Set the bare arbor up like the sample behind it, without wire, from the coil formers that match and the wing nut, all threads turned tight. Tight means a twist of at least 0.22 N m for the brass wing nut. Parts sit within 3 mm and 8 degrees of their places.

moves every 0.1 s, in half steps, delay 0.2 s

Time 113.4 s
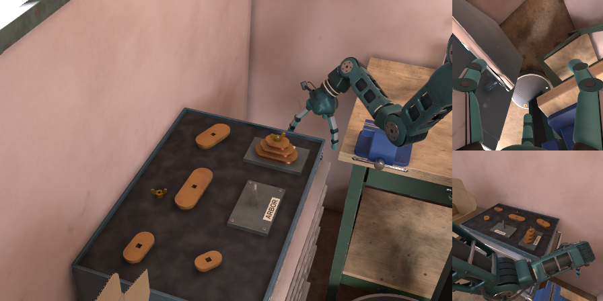C540 R578780612496600505600503507148t500416653i573542653m427542653e623728550

hold
B505500496
B518500486
B530499475
B535499472
B528499479
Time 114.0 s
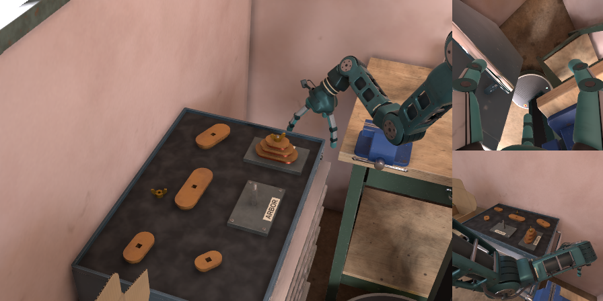C540 R577779615496600505600504504148t500416653i573542653m427542653e620728551

B514500490
hold
hold
hold
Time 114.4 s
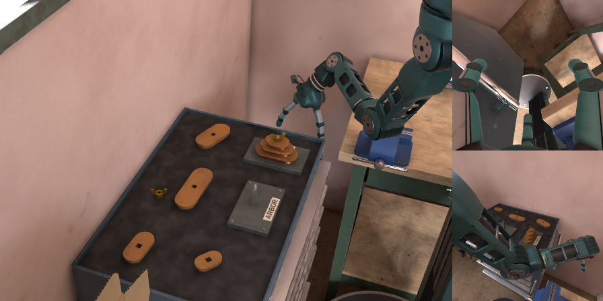C540 R570781622498600505600502499148t500416653i573542653m427542653e612728555

hold
hold
hold
hold
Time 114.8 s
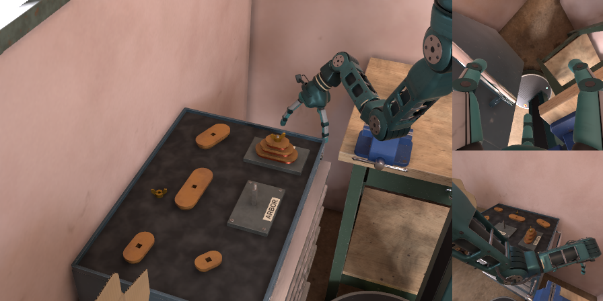C540 R572780621497600505600503499148t500416653i573542653m427542653e612728555

hold
hold
R486486504498496501500t500503500i498499500m502499500
R467472508496492505500t500508500i493496500m507496500
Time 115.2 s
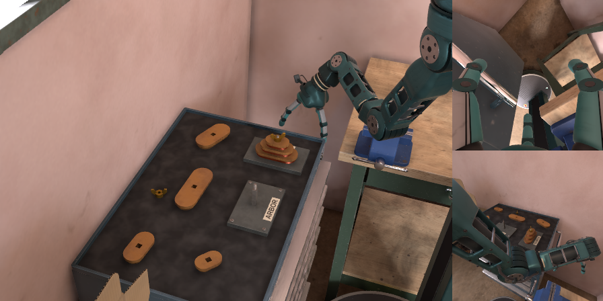C540 R572780621497600505600503499148t500416653i573542653m427542653e612728555

R445454502490486511500t500512500i490494500m510494500
R430440495486478515500t500510500i490495500m510495500
R422434485485474518500t500508500i491495500m509495500
R421436476485474518500t500505500i491495500m509495500
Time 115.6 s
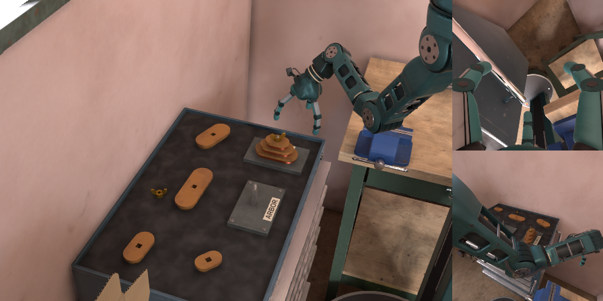C540 R563772621491600499599509507131t500426653i564537653m436537653e609725560

R419440469488476519500t500505500i497498500m503498500
R417442465491478519500t500506500i497498500m503498500
R418444462491480519500t500499500i495497500m505497500
R420442461492482518500t500510501i480488499m520488499
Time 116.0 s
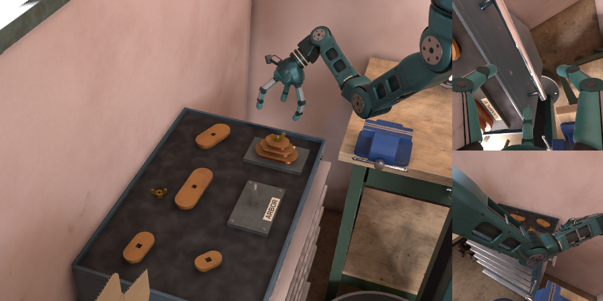C540 R545758615479597487594524525114t500434653i556532653m444532653e602719568

R421442460495484519500t500501500i499500500m501500500
R422444458495484519500t500508500i495497500m505497500
R421444456495482519500t500498499i510506500m490506500
R419446457493482520500
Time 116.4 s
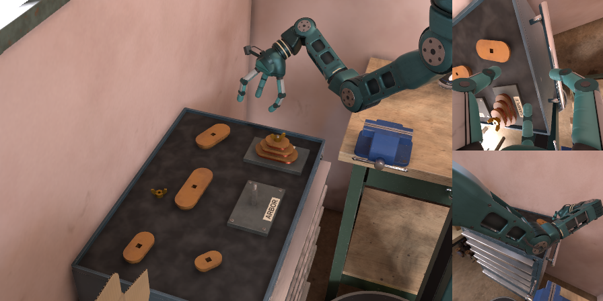C540 R527745606468592479586538535096t500439653i547527653m453527653e595715569

R419448457494480522500
R420450459493478523500
R423452459490478522500
R430460464492480521500
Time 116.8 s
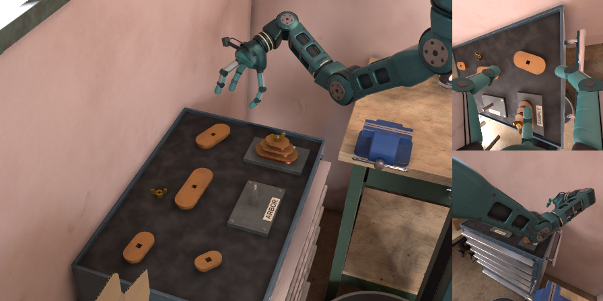C540 R509734596459586469573551546107t500438653i554531653m446531653e586709570

R448476475493484516500
R470490485494490510500
R487498494
hold
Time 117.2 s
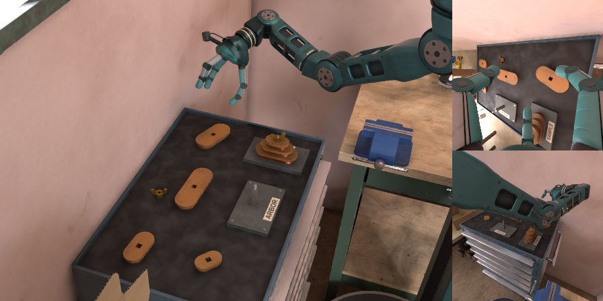C540 R495726588453578458558563551108t500438653i554531653m446531653e577700573

hold
hold
R500504500
R500514500e500516500
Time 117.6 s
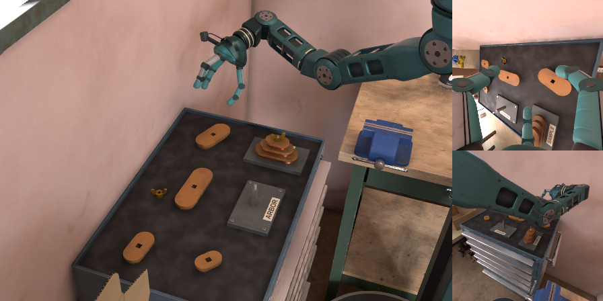C540 R494726588452577457557564551108t500438653i554531653m446531653e576699573

R500530500e500532500
R500544500e500542500
R500552500e500542500
R500546500e500540500
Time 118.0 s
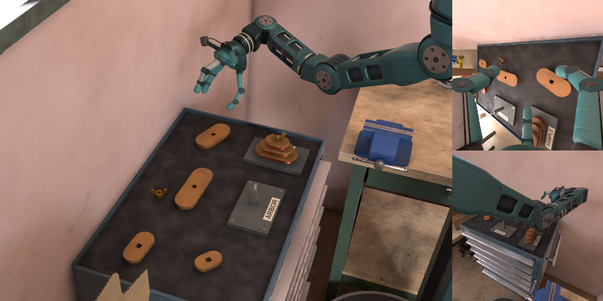C540 R494731588452577457557564551108t500438653i554531653m446531653e576702573

R500540500e500538500
R500538500e500538500
R500538500e500538500
R500538500e500538500
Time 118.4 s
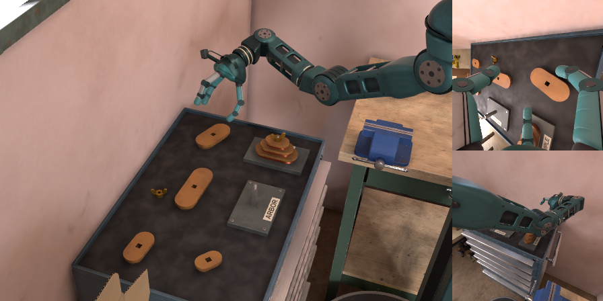C540 R494741588452577457557564551108t500438653i554531653m446531653e576711573

R500536500e500538500
R500528500e500538500
R500516500e499530503
hold
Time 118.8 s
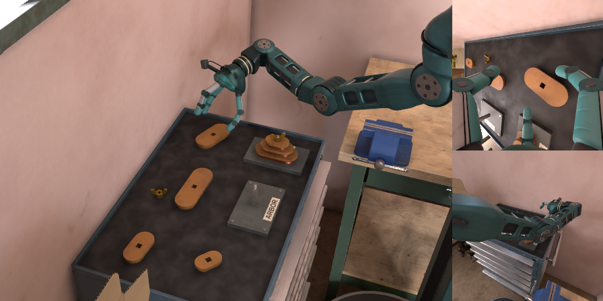C540 R494749588452577457557564551108t500438653i554531653m446531653e576720573

hold
R502500499
hold
Rt500502500
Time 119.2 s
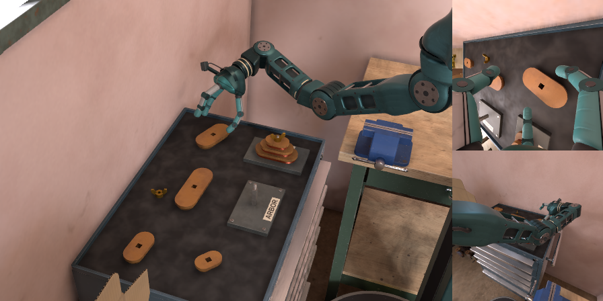C540 R494750588452577457557564551108t500438653i554531653m446531653e576724573

R497510495t500509500i496497500m504497500
R496524486t500514500i491495500m509495500
R495538484t500510500i490494500m510494500
R497548488i490494500m510494500
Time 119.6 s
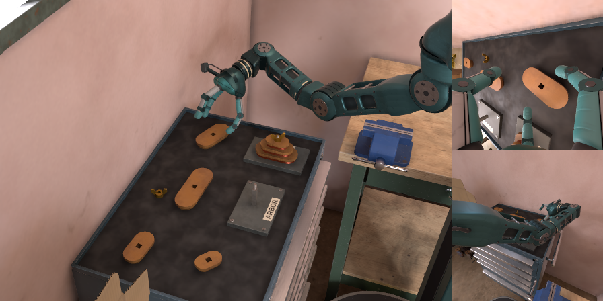C540 R494752587452577457557564551101t500444653i552530653m448530653e576724573

R499544494t500502500i490494500m510494500
R499530498t500506500i490494500m510494500
R500516500t500511500i491495500m509495500
Rt500510500i500500499m505497500
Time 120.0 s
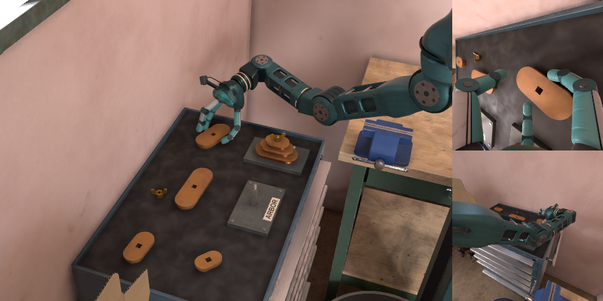C540 R494761585452577457557564551077t500452653i540523653m460523653e576726571

Rt500505500m501500500
R500500500t500502499i494496498m506497498
Rt500509497i482490496m516491495
Rt500517494i472484491m526485490
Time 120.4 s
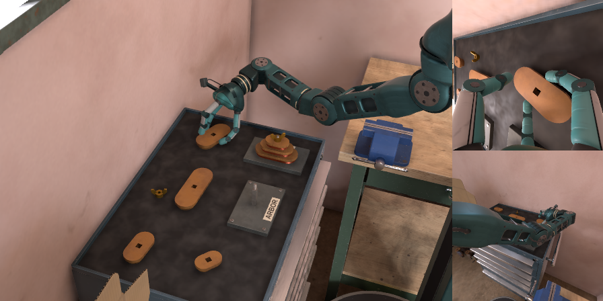C540 R494762585452577457557564551065t500462653i538522652m465520653e576726571

Rt500520493i468481487m531482486
Rt500511496i472484489m528484488
Rt500485505i497498500m502499500
R500496500
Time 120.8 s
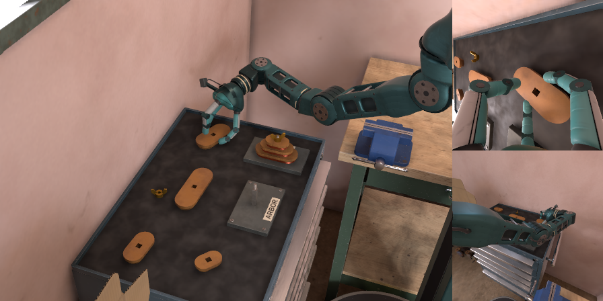C540 R494762585452577457557564551049t500480646i535520652m466520652e576726571

Rt500485505i496497500m503498500
Ri494497500
Ri493496500m506497500
Rm507496499
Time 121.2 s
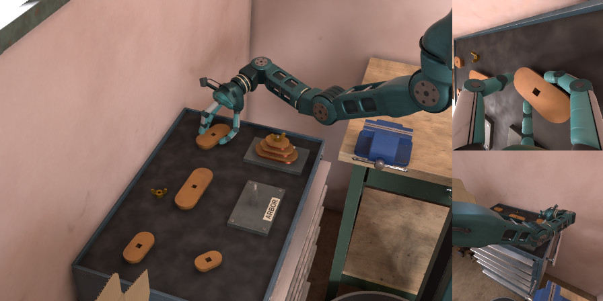C540 R493762585452577457557564551063t500463652i536521653m464521653e576726571

R500496496i492496499
R500486484500496500500i492495498m508495498
R500476468500492500500i491495498m509495498
R501462442500486500500i491495497
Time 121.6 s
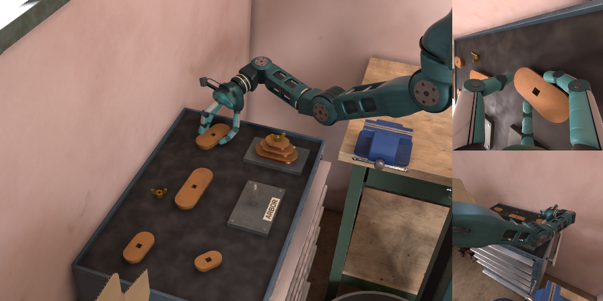C540 R493761584452577457557564551063t500463652i535520654m464521654e576727571

R505454421499480498500i490494497m510494497
R509452412499478498500
R514454409497480499500i490494497m511494497
R522456411497482499500i489494497m512493497
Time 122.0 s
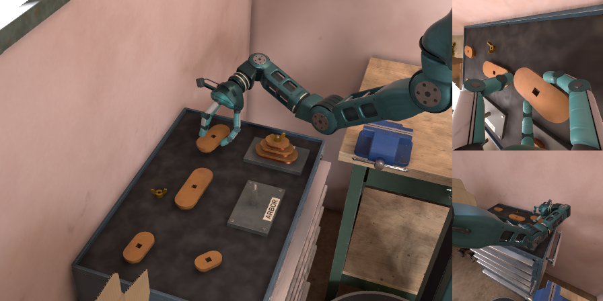C540 R494753570458577452551564558062t500463652i535520653m465520653e575730566

R527460412499484498500
R535462413499488498500i488493496m513493496
R542466413498492501500
R547470414498492501500i487493496m514492496
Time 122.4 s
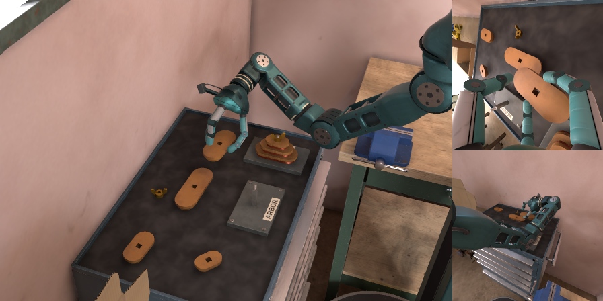C540 R500744551466577447544564563062t500463652i535520653m465520653e575736557

R550472415498492501500m514492496
R551476417498492501500i486492496
R553484416497490499500m515491496
R549492418497488499500i485491495
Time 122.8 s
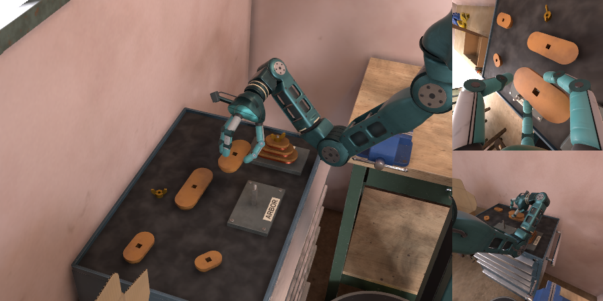C540 R511737532468577445540564565062t500463652i535520653m465520653e580744548

R545500427498488501500m516491495
R530510452498492501500i484491495
R514514476m517490495
R504510491499496498500i483490495
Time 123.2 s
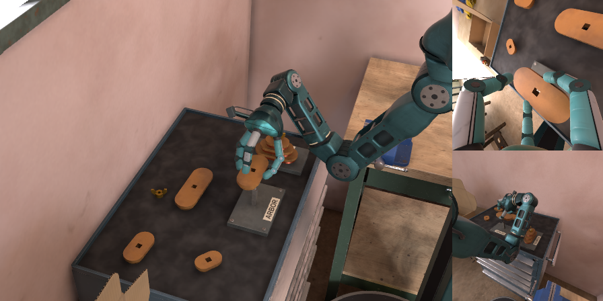C540 R521736515472576442535565568061t500463652i535520652m465520653e585749540

R501504497m518490494
hold
Ri482490495m519489494
hold
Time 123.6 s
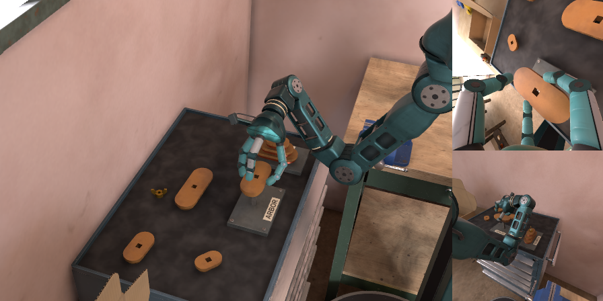C540 R522738513473576441534565568061t500463652i535520652m465520653e587751538

Ri481489495
R501502502m520489493
R501510502501500502500i480489494
R501520502m521488493
R501530502i479488493
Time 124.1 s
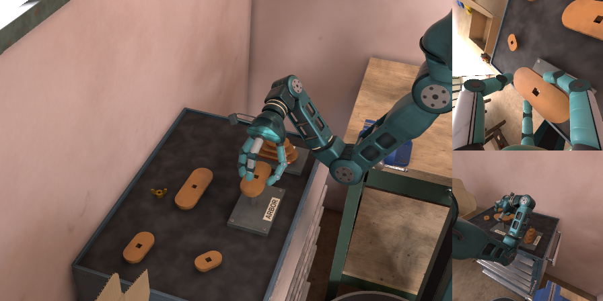C540 R522738513473576441534565568061t500463652i535520653m466520653e587751538

R500536500m521488493
R500542500i478488493
R500548500m522487493
R502554499i478487493
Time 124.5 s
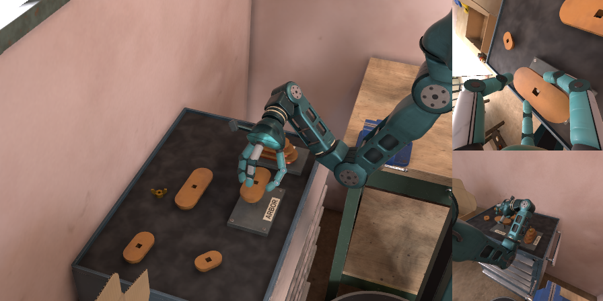C540 R522745513473576441533565568061t500463652i535520653m466520653e591753536

R502550499i477487492
R502536499m523487492
R500522500i476486492
R502510499
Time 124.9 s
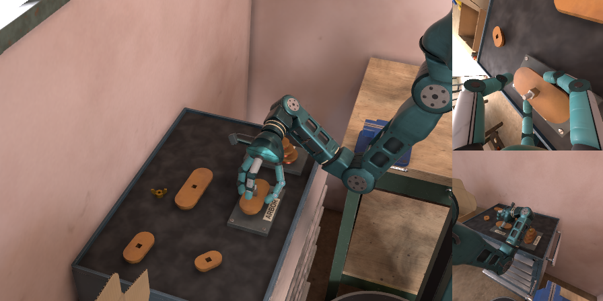C540 R522756513473576441533565568061t500463652i535520653m466520653e596755534

R502502499i475486491m524486492
hold
hold
Rt500496500i478487491m521488492
R500496500t500490500i483490493m515491494
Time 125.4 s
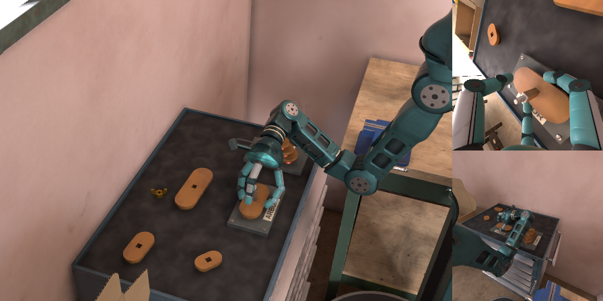C540 R522759513473576441533565569061t500463652i535520653m466520653e597756533

Rt500485500i489494495m509495496
R500496500t500487500i492496497m506497497
R502494499i494497498m504498498
R502492499i496498498m502499498
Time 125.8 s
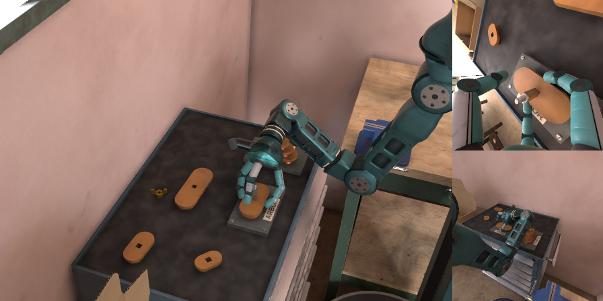C540 R522758513473576441533565569070t500451653i535520652m465520652e597756533

R497480495i498499499m500500499
R490466487500504500500i500500499m498501499
R466462469502508499500i502501500m496502500
R439468455501512497500i509505502m491505502
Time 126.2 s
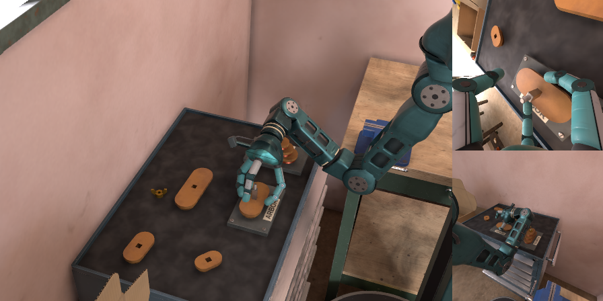C540 R522755512473576441533565568073t500446652i535520651m465520651e596755534

R420484450499514498500i510506502m491505502
R413500451498514501500i509505501m493504501
R411506455499512503500
R409508458501510502500m498501500
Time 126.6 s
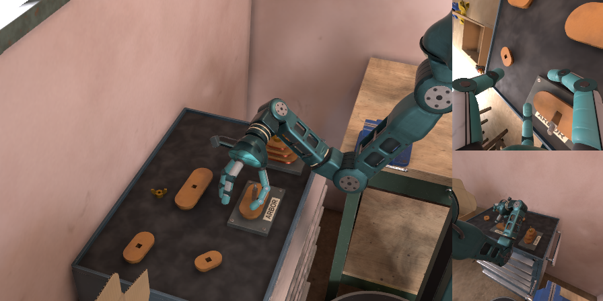C540 R508750503469577444540564565086t500446652i543525653m456525652e588752532

R409508458501510502500
R407506459499510503500
R405506460500512504500
R405506460502512503500
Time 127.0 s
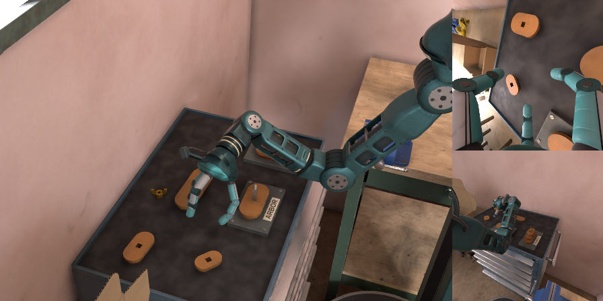C540 R488751493465576446545564562091t500446652i546527652m454527652e577747527

R408506461501512502500
R408504461501512502500
R413508463501512502500
R421512463501512502500
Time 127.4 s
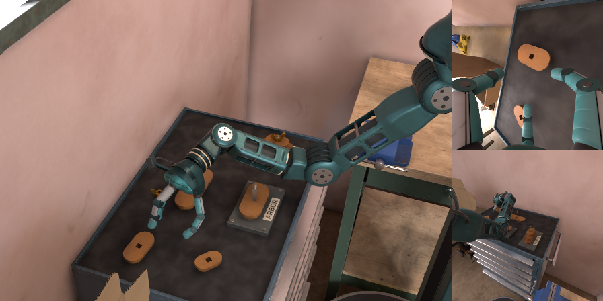C540 R467752484460576449549565559091t500446652i547527652m454527652e565738523

R444516475501510502500
R468514489501508502500
R486510496501504502500
R496504500
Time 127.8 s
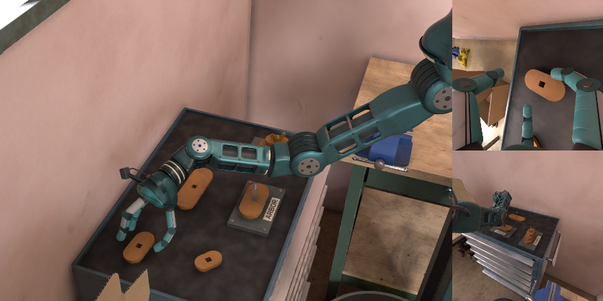C540 R452755477456576453553565555091t500446652i547527652m454527652e554725517

R498502501
hold
hold
hold
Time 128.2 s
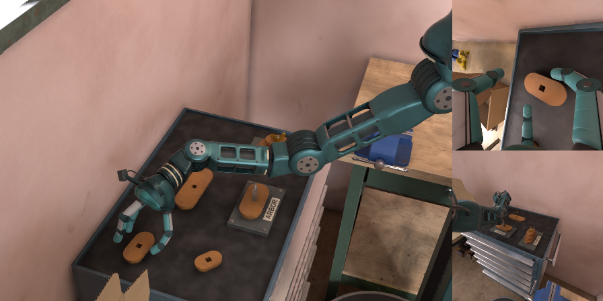C540 R451756476455576453553565555091t500446652i547527652m454527652e552723517

hold
hold
hold
R501502502
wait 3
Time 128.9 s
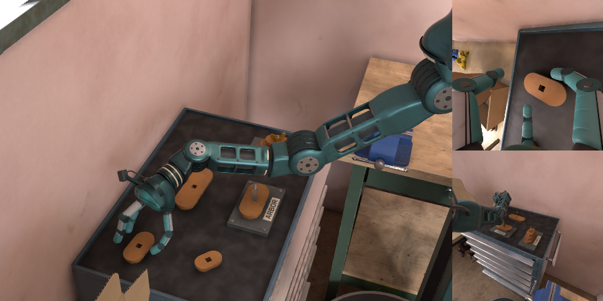C540 R451756477455576453553565555091t500446652i547527652m454527652e552723517

R500508500t500506500i495497500m505497500
R500518500t500511500i490494500m510494500
R500526500t500512500i489494500m510494500
R500528500t500512500i490494500m510494500
R498520501t500501500i499499500m501499500
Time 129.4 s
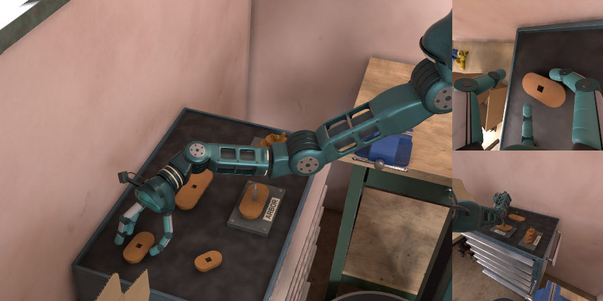C540 R451758477455576453553565555081t500451653i542524652m458524652e552723517

R500512500t500508498i490494497m511494497
R500506500t500520494i475486491m525486491
Rt500531488i463479481m537479481
Rt500525489i464479480m536479480
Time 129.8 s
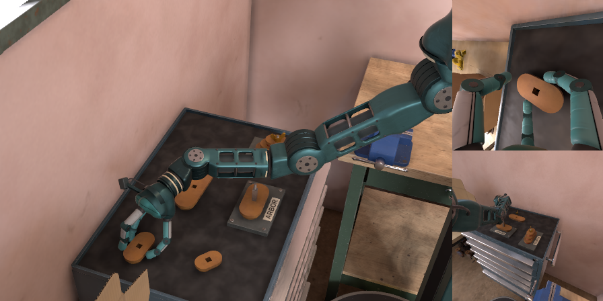C540 R451762477455576453553565555062t500460652i534520652m466520652e552723517

Rt500508497i469482485m531482485
Rt500478511i499499502m500500502
Rt500475511
R504498502
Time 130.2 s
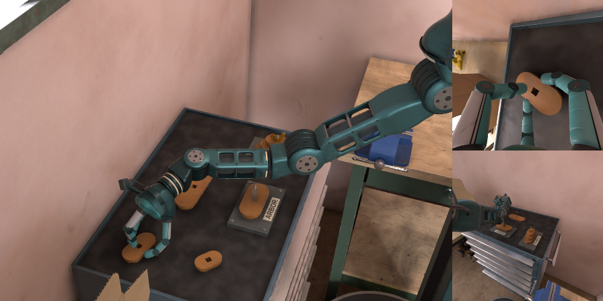C540 R451763477455576453553565555036t500490641i531518651m470517651e552722517

R514494508i497498500m503498500
R530484515500498500500i496498500
R554470529500494500500i496497499m504498499
R574462540500490500500i495497499m505497499
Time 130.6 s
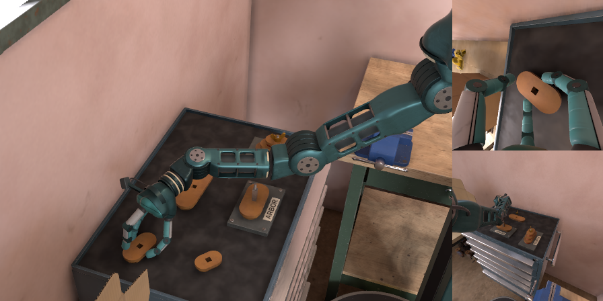C540 R452762477455576453553565555056t500466652i532519653m468519653e554725517

R585462546500490500500
R585462546500490500500i495497499
R584462544499490498500i494497498m506497498
R583460542499490498500
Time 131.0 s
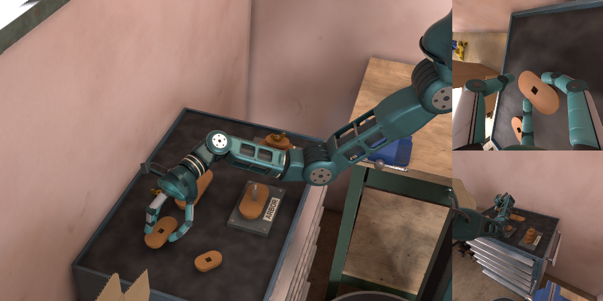C540 R467755485457576451549565558055t500466652i532518653m468518653e565738522

R583460542499490498500i494496498m506496498
R584460544499492498500i493496498m507496498
R585462543500492500500
R587464542500492500500
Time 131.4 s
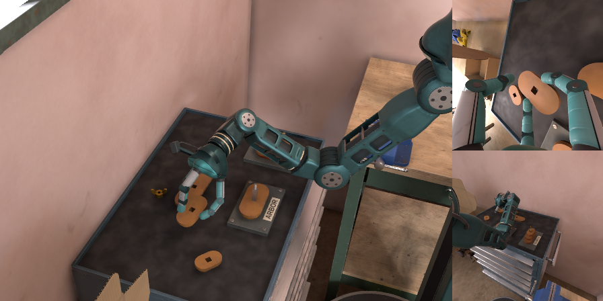C540 R485746495461576449546565561055t500466652i531518653m468518653e574745527

R587470542499490498500m508496497
R588476544499490498500i492496497
R585486543499490498500m508495497
R580496539499490498500i491495497
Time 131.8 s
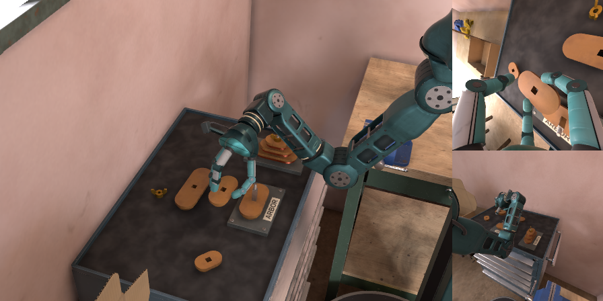C540 R505739505463576447542565563055t500466652i531518653m469518653e582749533

R555506526500492500500m509495498
R529514513500494500500
R510510506
R503506501499498498500i491495497m510494497
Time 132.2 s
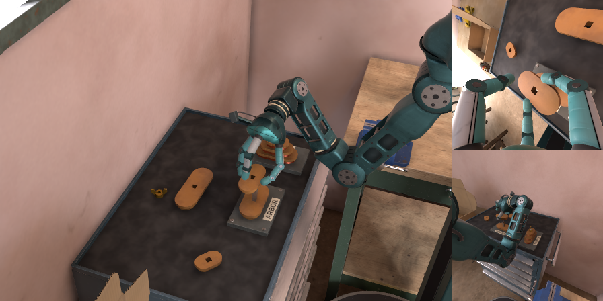C540 R521738513466576445539565565054t500466652i531518653m469518652e590752536

Ri490494497
hold
R501498502
Rm511494497
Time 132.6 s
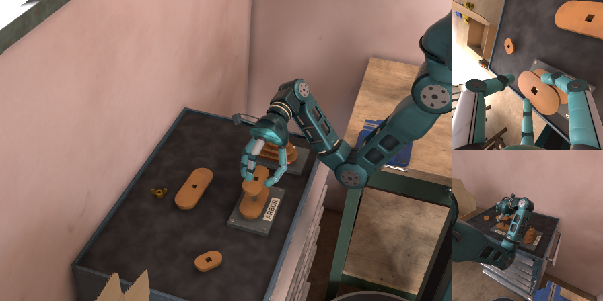C540 R523740513467576444538565566054t500466652i531518652m469518653e591753536

Ri489494498
Ri489494497
R500500500498498501500
R502502503490494503500i488493497m512493497
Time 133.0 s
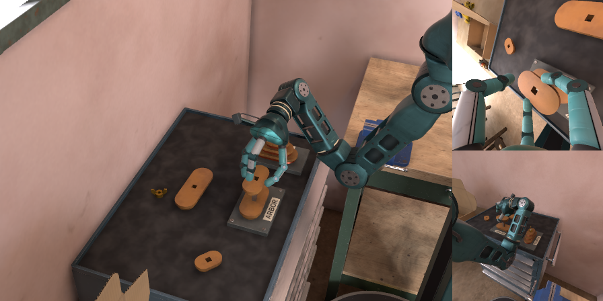C540 R523740514468576444538565566054t500466652i531518653m469518653e591753537

R501510506486490504500
R501520506488492503500m512493496
R502528503492494502500i488493496
R501532502
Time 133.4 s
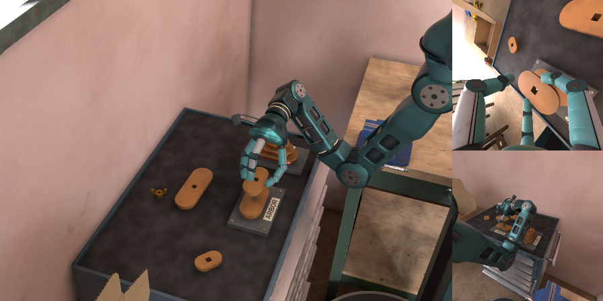C540 R523741514469571437533570563054t500466652i531518653m469518653e592753537

R500534500i487493496m512493496
R500540500m513493496
R502540499i487492495
R502530499
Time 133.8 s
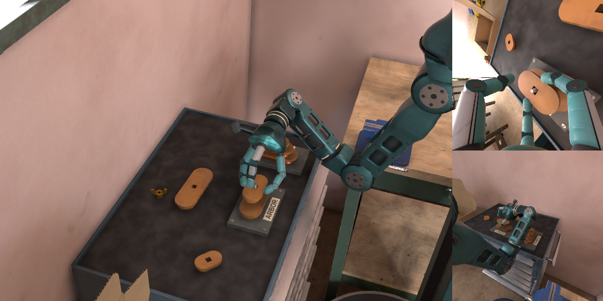C540 R523748514470569434531572562054t500466652i531518653m469518653e595755536

R502518499i486492495
Rm513492495
hold
Ri486492495
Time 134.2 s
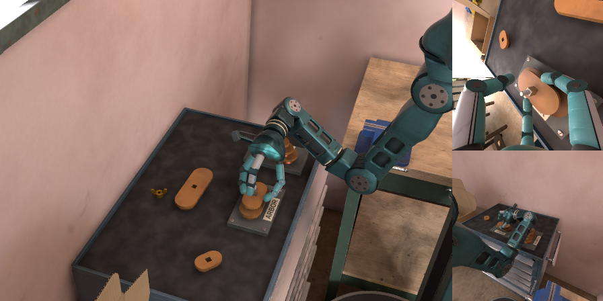C540 R523754514470569434531572562054t500466652i531518653m469518653e598756534

Ri485492495
Rt500495500i490494496m509495496
Rt500489500i496498497m503498497
R500498500t500488501i499500498m499501498
R500496500t500492500i501501498m497502498
Ri502501499m496502499
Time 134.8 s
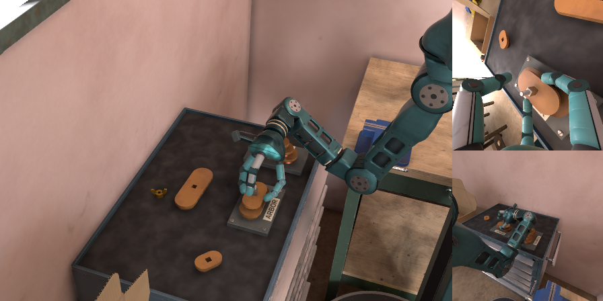C540 R523754514470569435531572562060t500458652i532518652m469518651e598756534

R501494502i503502500m495503500
R501490497500502500500i504502501m494504502
R496480489502506499500i505503501m494503502
R487474473502512496500i505503501
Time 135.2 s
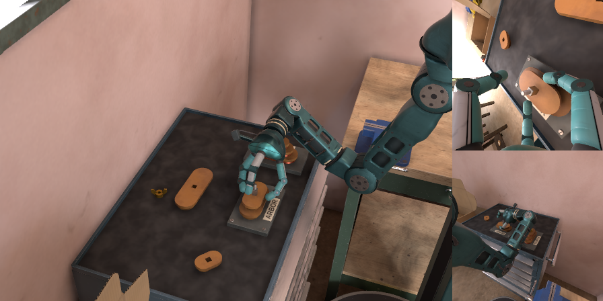C540 R523753514470569435532572562069t500453652i535520651m464521650e598756535

R472474449504522495500i504502501
R461482430504530495500
R454492421505530497500
R450502418504528500500
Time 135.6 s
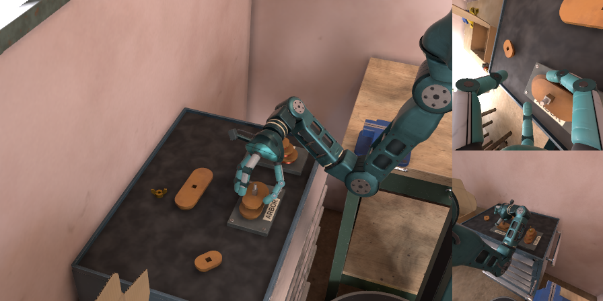C540 R519748506464572441541569559077t500453652i540523652m460523652e597756532

R447510417504526500500
R448516419504524500500
R448518419503524501500
R447520422503526501500
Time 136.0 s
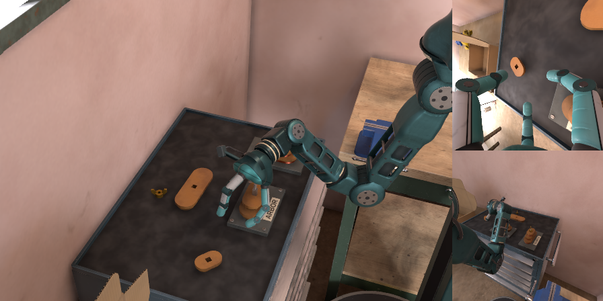C540 R507749489455575452554566552077t500453652i540523652m460523652e596757523

R451524424504526500500
R457524435504522500500
R472520456503516501500
R485516479501510502500
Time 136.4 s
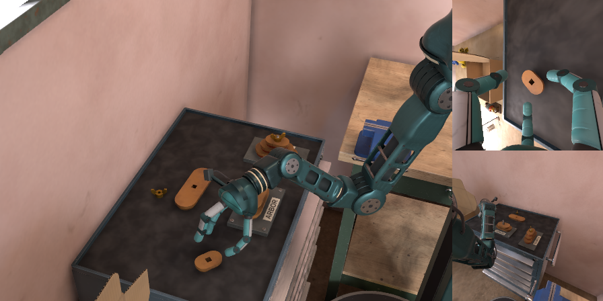C540 R496754472448577463563564543077t500453652i540523652m460523652e593755515

R496510493
R499504498
hold
hold
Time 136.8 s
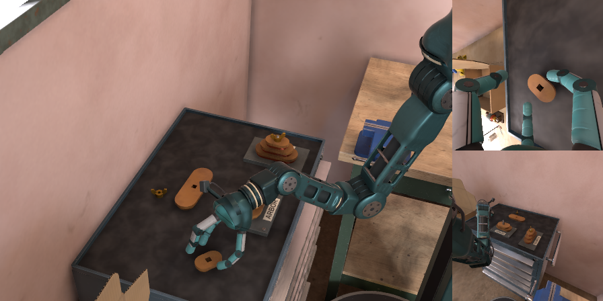C540 R493756468445576467565564540077t500453652i540523652m460523652e592755511

hold
hold
R500508500t500504500i496498500m504498500
R500518500t500510500i491495500m509495500
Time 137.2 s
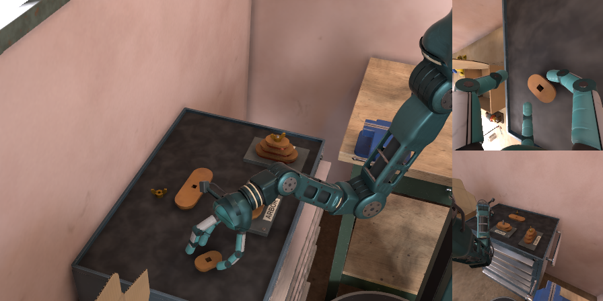C540 R493756468445576467565564540077t500453652i540523652m460523652e592755511

R499526498t500512500i490494500m510494500
R499526498t500512500i490494500m510494500
R500520500t500511500i490494500m510494500
R501512502t500507498i490494497m510494497
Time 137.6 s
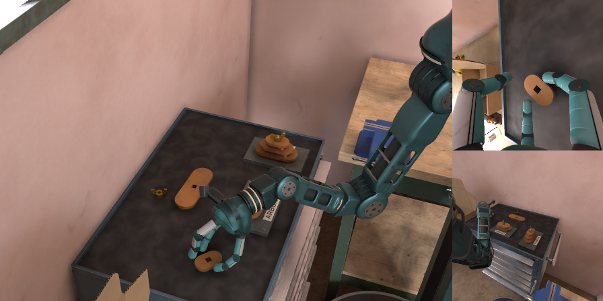C540 R493761467445577467565564540057t500463652i532518652m468519652e594755511

R501506502t500516494i479488490m521488491
R500504500t500523488i468481480m532481480
Rt500522489i466480478m534480478
Rt500510495i467481480m533481480
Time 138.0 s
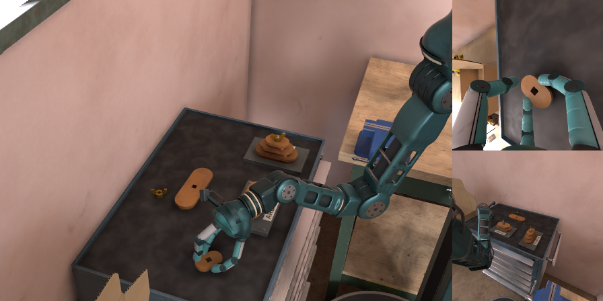C540 R493763468445576467565565540038t500479648i526515652m473515652e595756512

Rt500498502i470483483m530483483
Rt500492505i474485486m526485486
R501498502t500490505i479488490m521488490
R507488512500496500500t500492504i481489492m519489492
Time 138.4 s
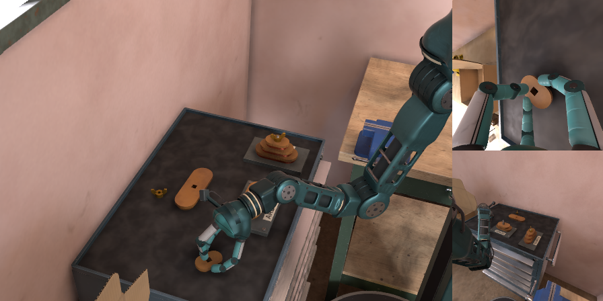C540 R493763467445576467565564540029t500492642i526515651m474515651e595756512

R515474526500492500500m518489492
R530456547500482500500t500501499i478487489m522487489
R542446568500472500500t500504498i476486488m524486488
R547442577500468500500i475486487
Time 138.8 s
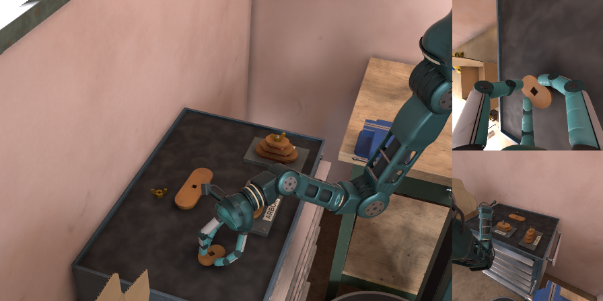C540 R496759471447577464564564543035t500483647i526515652m474515651e595756513

R547440577500468500500i475485487m525486487
R547440577499470498500i475486487
R547446577501470497500t500499500i477486488m523487488
R549452580502468499500t500498501i478487489m522487489
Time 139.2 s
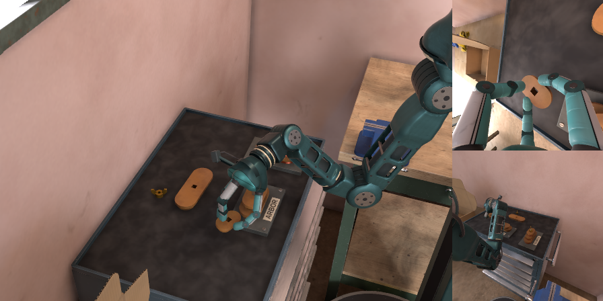C540 R506747488456576453552565556033t500487645i526515651m474515651e593755521

R550462582499466498500m521488490
R546478579499464498500m522487490
R540494569501466497500t500501500i477487489m523487489
R527506547502476499500
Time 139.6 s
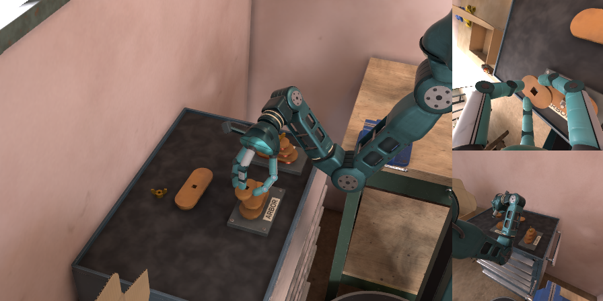C540 R517737505468576444537565567034t500485646i526515651m474515651e587752532

R514514524500486500500
R505512509t500499500i478487489m522487489
R502504503501498497500t500498501i479488490m521488491
Rt500497501i480488491m520489491
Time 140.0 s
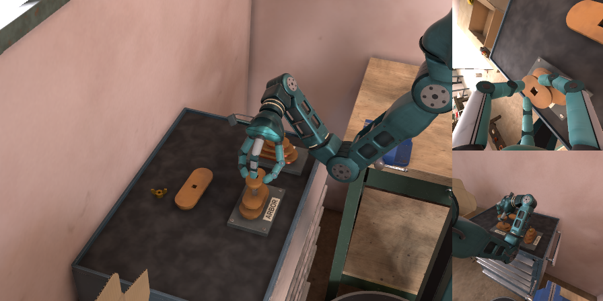C540 R523739514477576439526565572033t500486646i526515651m474515651e585750539

Rt500499501m520488491
R500500500t500500499i479488490m521488490
Rt500502499i477487489m523487489
hold
Rt500502499i476486487m524486488
R500504500t500502499i475486487m525486487
R500512500501500502500t500501500i476486488m524486488
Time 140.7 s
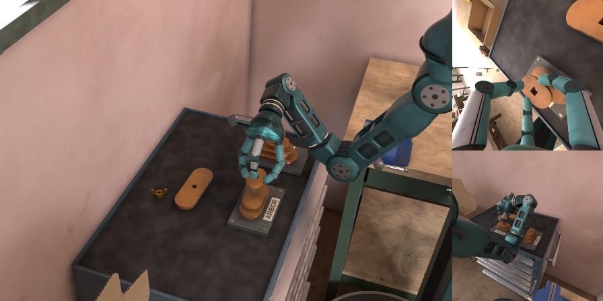C540 R523739514478577440527564572034t500485646i526515651m474515651e585750539

R502522499
R502528499t500499501i477487489m523487489
R500530500t500498501i478487490m522487490
R500530500t500497501i480488491m521488491
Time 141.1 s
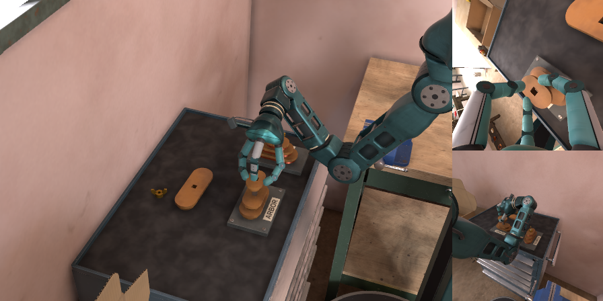C540 R523742514478577440526564572033t500487645i526515651m474515651e587750538

R500526500t500497501i481489491m519489491
R502520499
R502512499t500501500i478488490m521488490
Rt500503498i476486488m524486488
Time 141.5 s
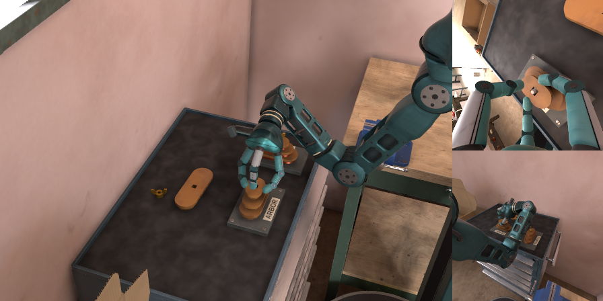C540 R523748514478577440526564572035t500484647i526515651m474515651e590752537

Rt500504498i475485487m525486487
Rt500502499m524486488
Ri476486488
Rt500497501i479488489m521488490
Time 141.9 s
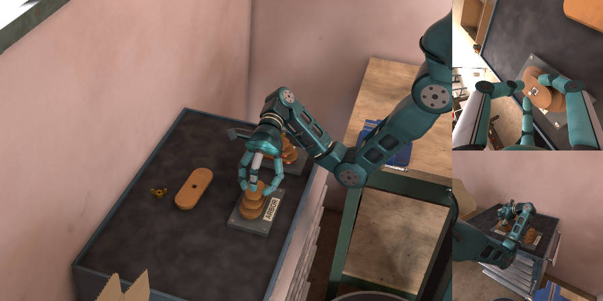C540 R523750514478577440526564572033t500486645i526515651m474515651e590753537

Rt500488504i490494496m510494496
R502498499t500478506i504502500m496502500
R500496500t500477506i508505501m491505501
R500496500i509505501m490506501
R500496500m493504501
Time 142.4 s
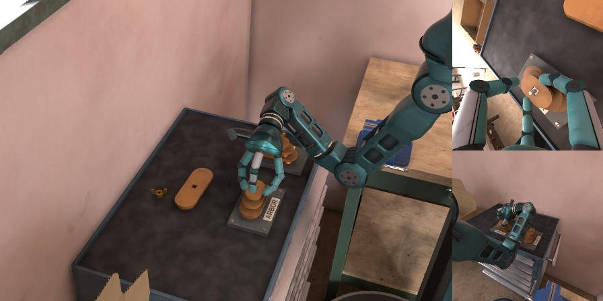C540 R523750514478577440526564572047t500470650i529517652m472516651e590753537

R500488504503500501500i502501500m498501500
R504474514508500502500
R496466525515498503500
R479466535525496504500
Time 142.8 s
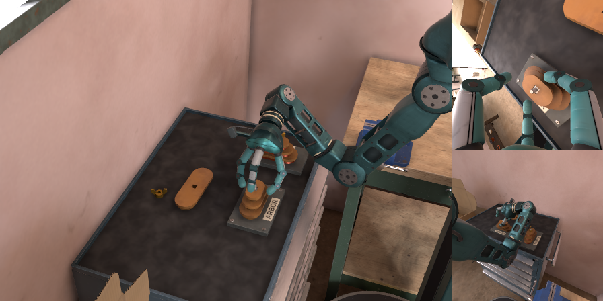C540 R523748514478578441526563573065t500460652i536521652m465520652e589752537

R461476537531496505500
R445490532534496506500
R426502525535494505500
R412510516534494506500
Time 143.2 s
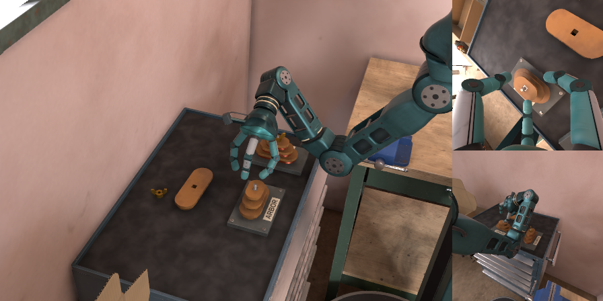C540 R517742522476587457522548585064t500460653i535520652m465520652e580746541

R406518509532496507500
R402522502532496507500
R400524498532496507500
R399526497530496508500
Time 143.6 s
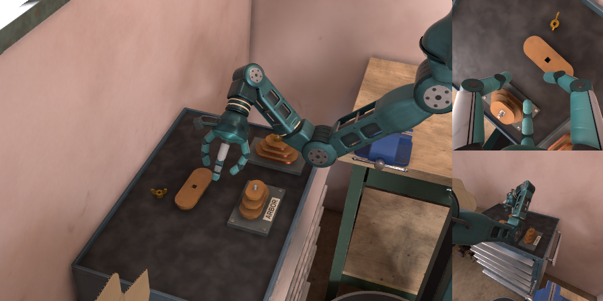C540 R498745526474594478516527595064t500460653i535520652m465520652e567737540

R401528497533494509500
R404528498535494508500
R412528500535494508500
R423528503534494506500
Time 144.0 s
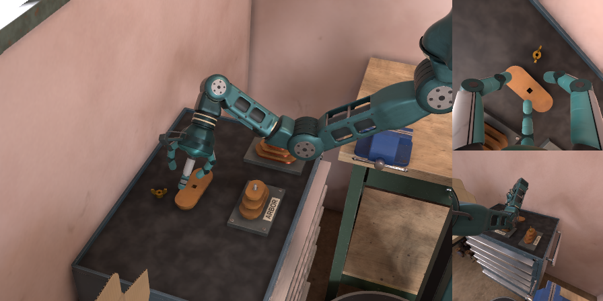C540 R476751526470595500511504599064t500460653i535520652m465520652e555726534

R440526505527496507500
R464522502517496506500
R483518503509498504500
R492508502
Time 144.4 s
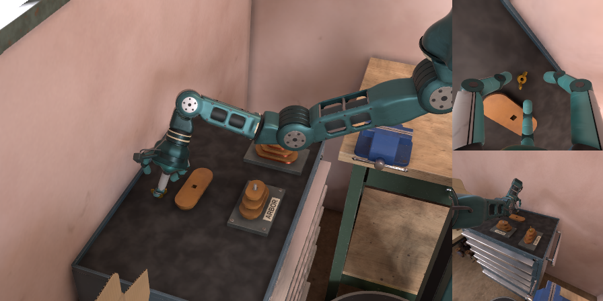C540 R461757527467592519508482598064t500460653i535520652m465520652e547713528

hold
hold
hold
hold
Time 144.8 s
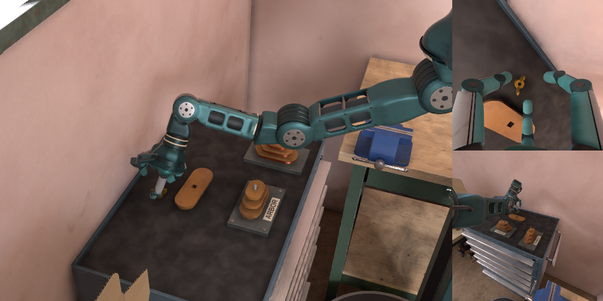C540 R459758527465591521507480598064t500460653i535520652m465520652e546711527

R500512500t500503500i498499500m502499500
R502522499502500499500t500508500i493496500m507496500
R502528499t500512500i490494500m510494500
R499528498t500512500i490494500m510494500
R500522500t500512500i490494500m510494500
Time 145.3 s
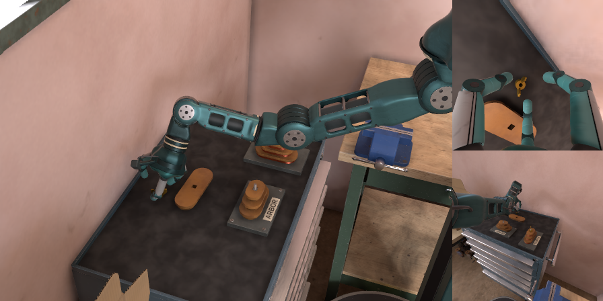C540 R460761527466591522507480598059t500463653i533519652m467519652e546712527

R500512500t500511500i490494500m510494500
R500506500t500505500i494497500m508495500
R500504500t500504500i495497500m504498500
Rt500504499i495497498m504498498
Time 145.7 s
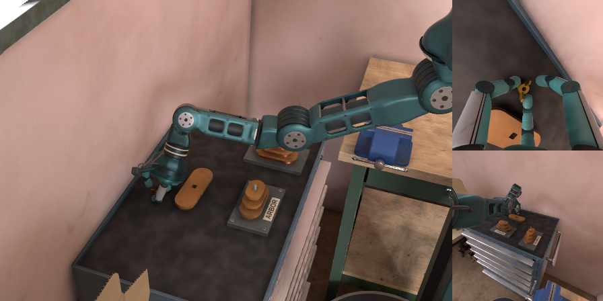C540 R459765527466591522507479598030t500479653i521512653m479512652e546712527

Rt500513494i485491492m514492492
Rt500519490i478487485m523487485
Rt500514492i486492491m518489489
R499500503t500510495i499499500m511493494
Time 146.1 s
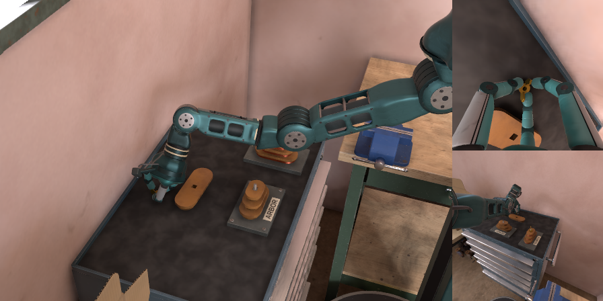C540 R459766527466591522507479598017t500483652i512507650m483510652e546712526

R506500510t500508496i502501501m508495496
R512500521t500510496m508494496
R523500535t500510495m509494495
R530500547i500499500m509493496
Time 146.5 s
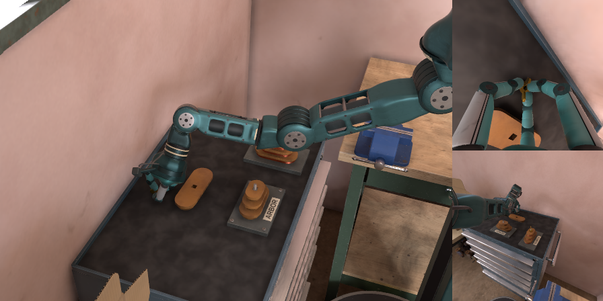C540 R460766528466591522507479598012t500483652i508504648m485509650e547713527

R534500554t500511494i499499499m509492495
R534500554t500510495i500499500m508493495
R533500553i500499500m508492495
R533500553t500511495i500499500m509492495
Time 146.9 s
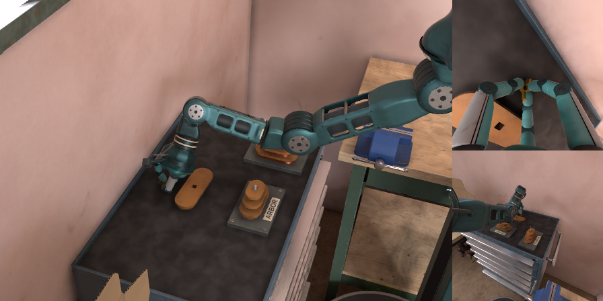C540 R466766538466591522507479598013t500483651i509505648m485509651e551720532

R534500554i500499500m509491495
R534500554i500499500m509491495
R530500547i500499500m508491495
R525500539i500499500m508491495
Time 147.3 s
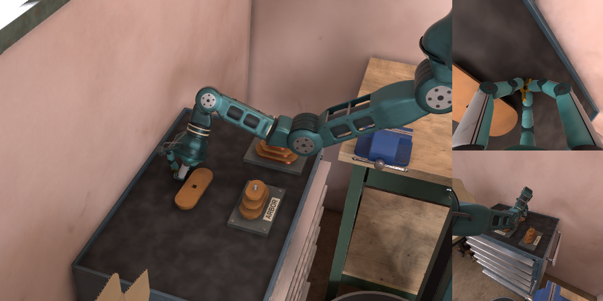C540 R473766549465591522507479598013t500483651i509505648m485509651e556726538

R518500527i501499500m507491495
R510500517i501499500m507491495
Ri502499501m507491495
R501500502i502499501m507491495
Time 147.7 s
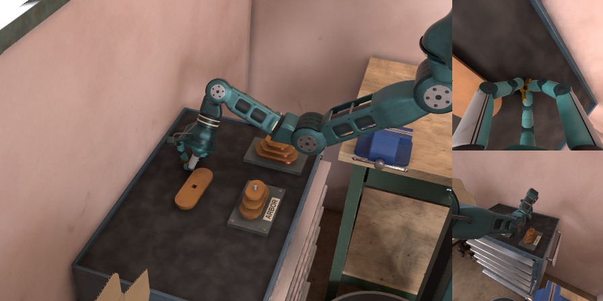C540 R479766558465591522507480598013t500483652i509505648m485509651e560728542

Ri502499501m507490495
Ri501499500m507490495
Ri501499500m507490495
Ri501499500m507490495
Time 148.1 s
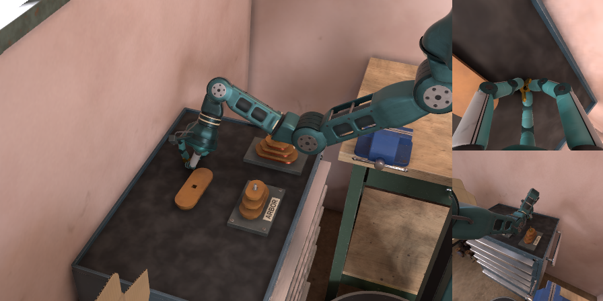C540 R479766559466591522507479598014t500483651i510506649m485509651e560728543

Ri501499500m507490495
R499500498i502499500m506490495
Ri501499500m506490495
Ri501498500m507490495
Rt499512494i500498499m508489494
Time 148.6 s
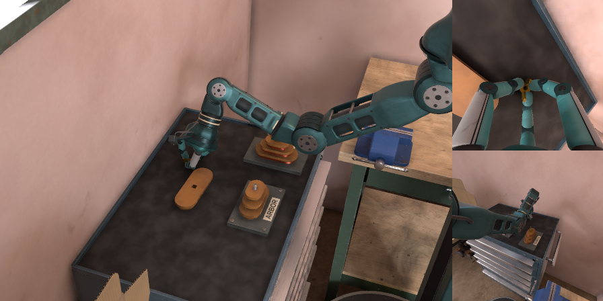C540 R479766559466591522507479598014t500483651i510506649m485509651e560728543

Rt499512494i499497499m508489494
Rt500506497i500499499m504494497
R500498500t500499500i500500501m500500501
R500496500i501501500m499500500
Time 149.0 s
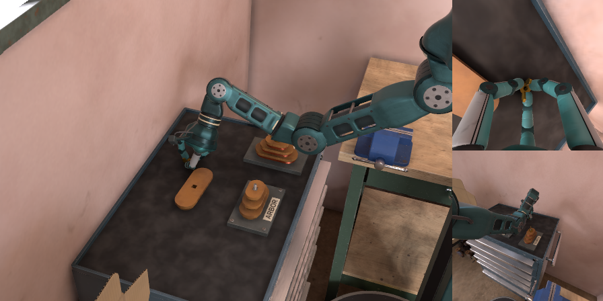C540 R479766559466591522507479598014t500483651i510506649m485509651e560728543

Rt500499500i502501501m499501500
R500496500t500499500i503502500m498501499
R500496500t500498499i503502500
R501488502497502499500t500490500i510506501m492505500
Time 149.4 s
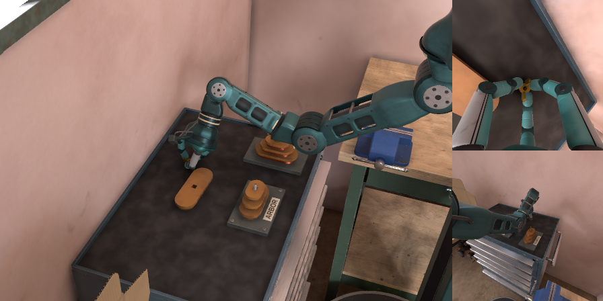C540 R479765559466591522507479598018t500481652i511506649m483510651e560728543

R502476503496508498500t500485501i516509503m487508502
R502470503494516494500t500482501i519511503m484509502
R504470502490522492500i514508502m489506501
R504474502487528489500
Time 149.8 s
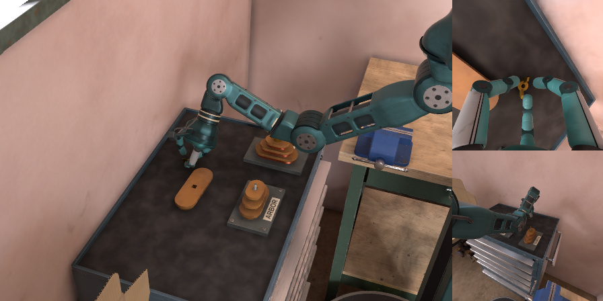C540 R479762559467592522510481598036t500472652i520512650m476514651e559727543

R503480501487530489500i504502500
R500484500487532489500
R500488500485532490500
R500490500486532492500
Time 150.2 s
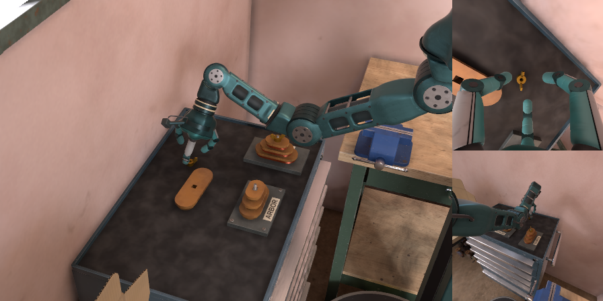C540 R480757560478596519528488595063t500460652i534519652m465520652e556723545

R501494497486530492500
R499496498486530492500
R499500498486530492500
R499504498488530491500
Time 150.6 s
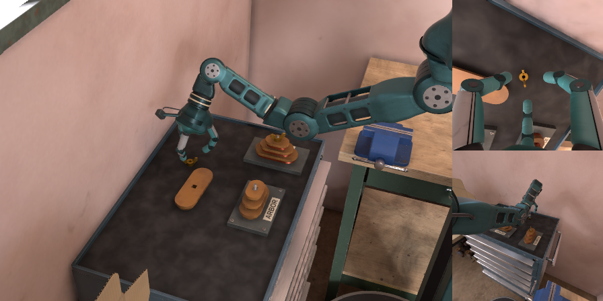C540 R481755559489599512549495587064t500460652i535520652m465520652e554719546

R498510497488530491500
R498516497490524494500
R500520500494514497500
R500518500496506498500
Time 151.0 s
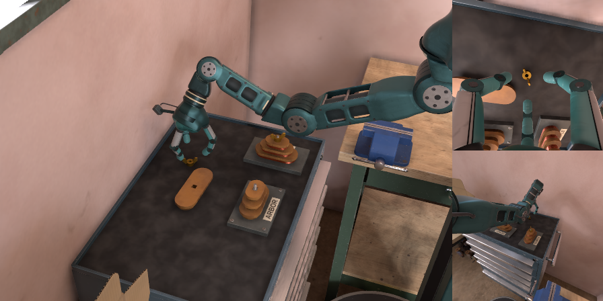C540 R480756558498600503568499573064t500460652i535520652m465520652e553716547

hold
R500502500
hold
hold
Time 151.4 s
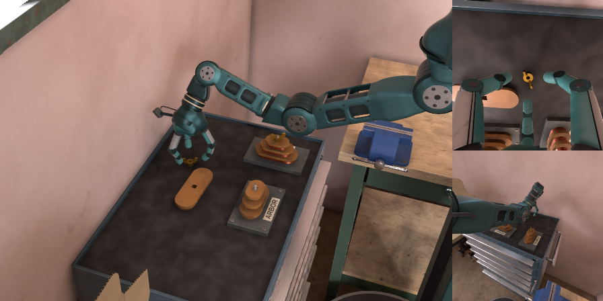C540 R480759558501600500573500568064t500460652i535520652m465520652e553717547

hold
R498508501500508500500t500505500i496497500m505497500
R496518500500514500500t500511500i491495500m510494500
R496526500500512500500t500512500i490494500m510494500
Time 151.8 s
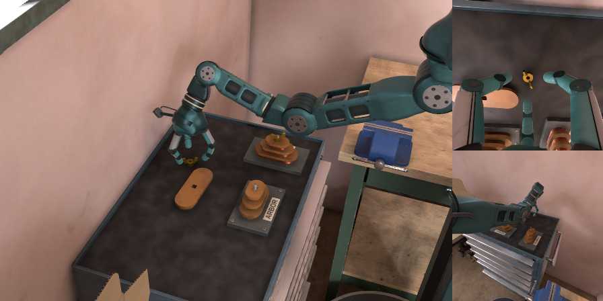C540 R480759558500600500573500568064t500460652i535520652m465520652e553717547

R497530499t500512500i490494500m511494500
R500526500500502500500t500512500i490494500m511494500
R500516500t500512500i490494500m511494500
R501508502t500510500i490494500m510494500
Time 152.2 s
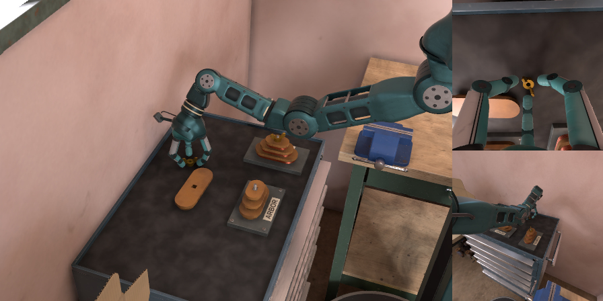C540 R480765558501600500578500563036t500475652i524514652m477513653e554719547

Rt500505500i496497500m505497500
Rt500501499i499499499m501499499
Rt500511494i486492492m514492492
R498502501t500520488i475485483m524486483
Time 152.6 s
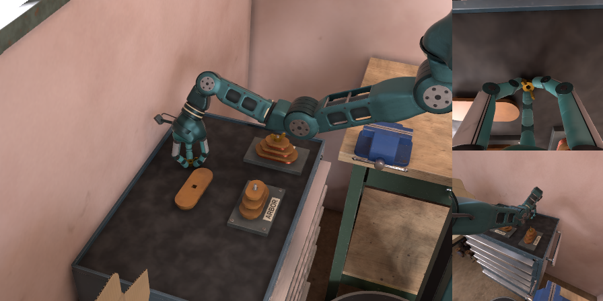C540 R480766558500600500578500562018t500484653i516509653m486508653e554719546

Rt500526484i468482475m531482475
Rt500526483i467481473m533481472
Rt500526483i467481473m534480471
R500490500m535480470e502494499
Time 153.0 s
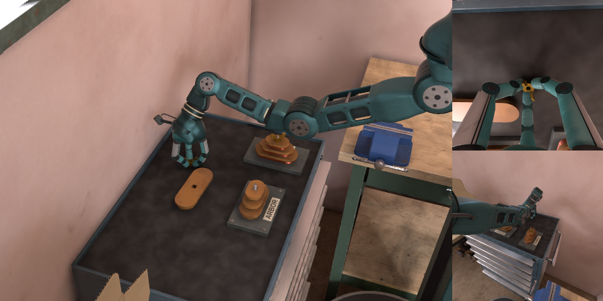C540 R480767559500600500578500562013t500487651i514508651m487508652e554719546

R500476500i468482475m535480471e502480499
R500460500t500524485e502468499
R500454500e500462500
R500458500e500464500
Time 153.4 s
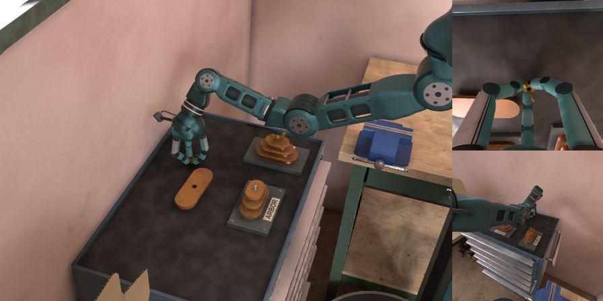C540 R480763559500600500578500562012t500488650i513508650m486508652e554717546

R500466500e502468499
R500470500e502470499
R500472500e502470499
R502470499e502468499
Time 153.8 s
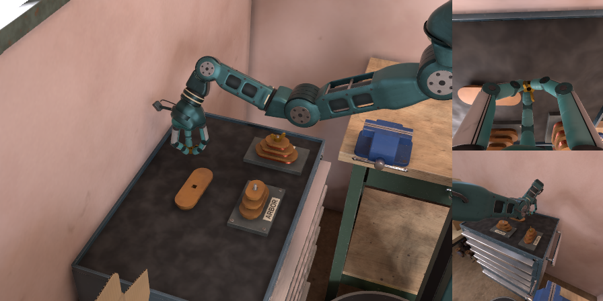C540 R480754558500600500578500562012t500488650i513507650m486508652e554709547

R502466499e502464499
R500462500i469483476m535480470e502462499
R500468500i469484476e502464499
R500484500i469484476e502476499
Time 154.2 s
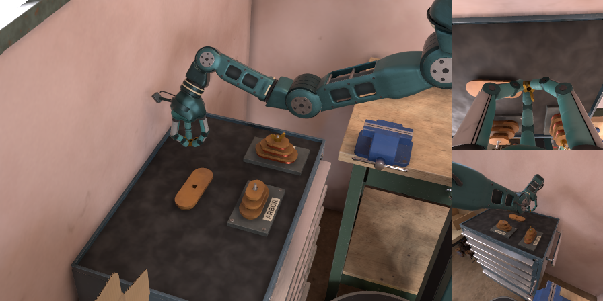C540 R480747558500600500578500562012t500488650i513507650m486508652e554702546

Ri469484476e502490499
Ri468484476
Ri468484476
Ri468484475m536480469
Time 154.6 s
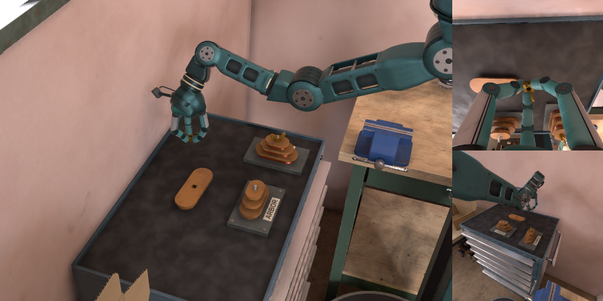C540 R480744558500600500578500562012t500488650i513508651m486508652e554697546

Ri467484475
R510494489i467484475
R524490477500498500500i467484475
R542490457500494500500i467484475
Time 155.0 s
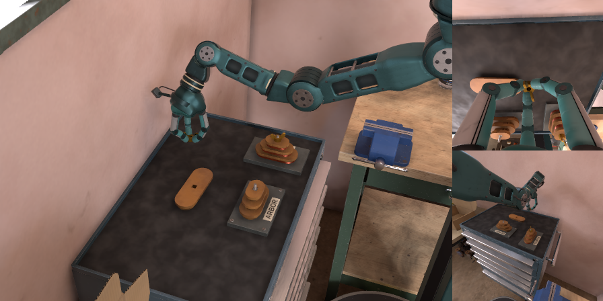C540 R480744558500600500578500562013t500488650i513508651m486508652e554697546

R560490440500490500500i467484475
R570492429500490500500i467484475
R573494427500490500500i467484475
R573496427499490498500i467485475
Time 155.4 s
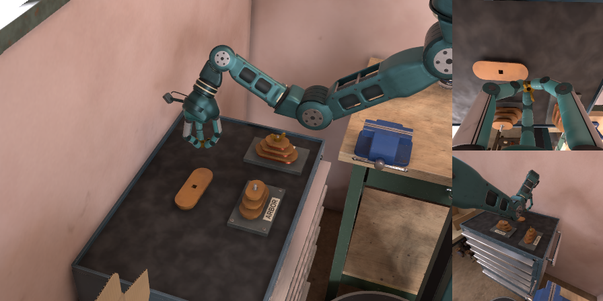C540 R490742548499600500575500566013t500488650i513508651m486508652e561707542

R573498430499492498500t499523486i467485475
R572498428499492498500t499523486i467485475
R572500428499490498500t499523486i467485475
R568502430499490498500t499523486i467485475
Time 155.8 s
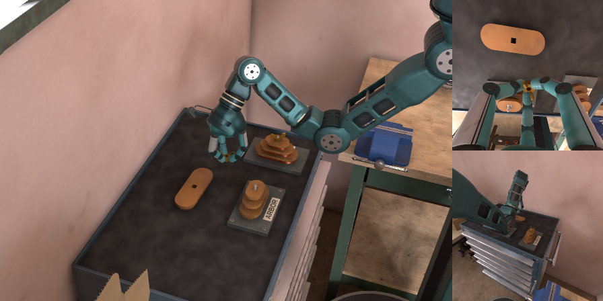C540 R506741532498600501570501571013t500488650i513508651m486508652e571720533

R566506434498490497500t499523485i467485475m536480468
R548510451498492497500t499523486i467485475
R528512472499494498500t499523486i467485475
R513510486t499523486i467485475m536480468
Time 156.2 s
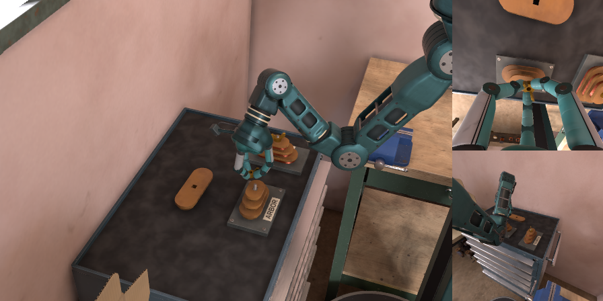C540 R521742518499600500565501576013t500488650i513508651m486508652e581727526

Rt499523486i467486475m536480468
Rt499523486i467486475m536480468
R500500500t499523486i467486475m536480468
Rt499523486i467486475m536480468
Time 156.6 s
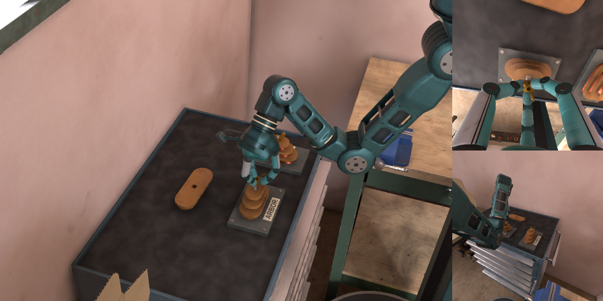C540 R524743515499600500564501577013t500488650i513508651m486508652e585729524

Rt499523486i467486475m536480467
Rt499523486i467486475m537480467
R500504500502500499500t499523486i467486475
R497510499503500501500t499523486i467486475
R497516499t499523486i467486475
R500518500t499522486i467486475
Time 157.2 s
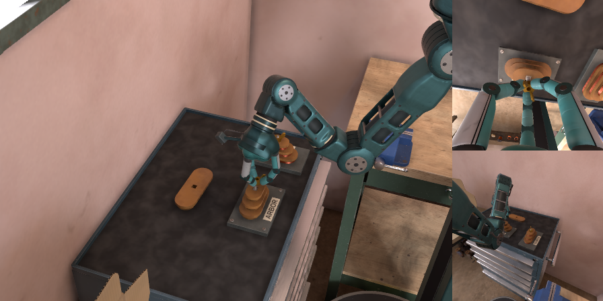C540 R524744515500600500564500577013t500488650i513508651m486508652e585729524

R500516500t499522486i467486475
R502514499t499522486i466486475
R502508499500512500500t499522487i466486476
R502502499500526500500t499522486i466486475
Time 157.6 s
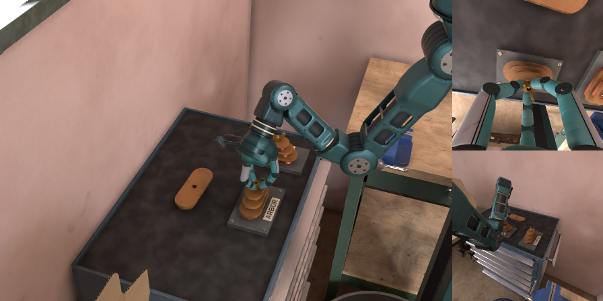C540 R523747515499600501564500577013t500488650i513508651m486508652e587730524

R503500498500534500500t499523486i466486475
R502502499500538500500t499523486i466486475
R502502499500538500500t499523486i466486475
R503500498500538500500t499522486i466486475
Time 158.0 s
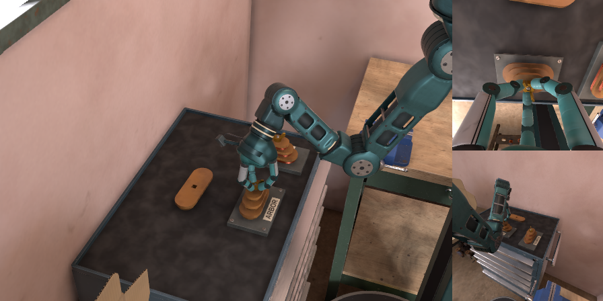C540 R523748515499600501575500566013t500487651i514508651m486508651e589731523

R503500498500538500500t499523486i466486475
R503502498500536500500t499523486i466486475
R503500498500524500500t499523486i466487475
Rt499522486i466487475
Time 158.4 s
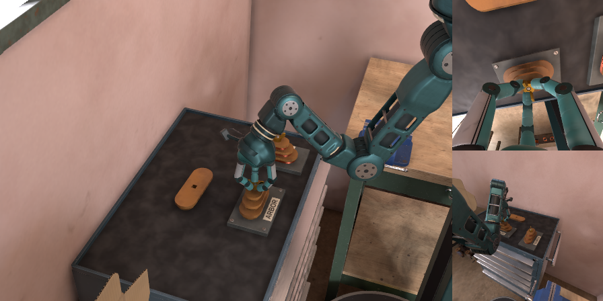C540 R523748516500600501591500542013t500487651i514508651m486508651e591732521

Rt499523486i466487475m536480467
Rt499522486i466487475m536480467
Rt499519489i471487480m532482474
Rt500508496i486495493m515492491
Rt500499500i500500501m500500501
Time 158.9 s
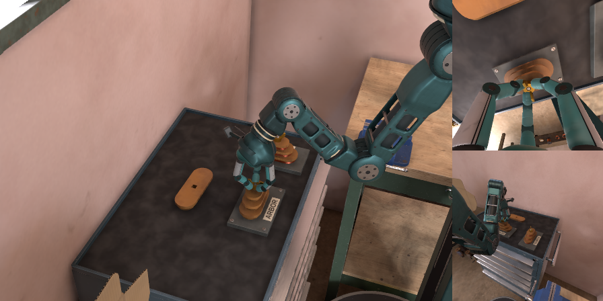C540 R523748516500600501595500533013t500487651i514508651m486508651e591732521

R503498498t500499500i501500500m499500500
R503498498t500499500i501500500m499501500
R503498498t500499499i501500499m499501499
R502496499t500496499i503501499m497502499
Rt500487500i509505499m490506500
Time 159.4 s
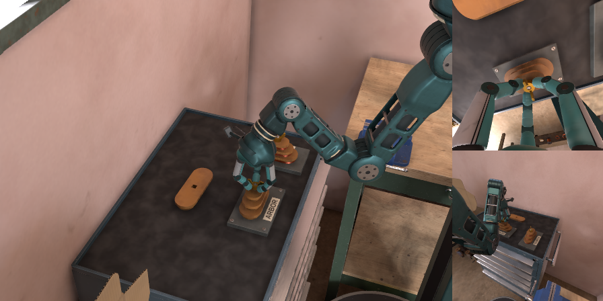C540 R523748515500600501595500533018t500484652i517510652m484509652e591732520

R502496499t500481501i516509500m485509501
R505496501499500505500t500480502i517510501m484509501
R511500503495500515500t500487501m488507501
R518502503493498520500i505503500m493504500
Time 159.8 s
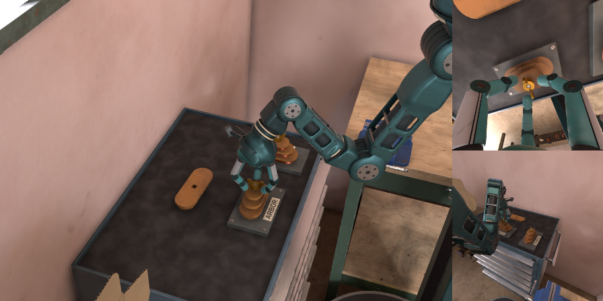C540 R524747515500600501595500533046t500469652i528516652m474515652e591732520

R522502506493496523500t500497500
R522502506490496522500t500499500
R519502505490496522500
R508502518493498516500
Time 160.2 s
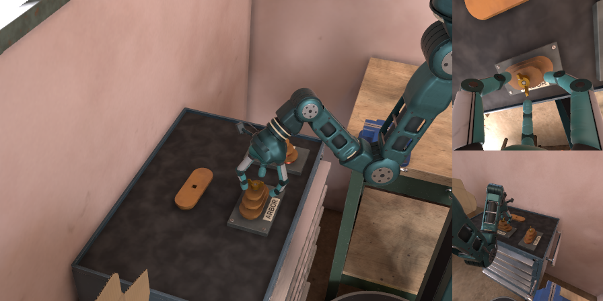C540 R527747516484599495593516534065t500459653i535520652m464521653e601735522

R500502535
R507502540
R522502538
R536500523
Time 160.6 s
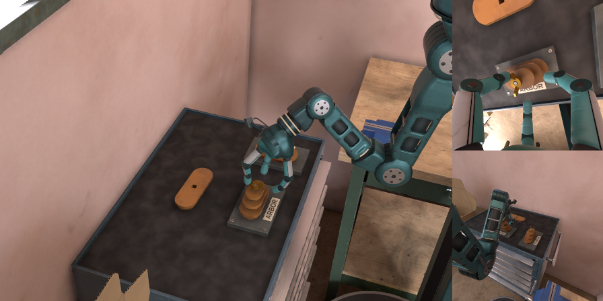C540 R529747521475596491590526534066t500458653i535520652m464521652e610737523

R545498506
R542500485t500503499
R532500467t500504499
R513500455
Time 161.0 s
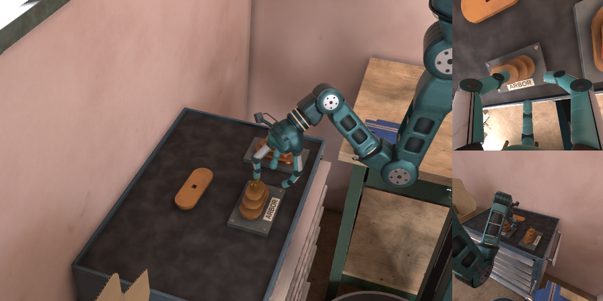C540 R536748525475597491590526534067t500456653i535520652m464521652e615738523

R493500453
R473502462
R459502478
R455500498t500497501
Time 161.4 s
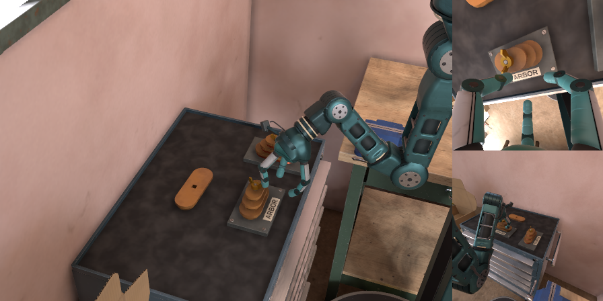C540 R538748516476597491590526534063t500462652i535520652m464521652e619738521

R457500518t500496501
R469500534t500495501
R486500543t500495501
R507500544
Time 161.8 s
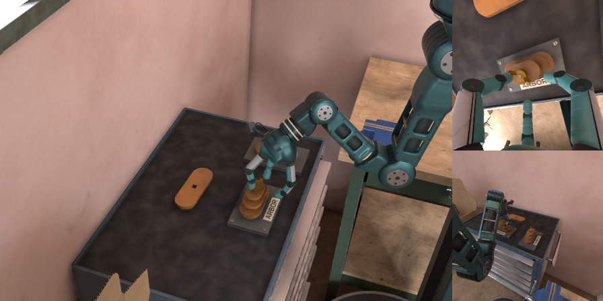C540 R529748516476597491590526534064t500461652i535520652m464521652e611737522

R527500538
R541500522
R546500503t500502500
R541502483t500504500
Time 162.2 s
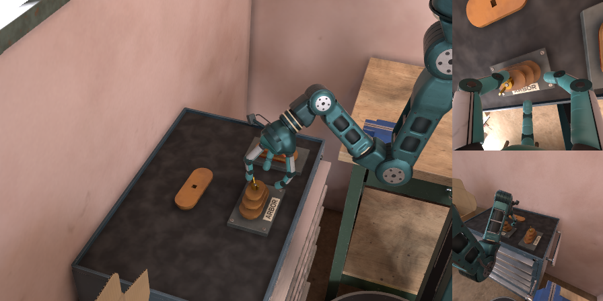C540 R531748524476597491590526534068t500455653i535520652m464521652e611737523

R531502466
R511500456t500505499
R492500454
R473500462
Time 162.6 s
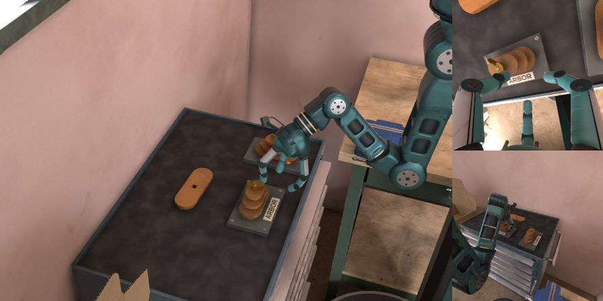C540 R539748520476597491591526534066t500458653i535520652m464521652e619738521

R459500478
R453500499t500497500
R457500518t500496501
R472500535t500495501
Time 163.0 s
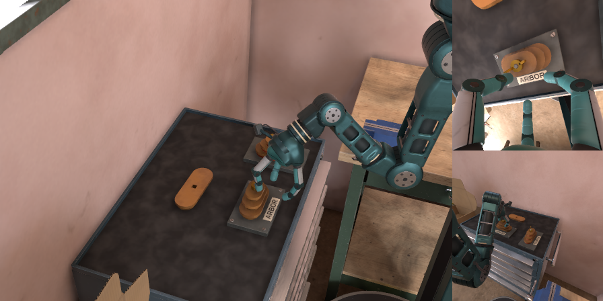C540 R533748514476597491590526534063t500463652i535520652m464521652e616738521

R490500545
R510500545t500497500
R528500537t500499500
R539500519t500501500
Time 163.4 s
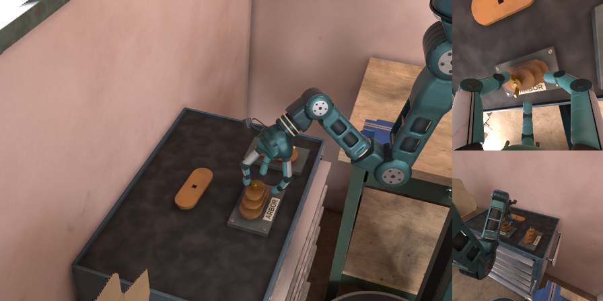C540 R528748521476597491590526534067t500457653i535520652m464521652e610737523

R545500502t500503500
R531500494
R513500495t500505499
Rt500505499
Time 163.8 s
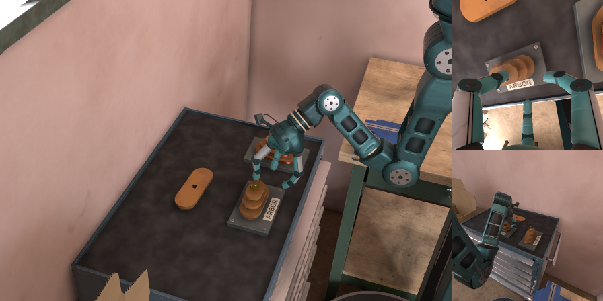C540 R536748524476597491590526534068t500455653i535520652m464521652e616738523

hold
R502500499
R510500485t500503500
R519500468t500502500
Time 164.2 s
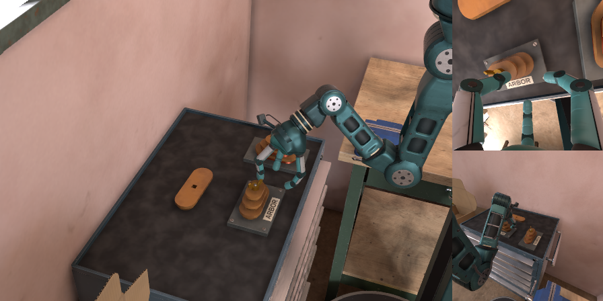C540 R537748524476597491591526534065t500459652i535520652m464521652e617738522

R510500457
R493500456
R473502465t500498500
R457502481
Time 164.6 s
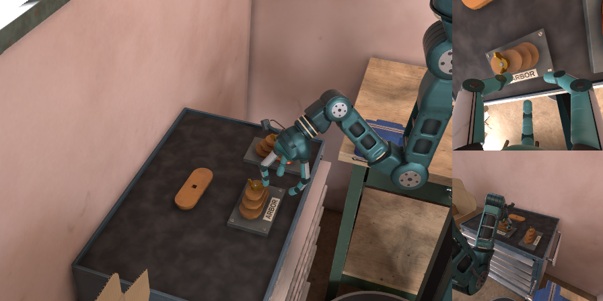C540 R539748517476597491591526534063t500463652i535520652m464521652e620738521

R453500502t500495501
R458500520t500494501
R473500537t500494501
R491500544
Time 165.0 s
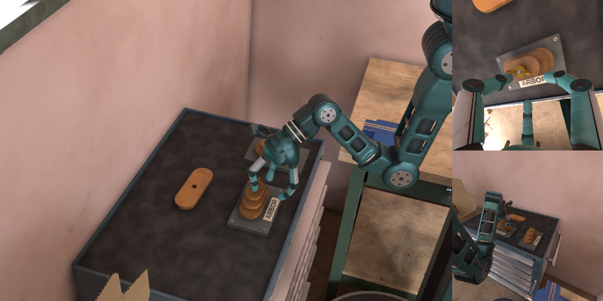C540 R531748515476597491590526534064t500462652i535520652m464521652e613738521

R512500544
R528500537
R541500518
R546500499t500503500
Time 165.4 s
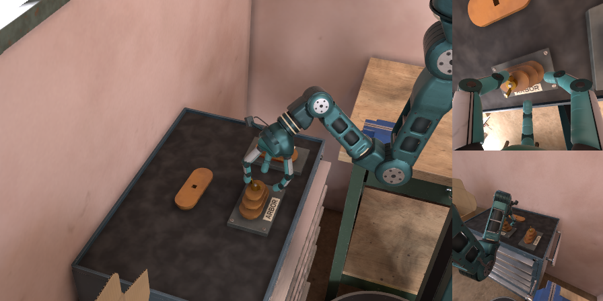C540 R530748523476597491590526534068t500455653i535520652m464521652e611737523

R539500480t500504499
R528500465t500505499
R509502456t500505499
R490500455
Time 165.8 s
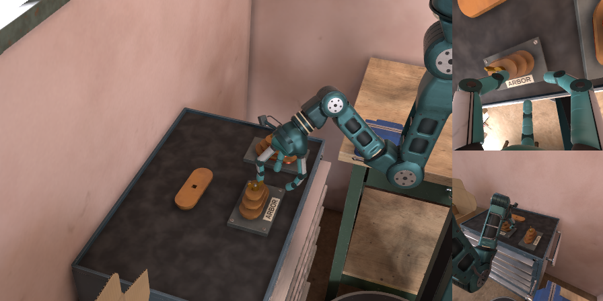C540 R538748522476597491591526534067t500456653i535520652m464521652e618738522

R473500465t500501500
R457500481
R454502501t500498501
R459502521t500496501
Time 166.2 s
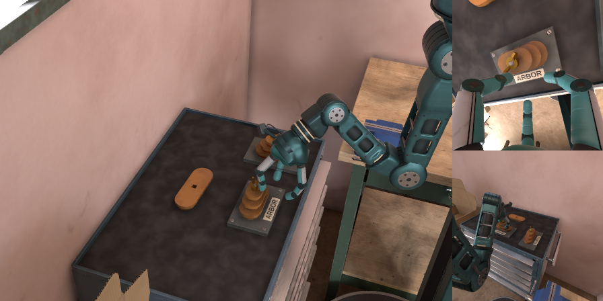C540 R535749514476597491591526534063t500463651i535520652m464521652e618738521

R475500533t500495501
R491500533t500495501
R501500530t500496501
R504500523
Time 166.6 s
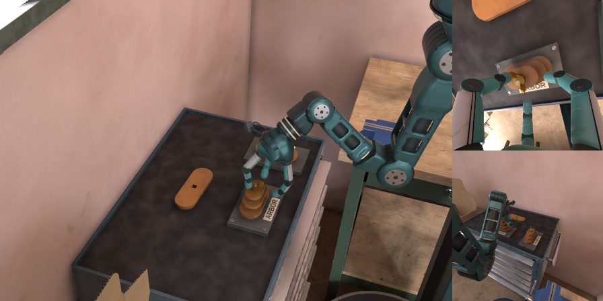C540 R528749518476597491590526534065t500459652i535520652m464521652e611737522

R506500518t500501500
R505500513t500503499
R504500511t500505499
Rt500506499
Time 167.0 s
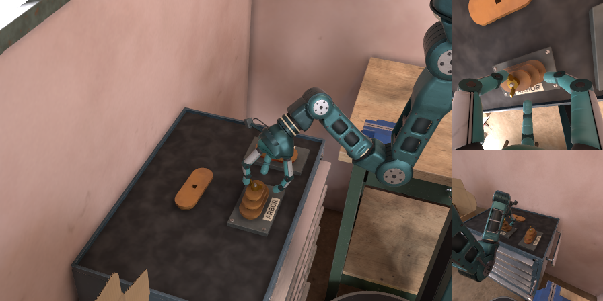C540 R529749521476597490590526535069t500454653i535520652m464521652e611737523

Rt500507499
Rt500508499
Rt500509498
Rt500510498
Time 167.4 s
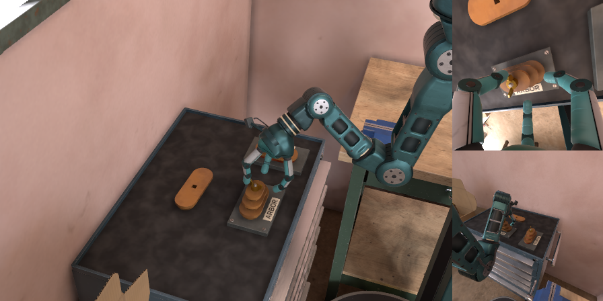C540 R529749522476597490590526535069t500454653i535520652m464521652e611737523

R504500507t500510498
Rt500510498
Rt500510498
R503500501t500511498
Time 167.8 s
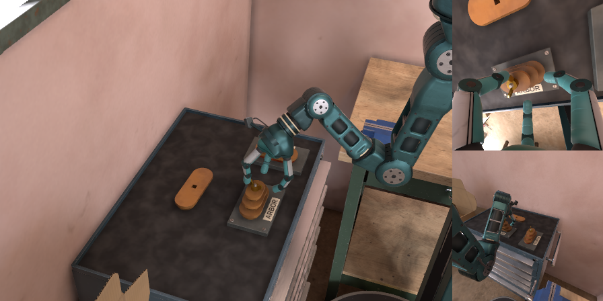C540 R529749522476597490590526535068t500456653i535520652m464521652e611737523

R498498492
R499484494t500510498
R500464500
R507438517
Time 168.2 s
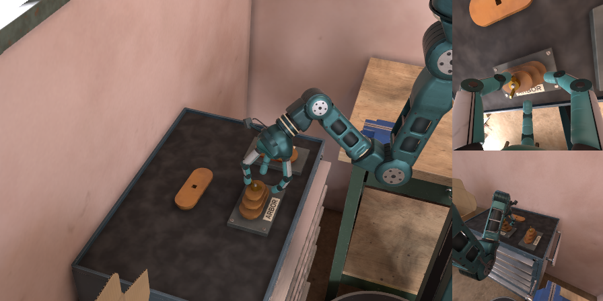C540 R528749521476597491590526534064t500461652i535520652m464521652e610737523

R512420532t500498501
R515422542t500493502
R515432542t500493502
R512452532t500495501
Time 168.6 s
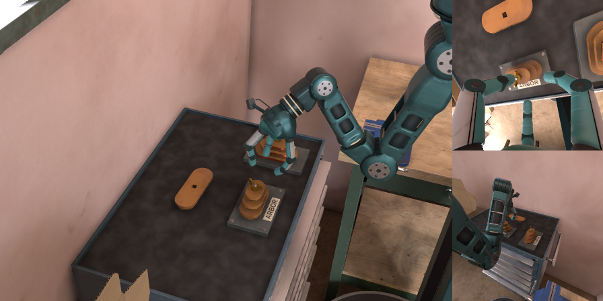C540 R530734525475596491590527534061t500465651i535520652m464521652e602735526

R509470520
R506486510
hold
hold
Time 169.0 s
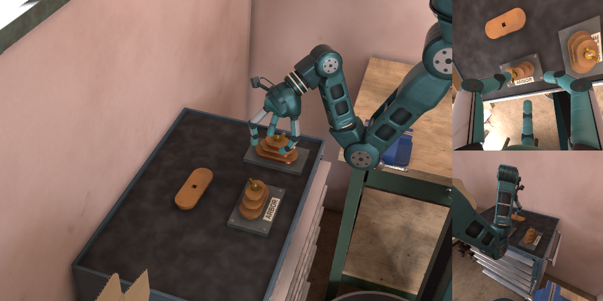C540 R532725532475596491590526534065t500459653i535520652m464521652e593732532

hold
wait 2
R500498500
hold
hold
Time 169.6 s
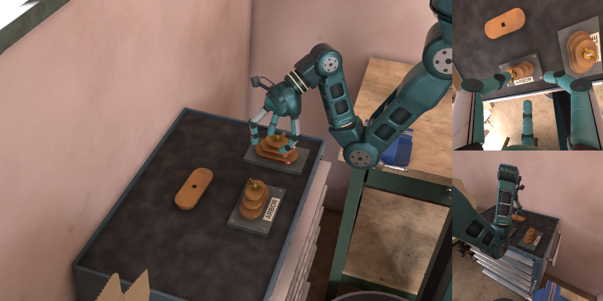C540 R532725532476597491590526534066t500459653i535520652m464521652e592732532

hold
hold
hold
hold
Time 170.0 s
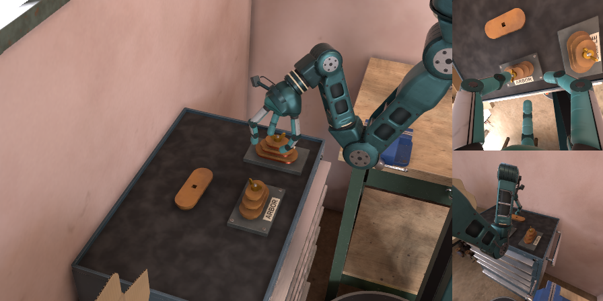C540 R532725532476597491590526534066t500459653i535520652m464521652e592731532

hold
hold
hold
hold
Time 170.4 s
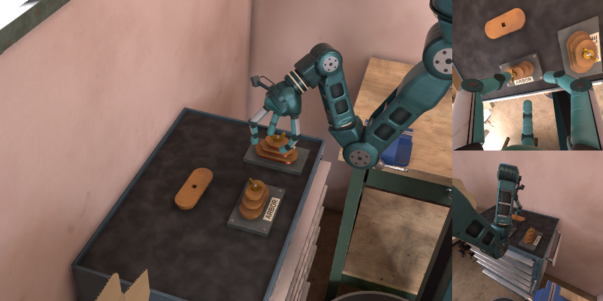C540 R532725532476597491590526534066t500459653i535520652m464521652e592731532

done
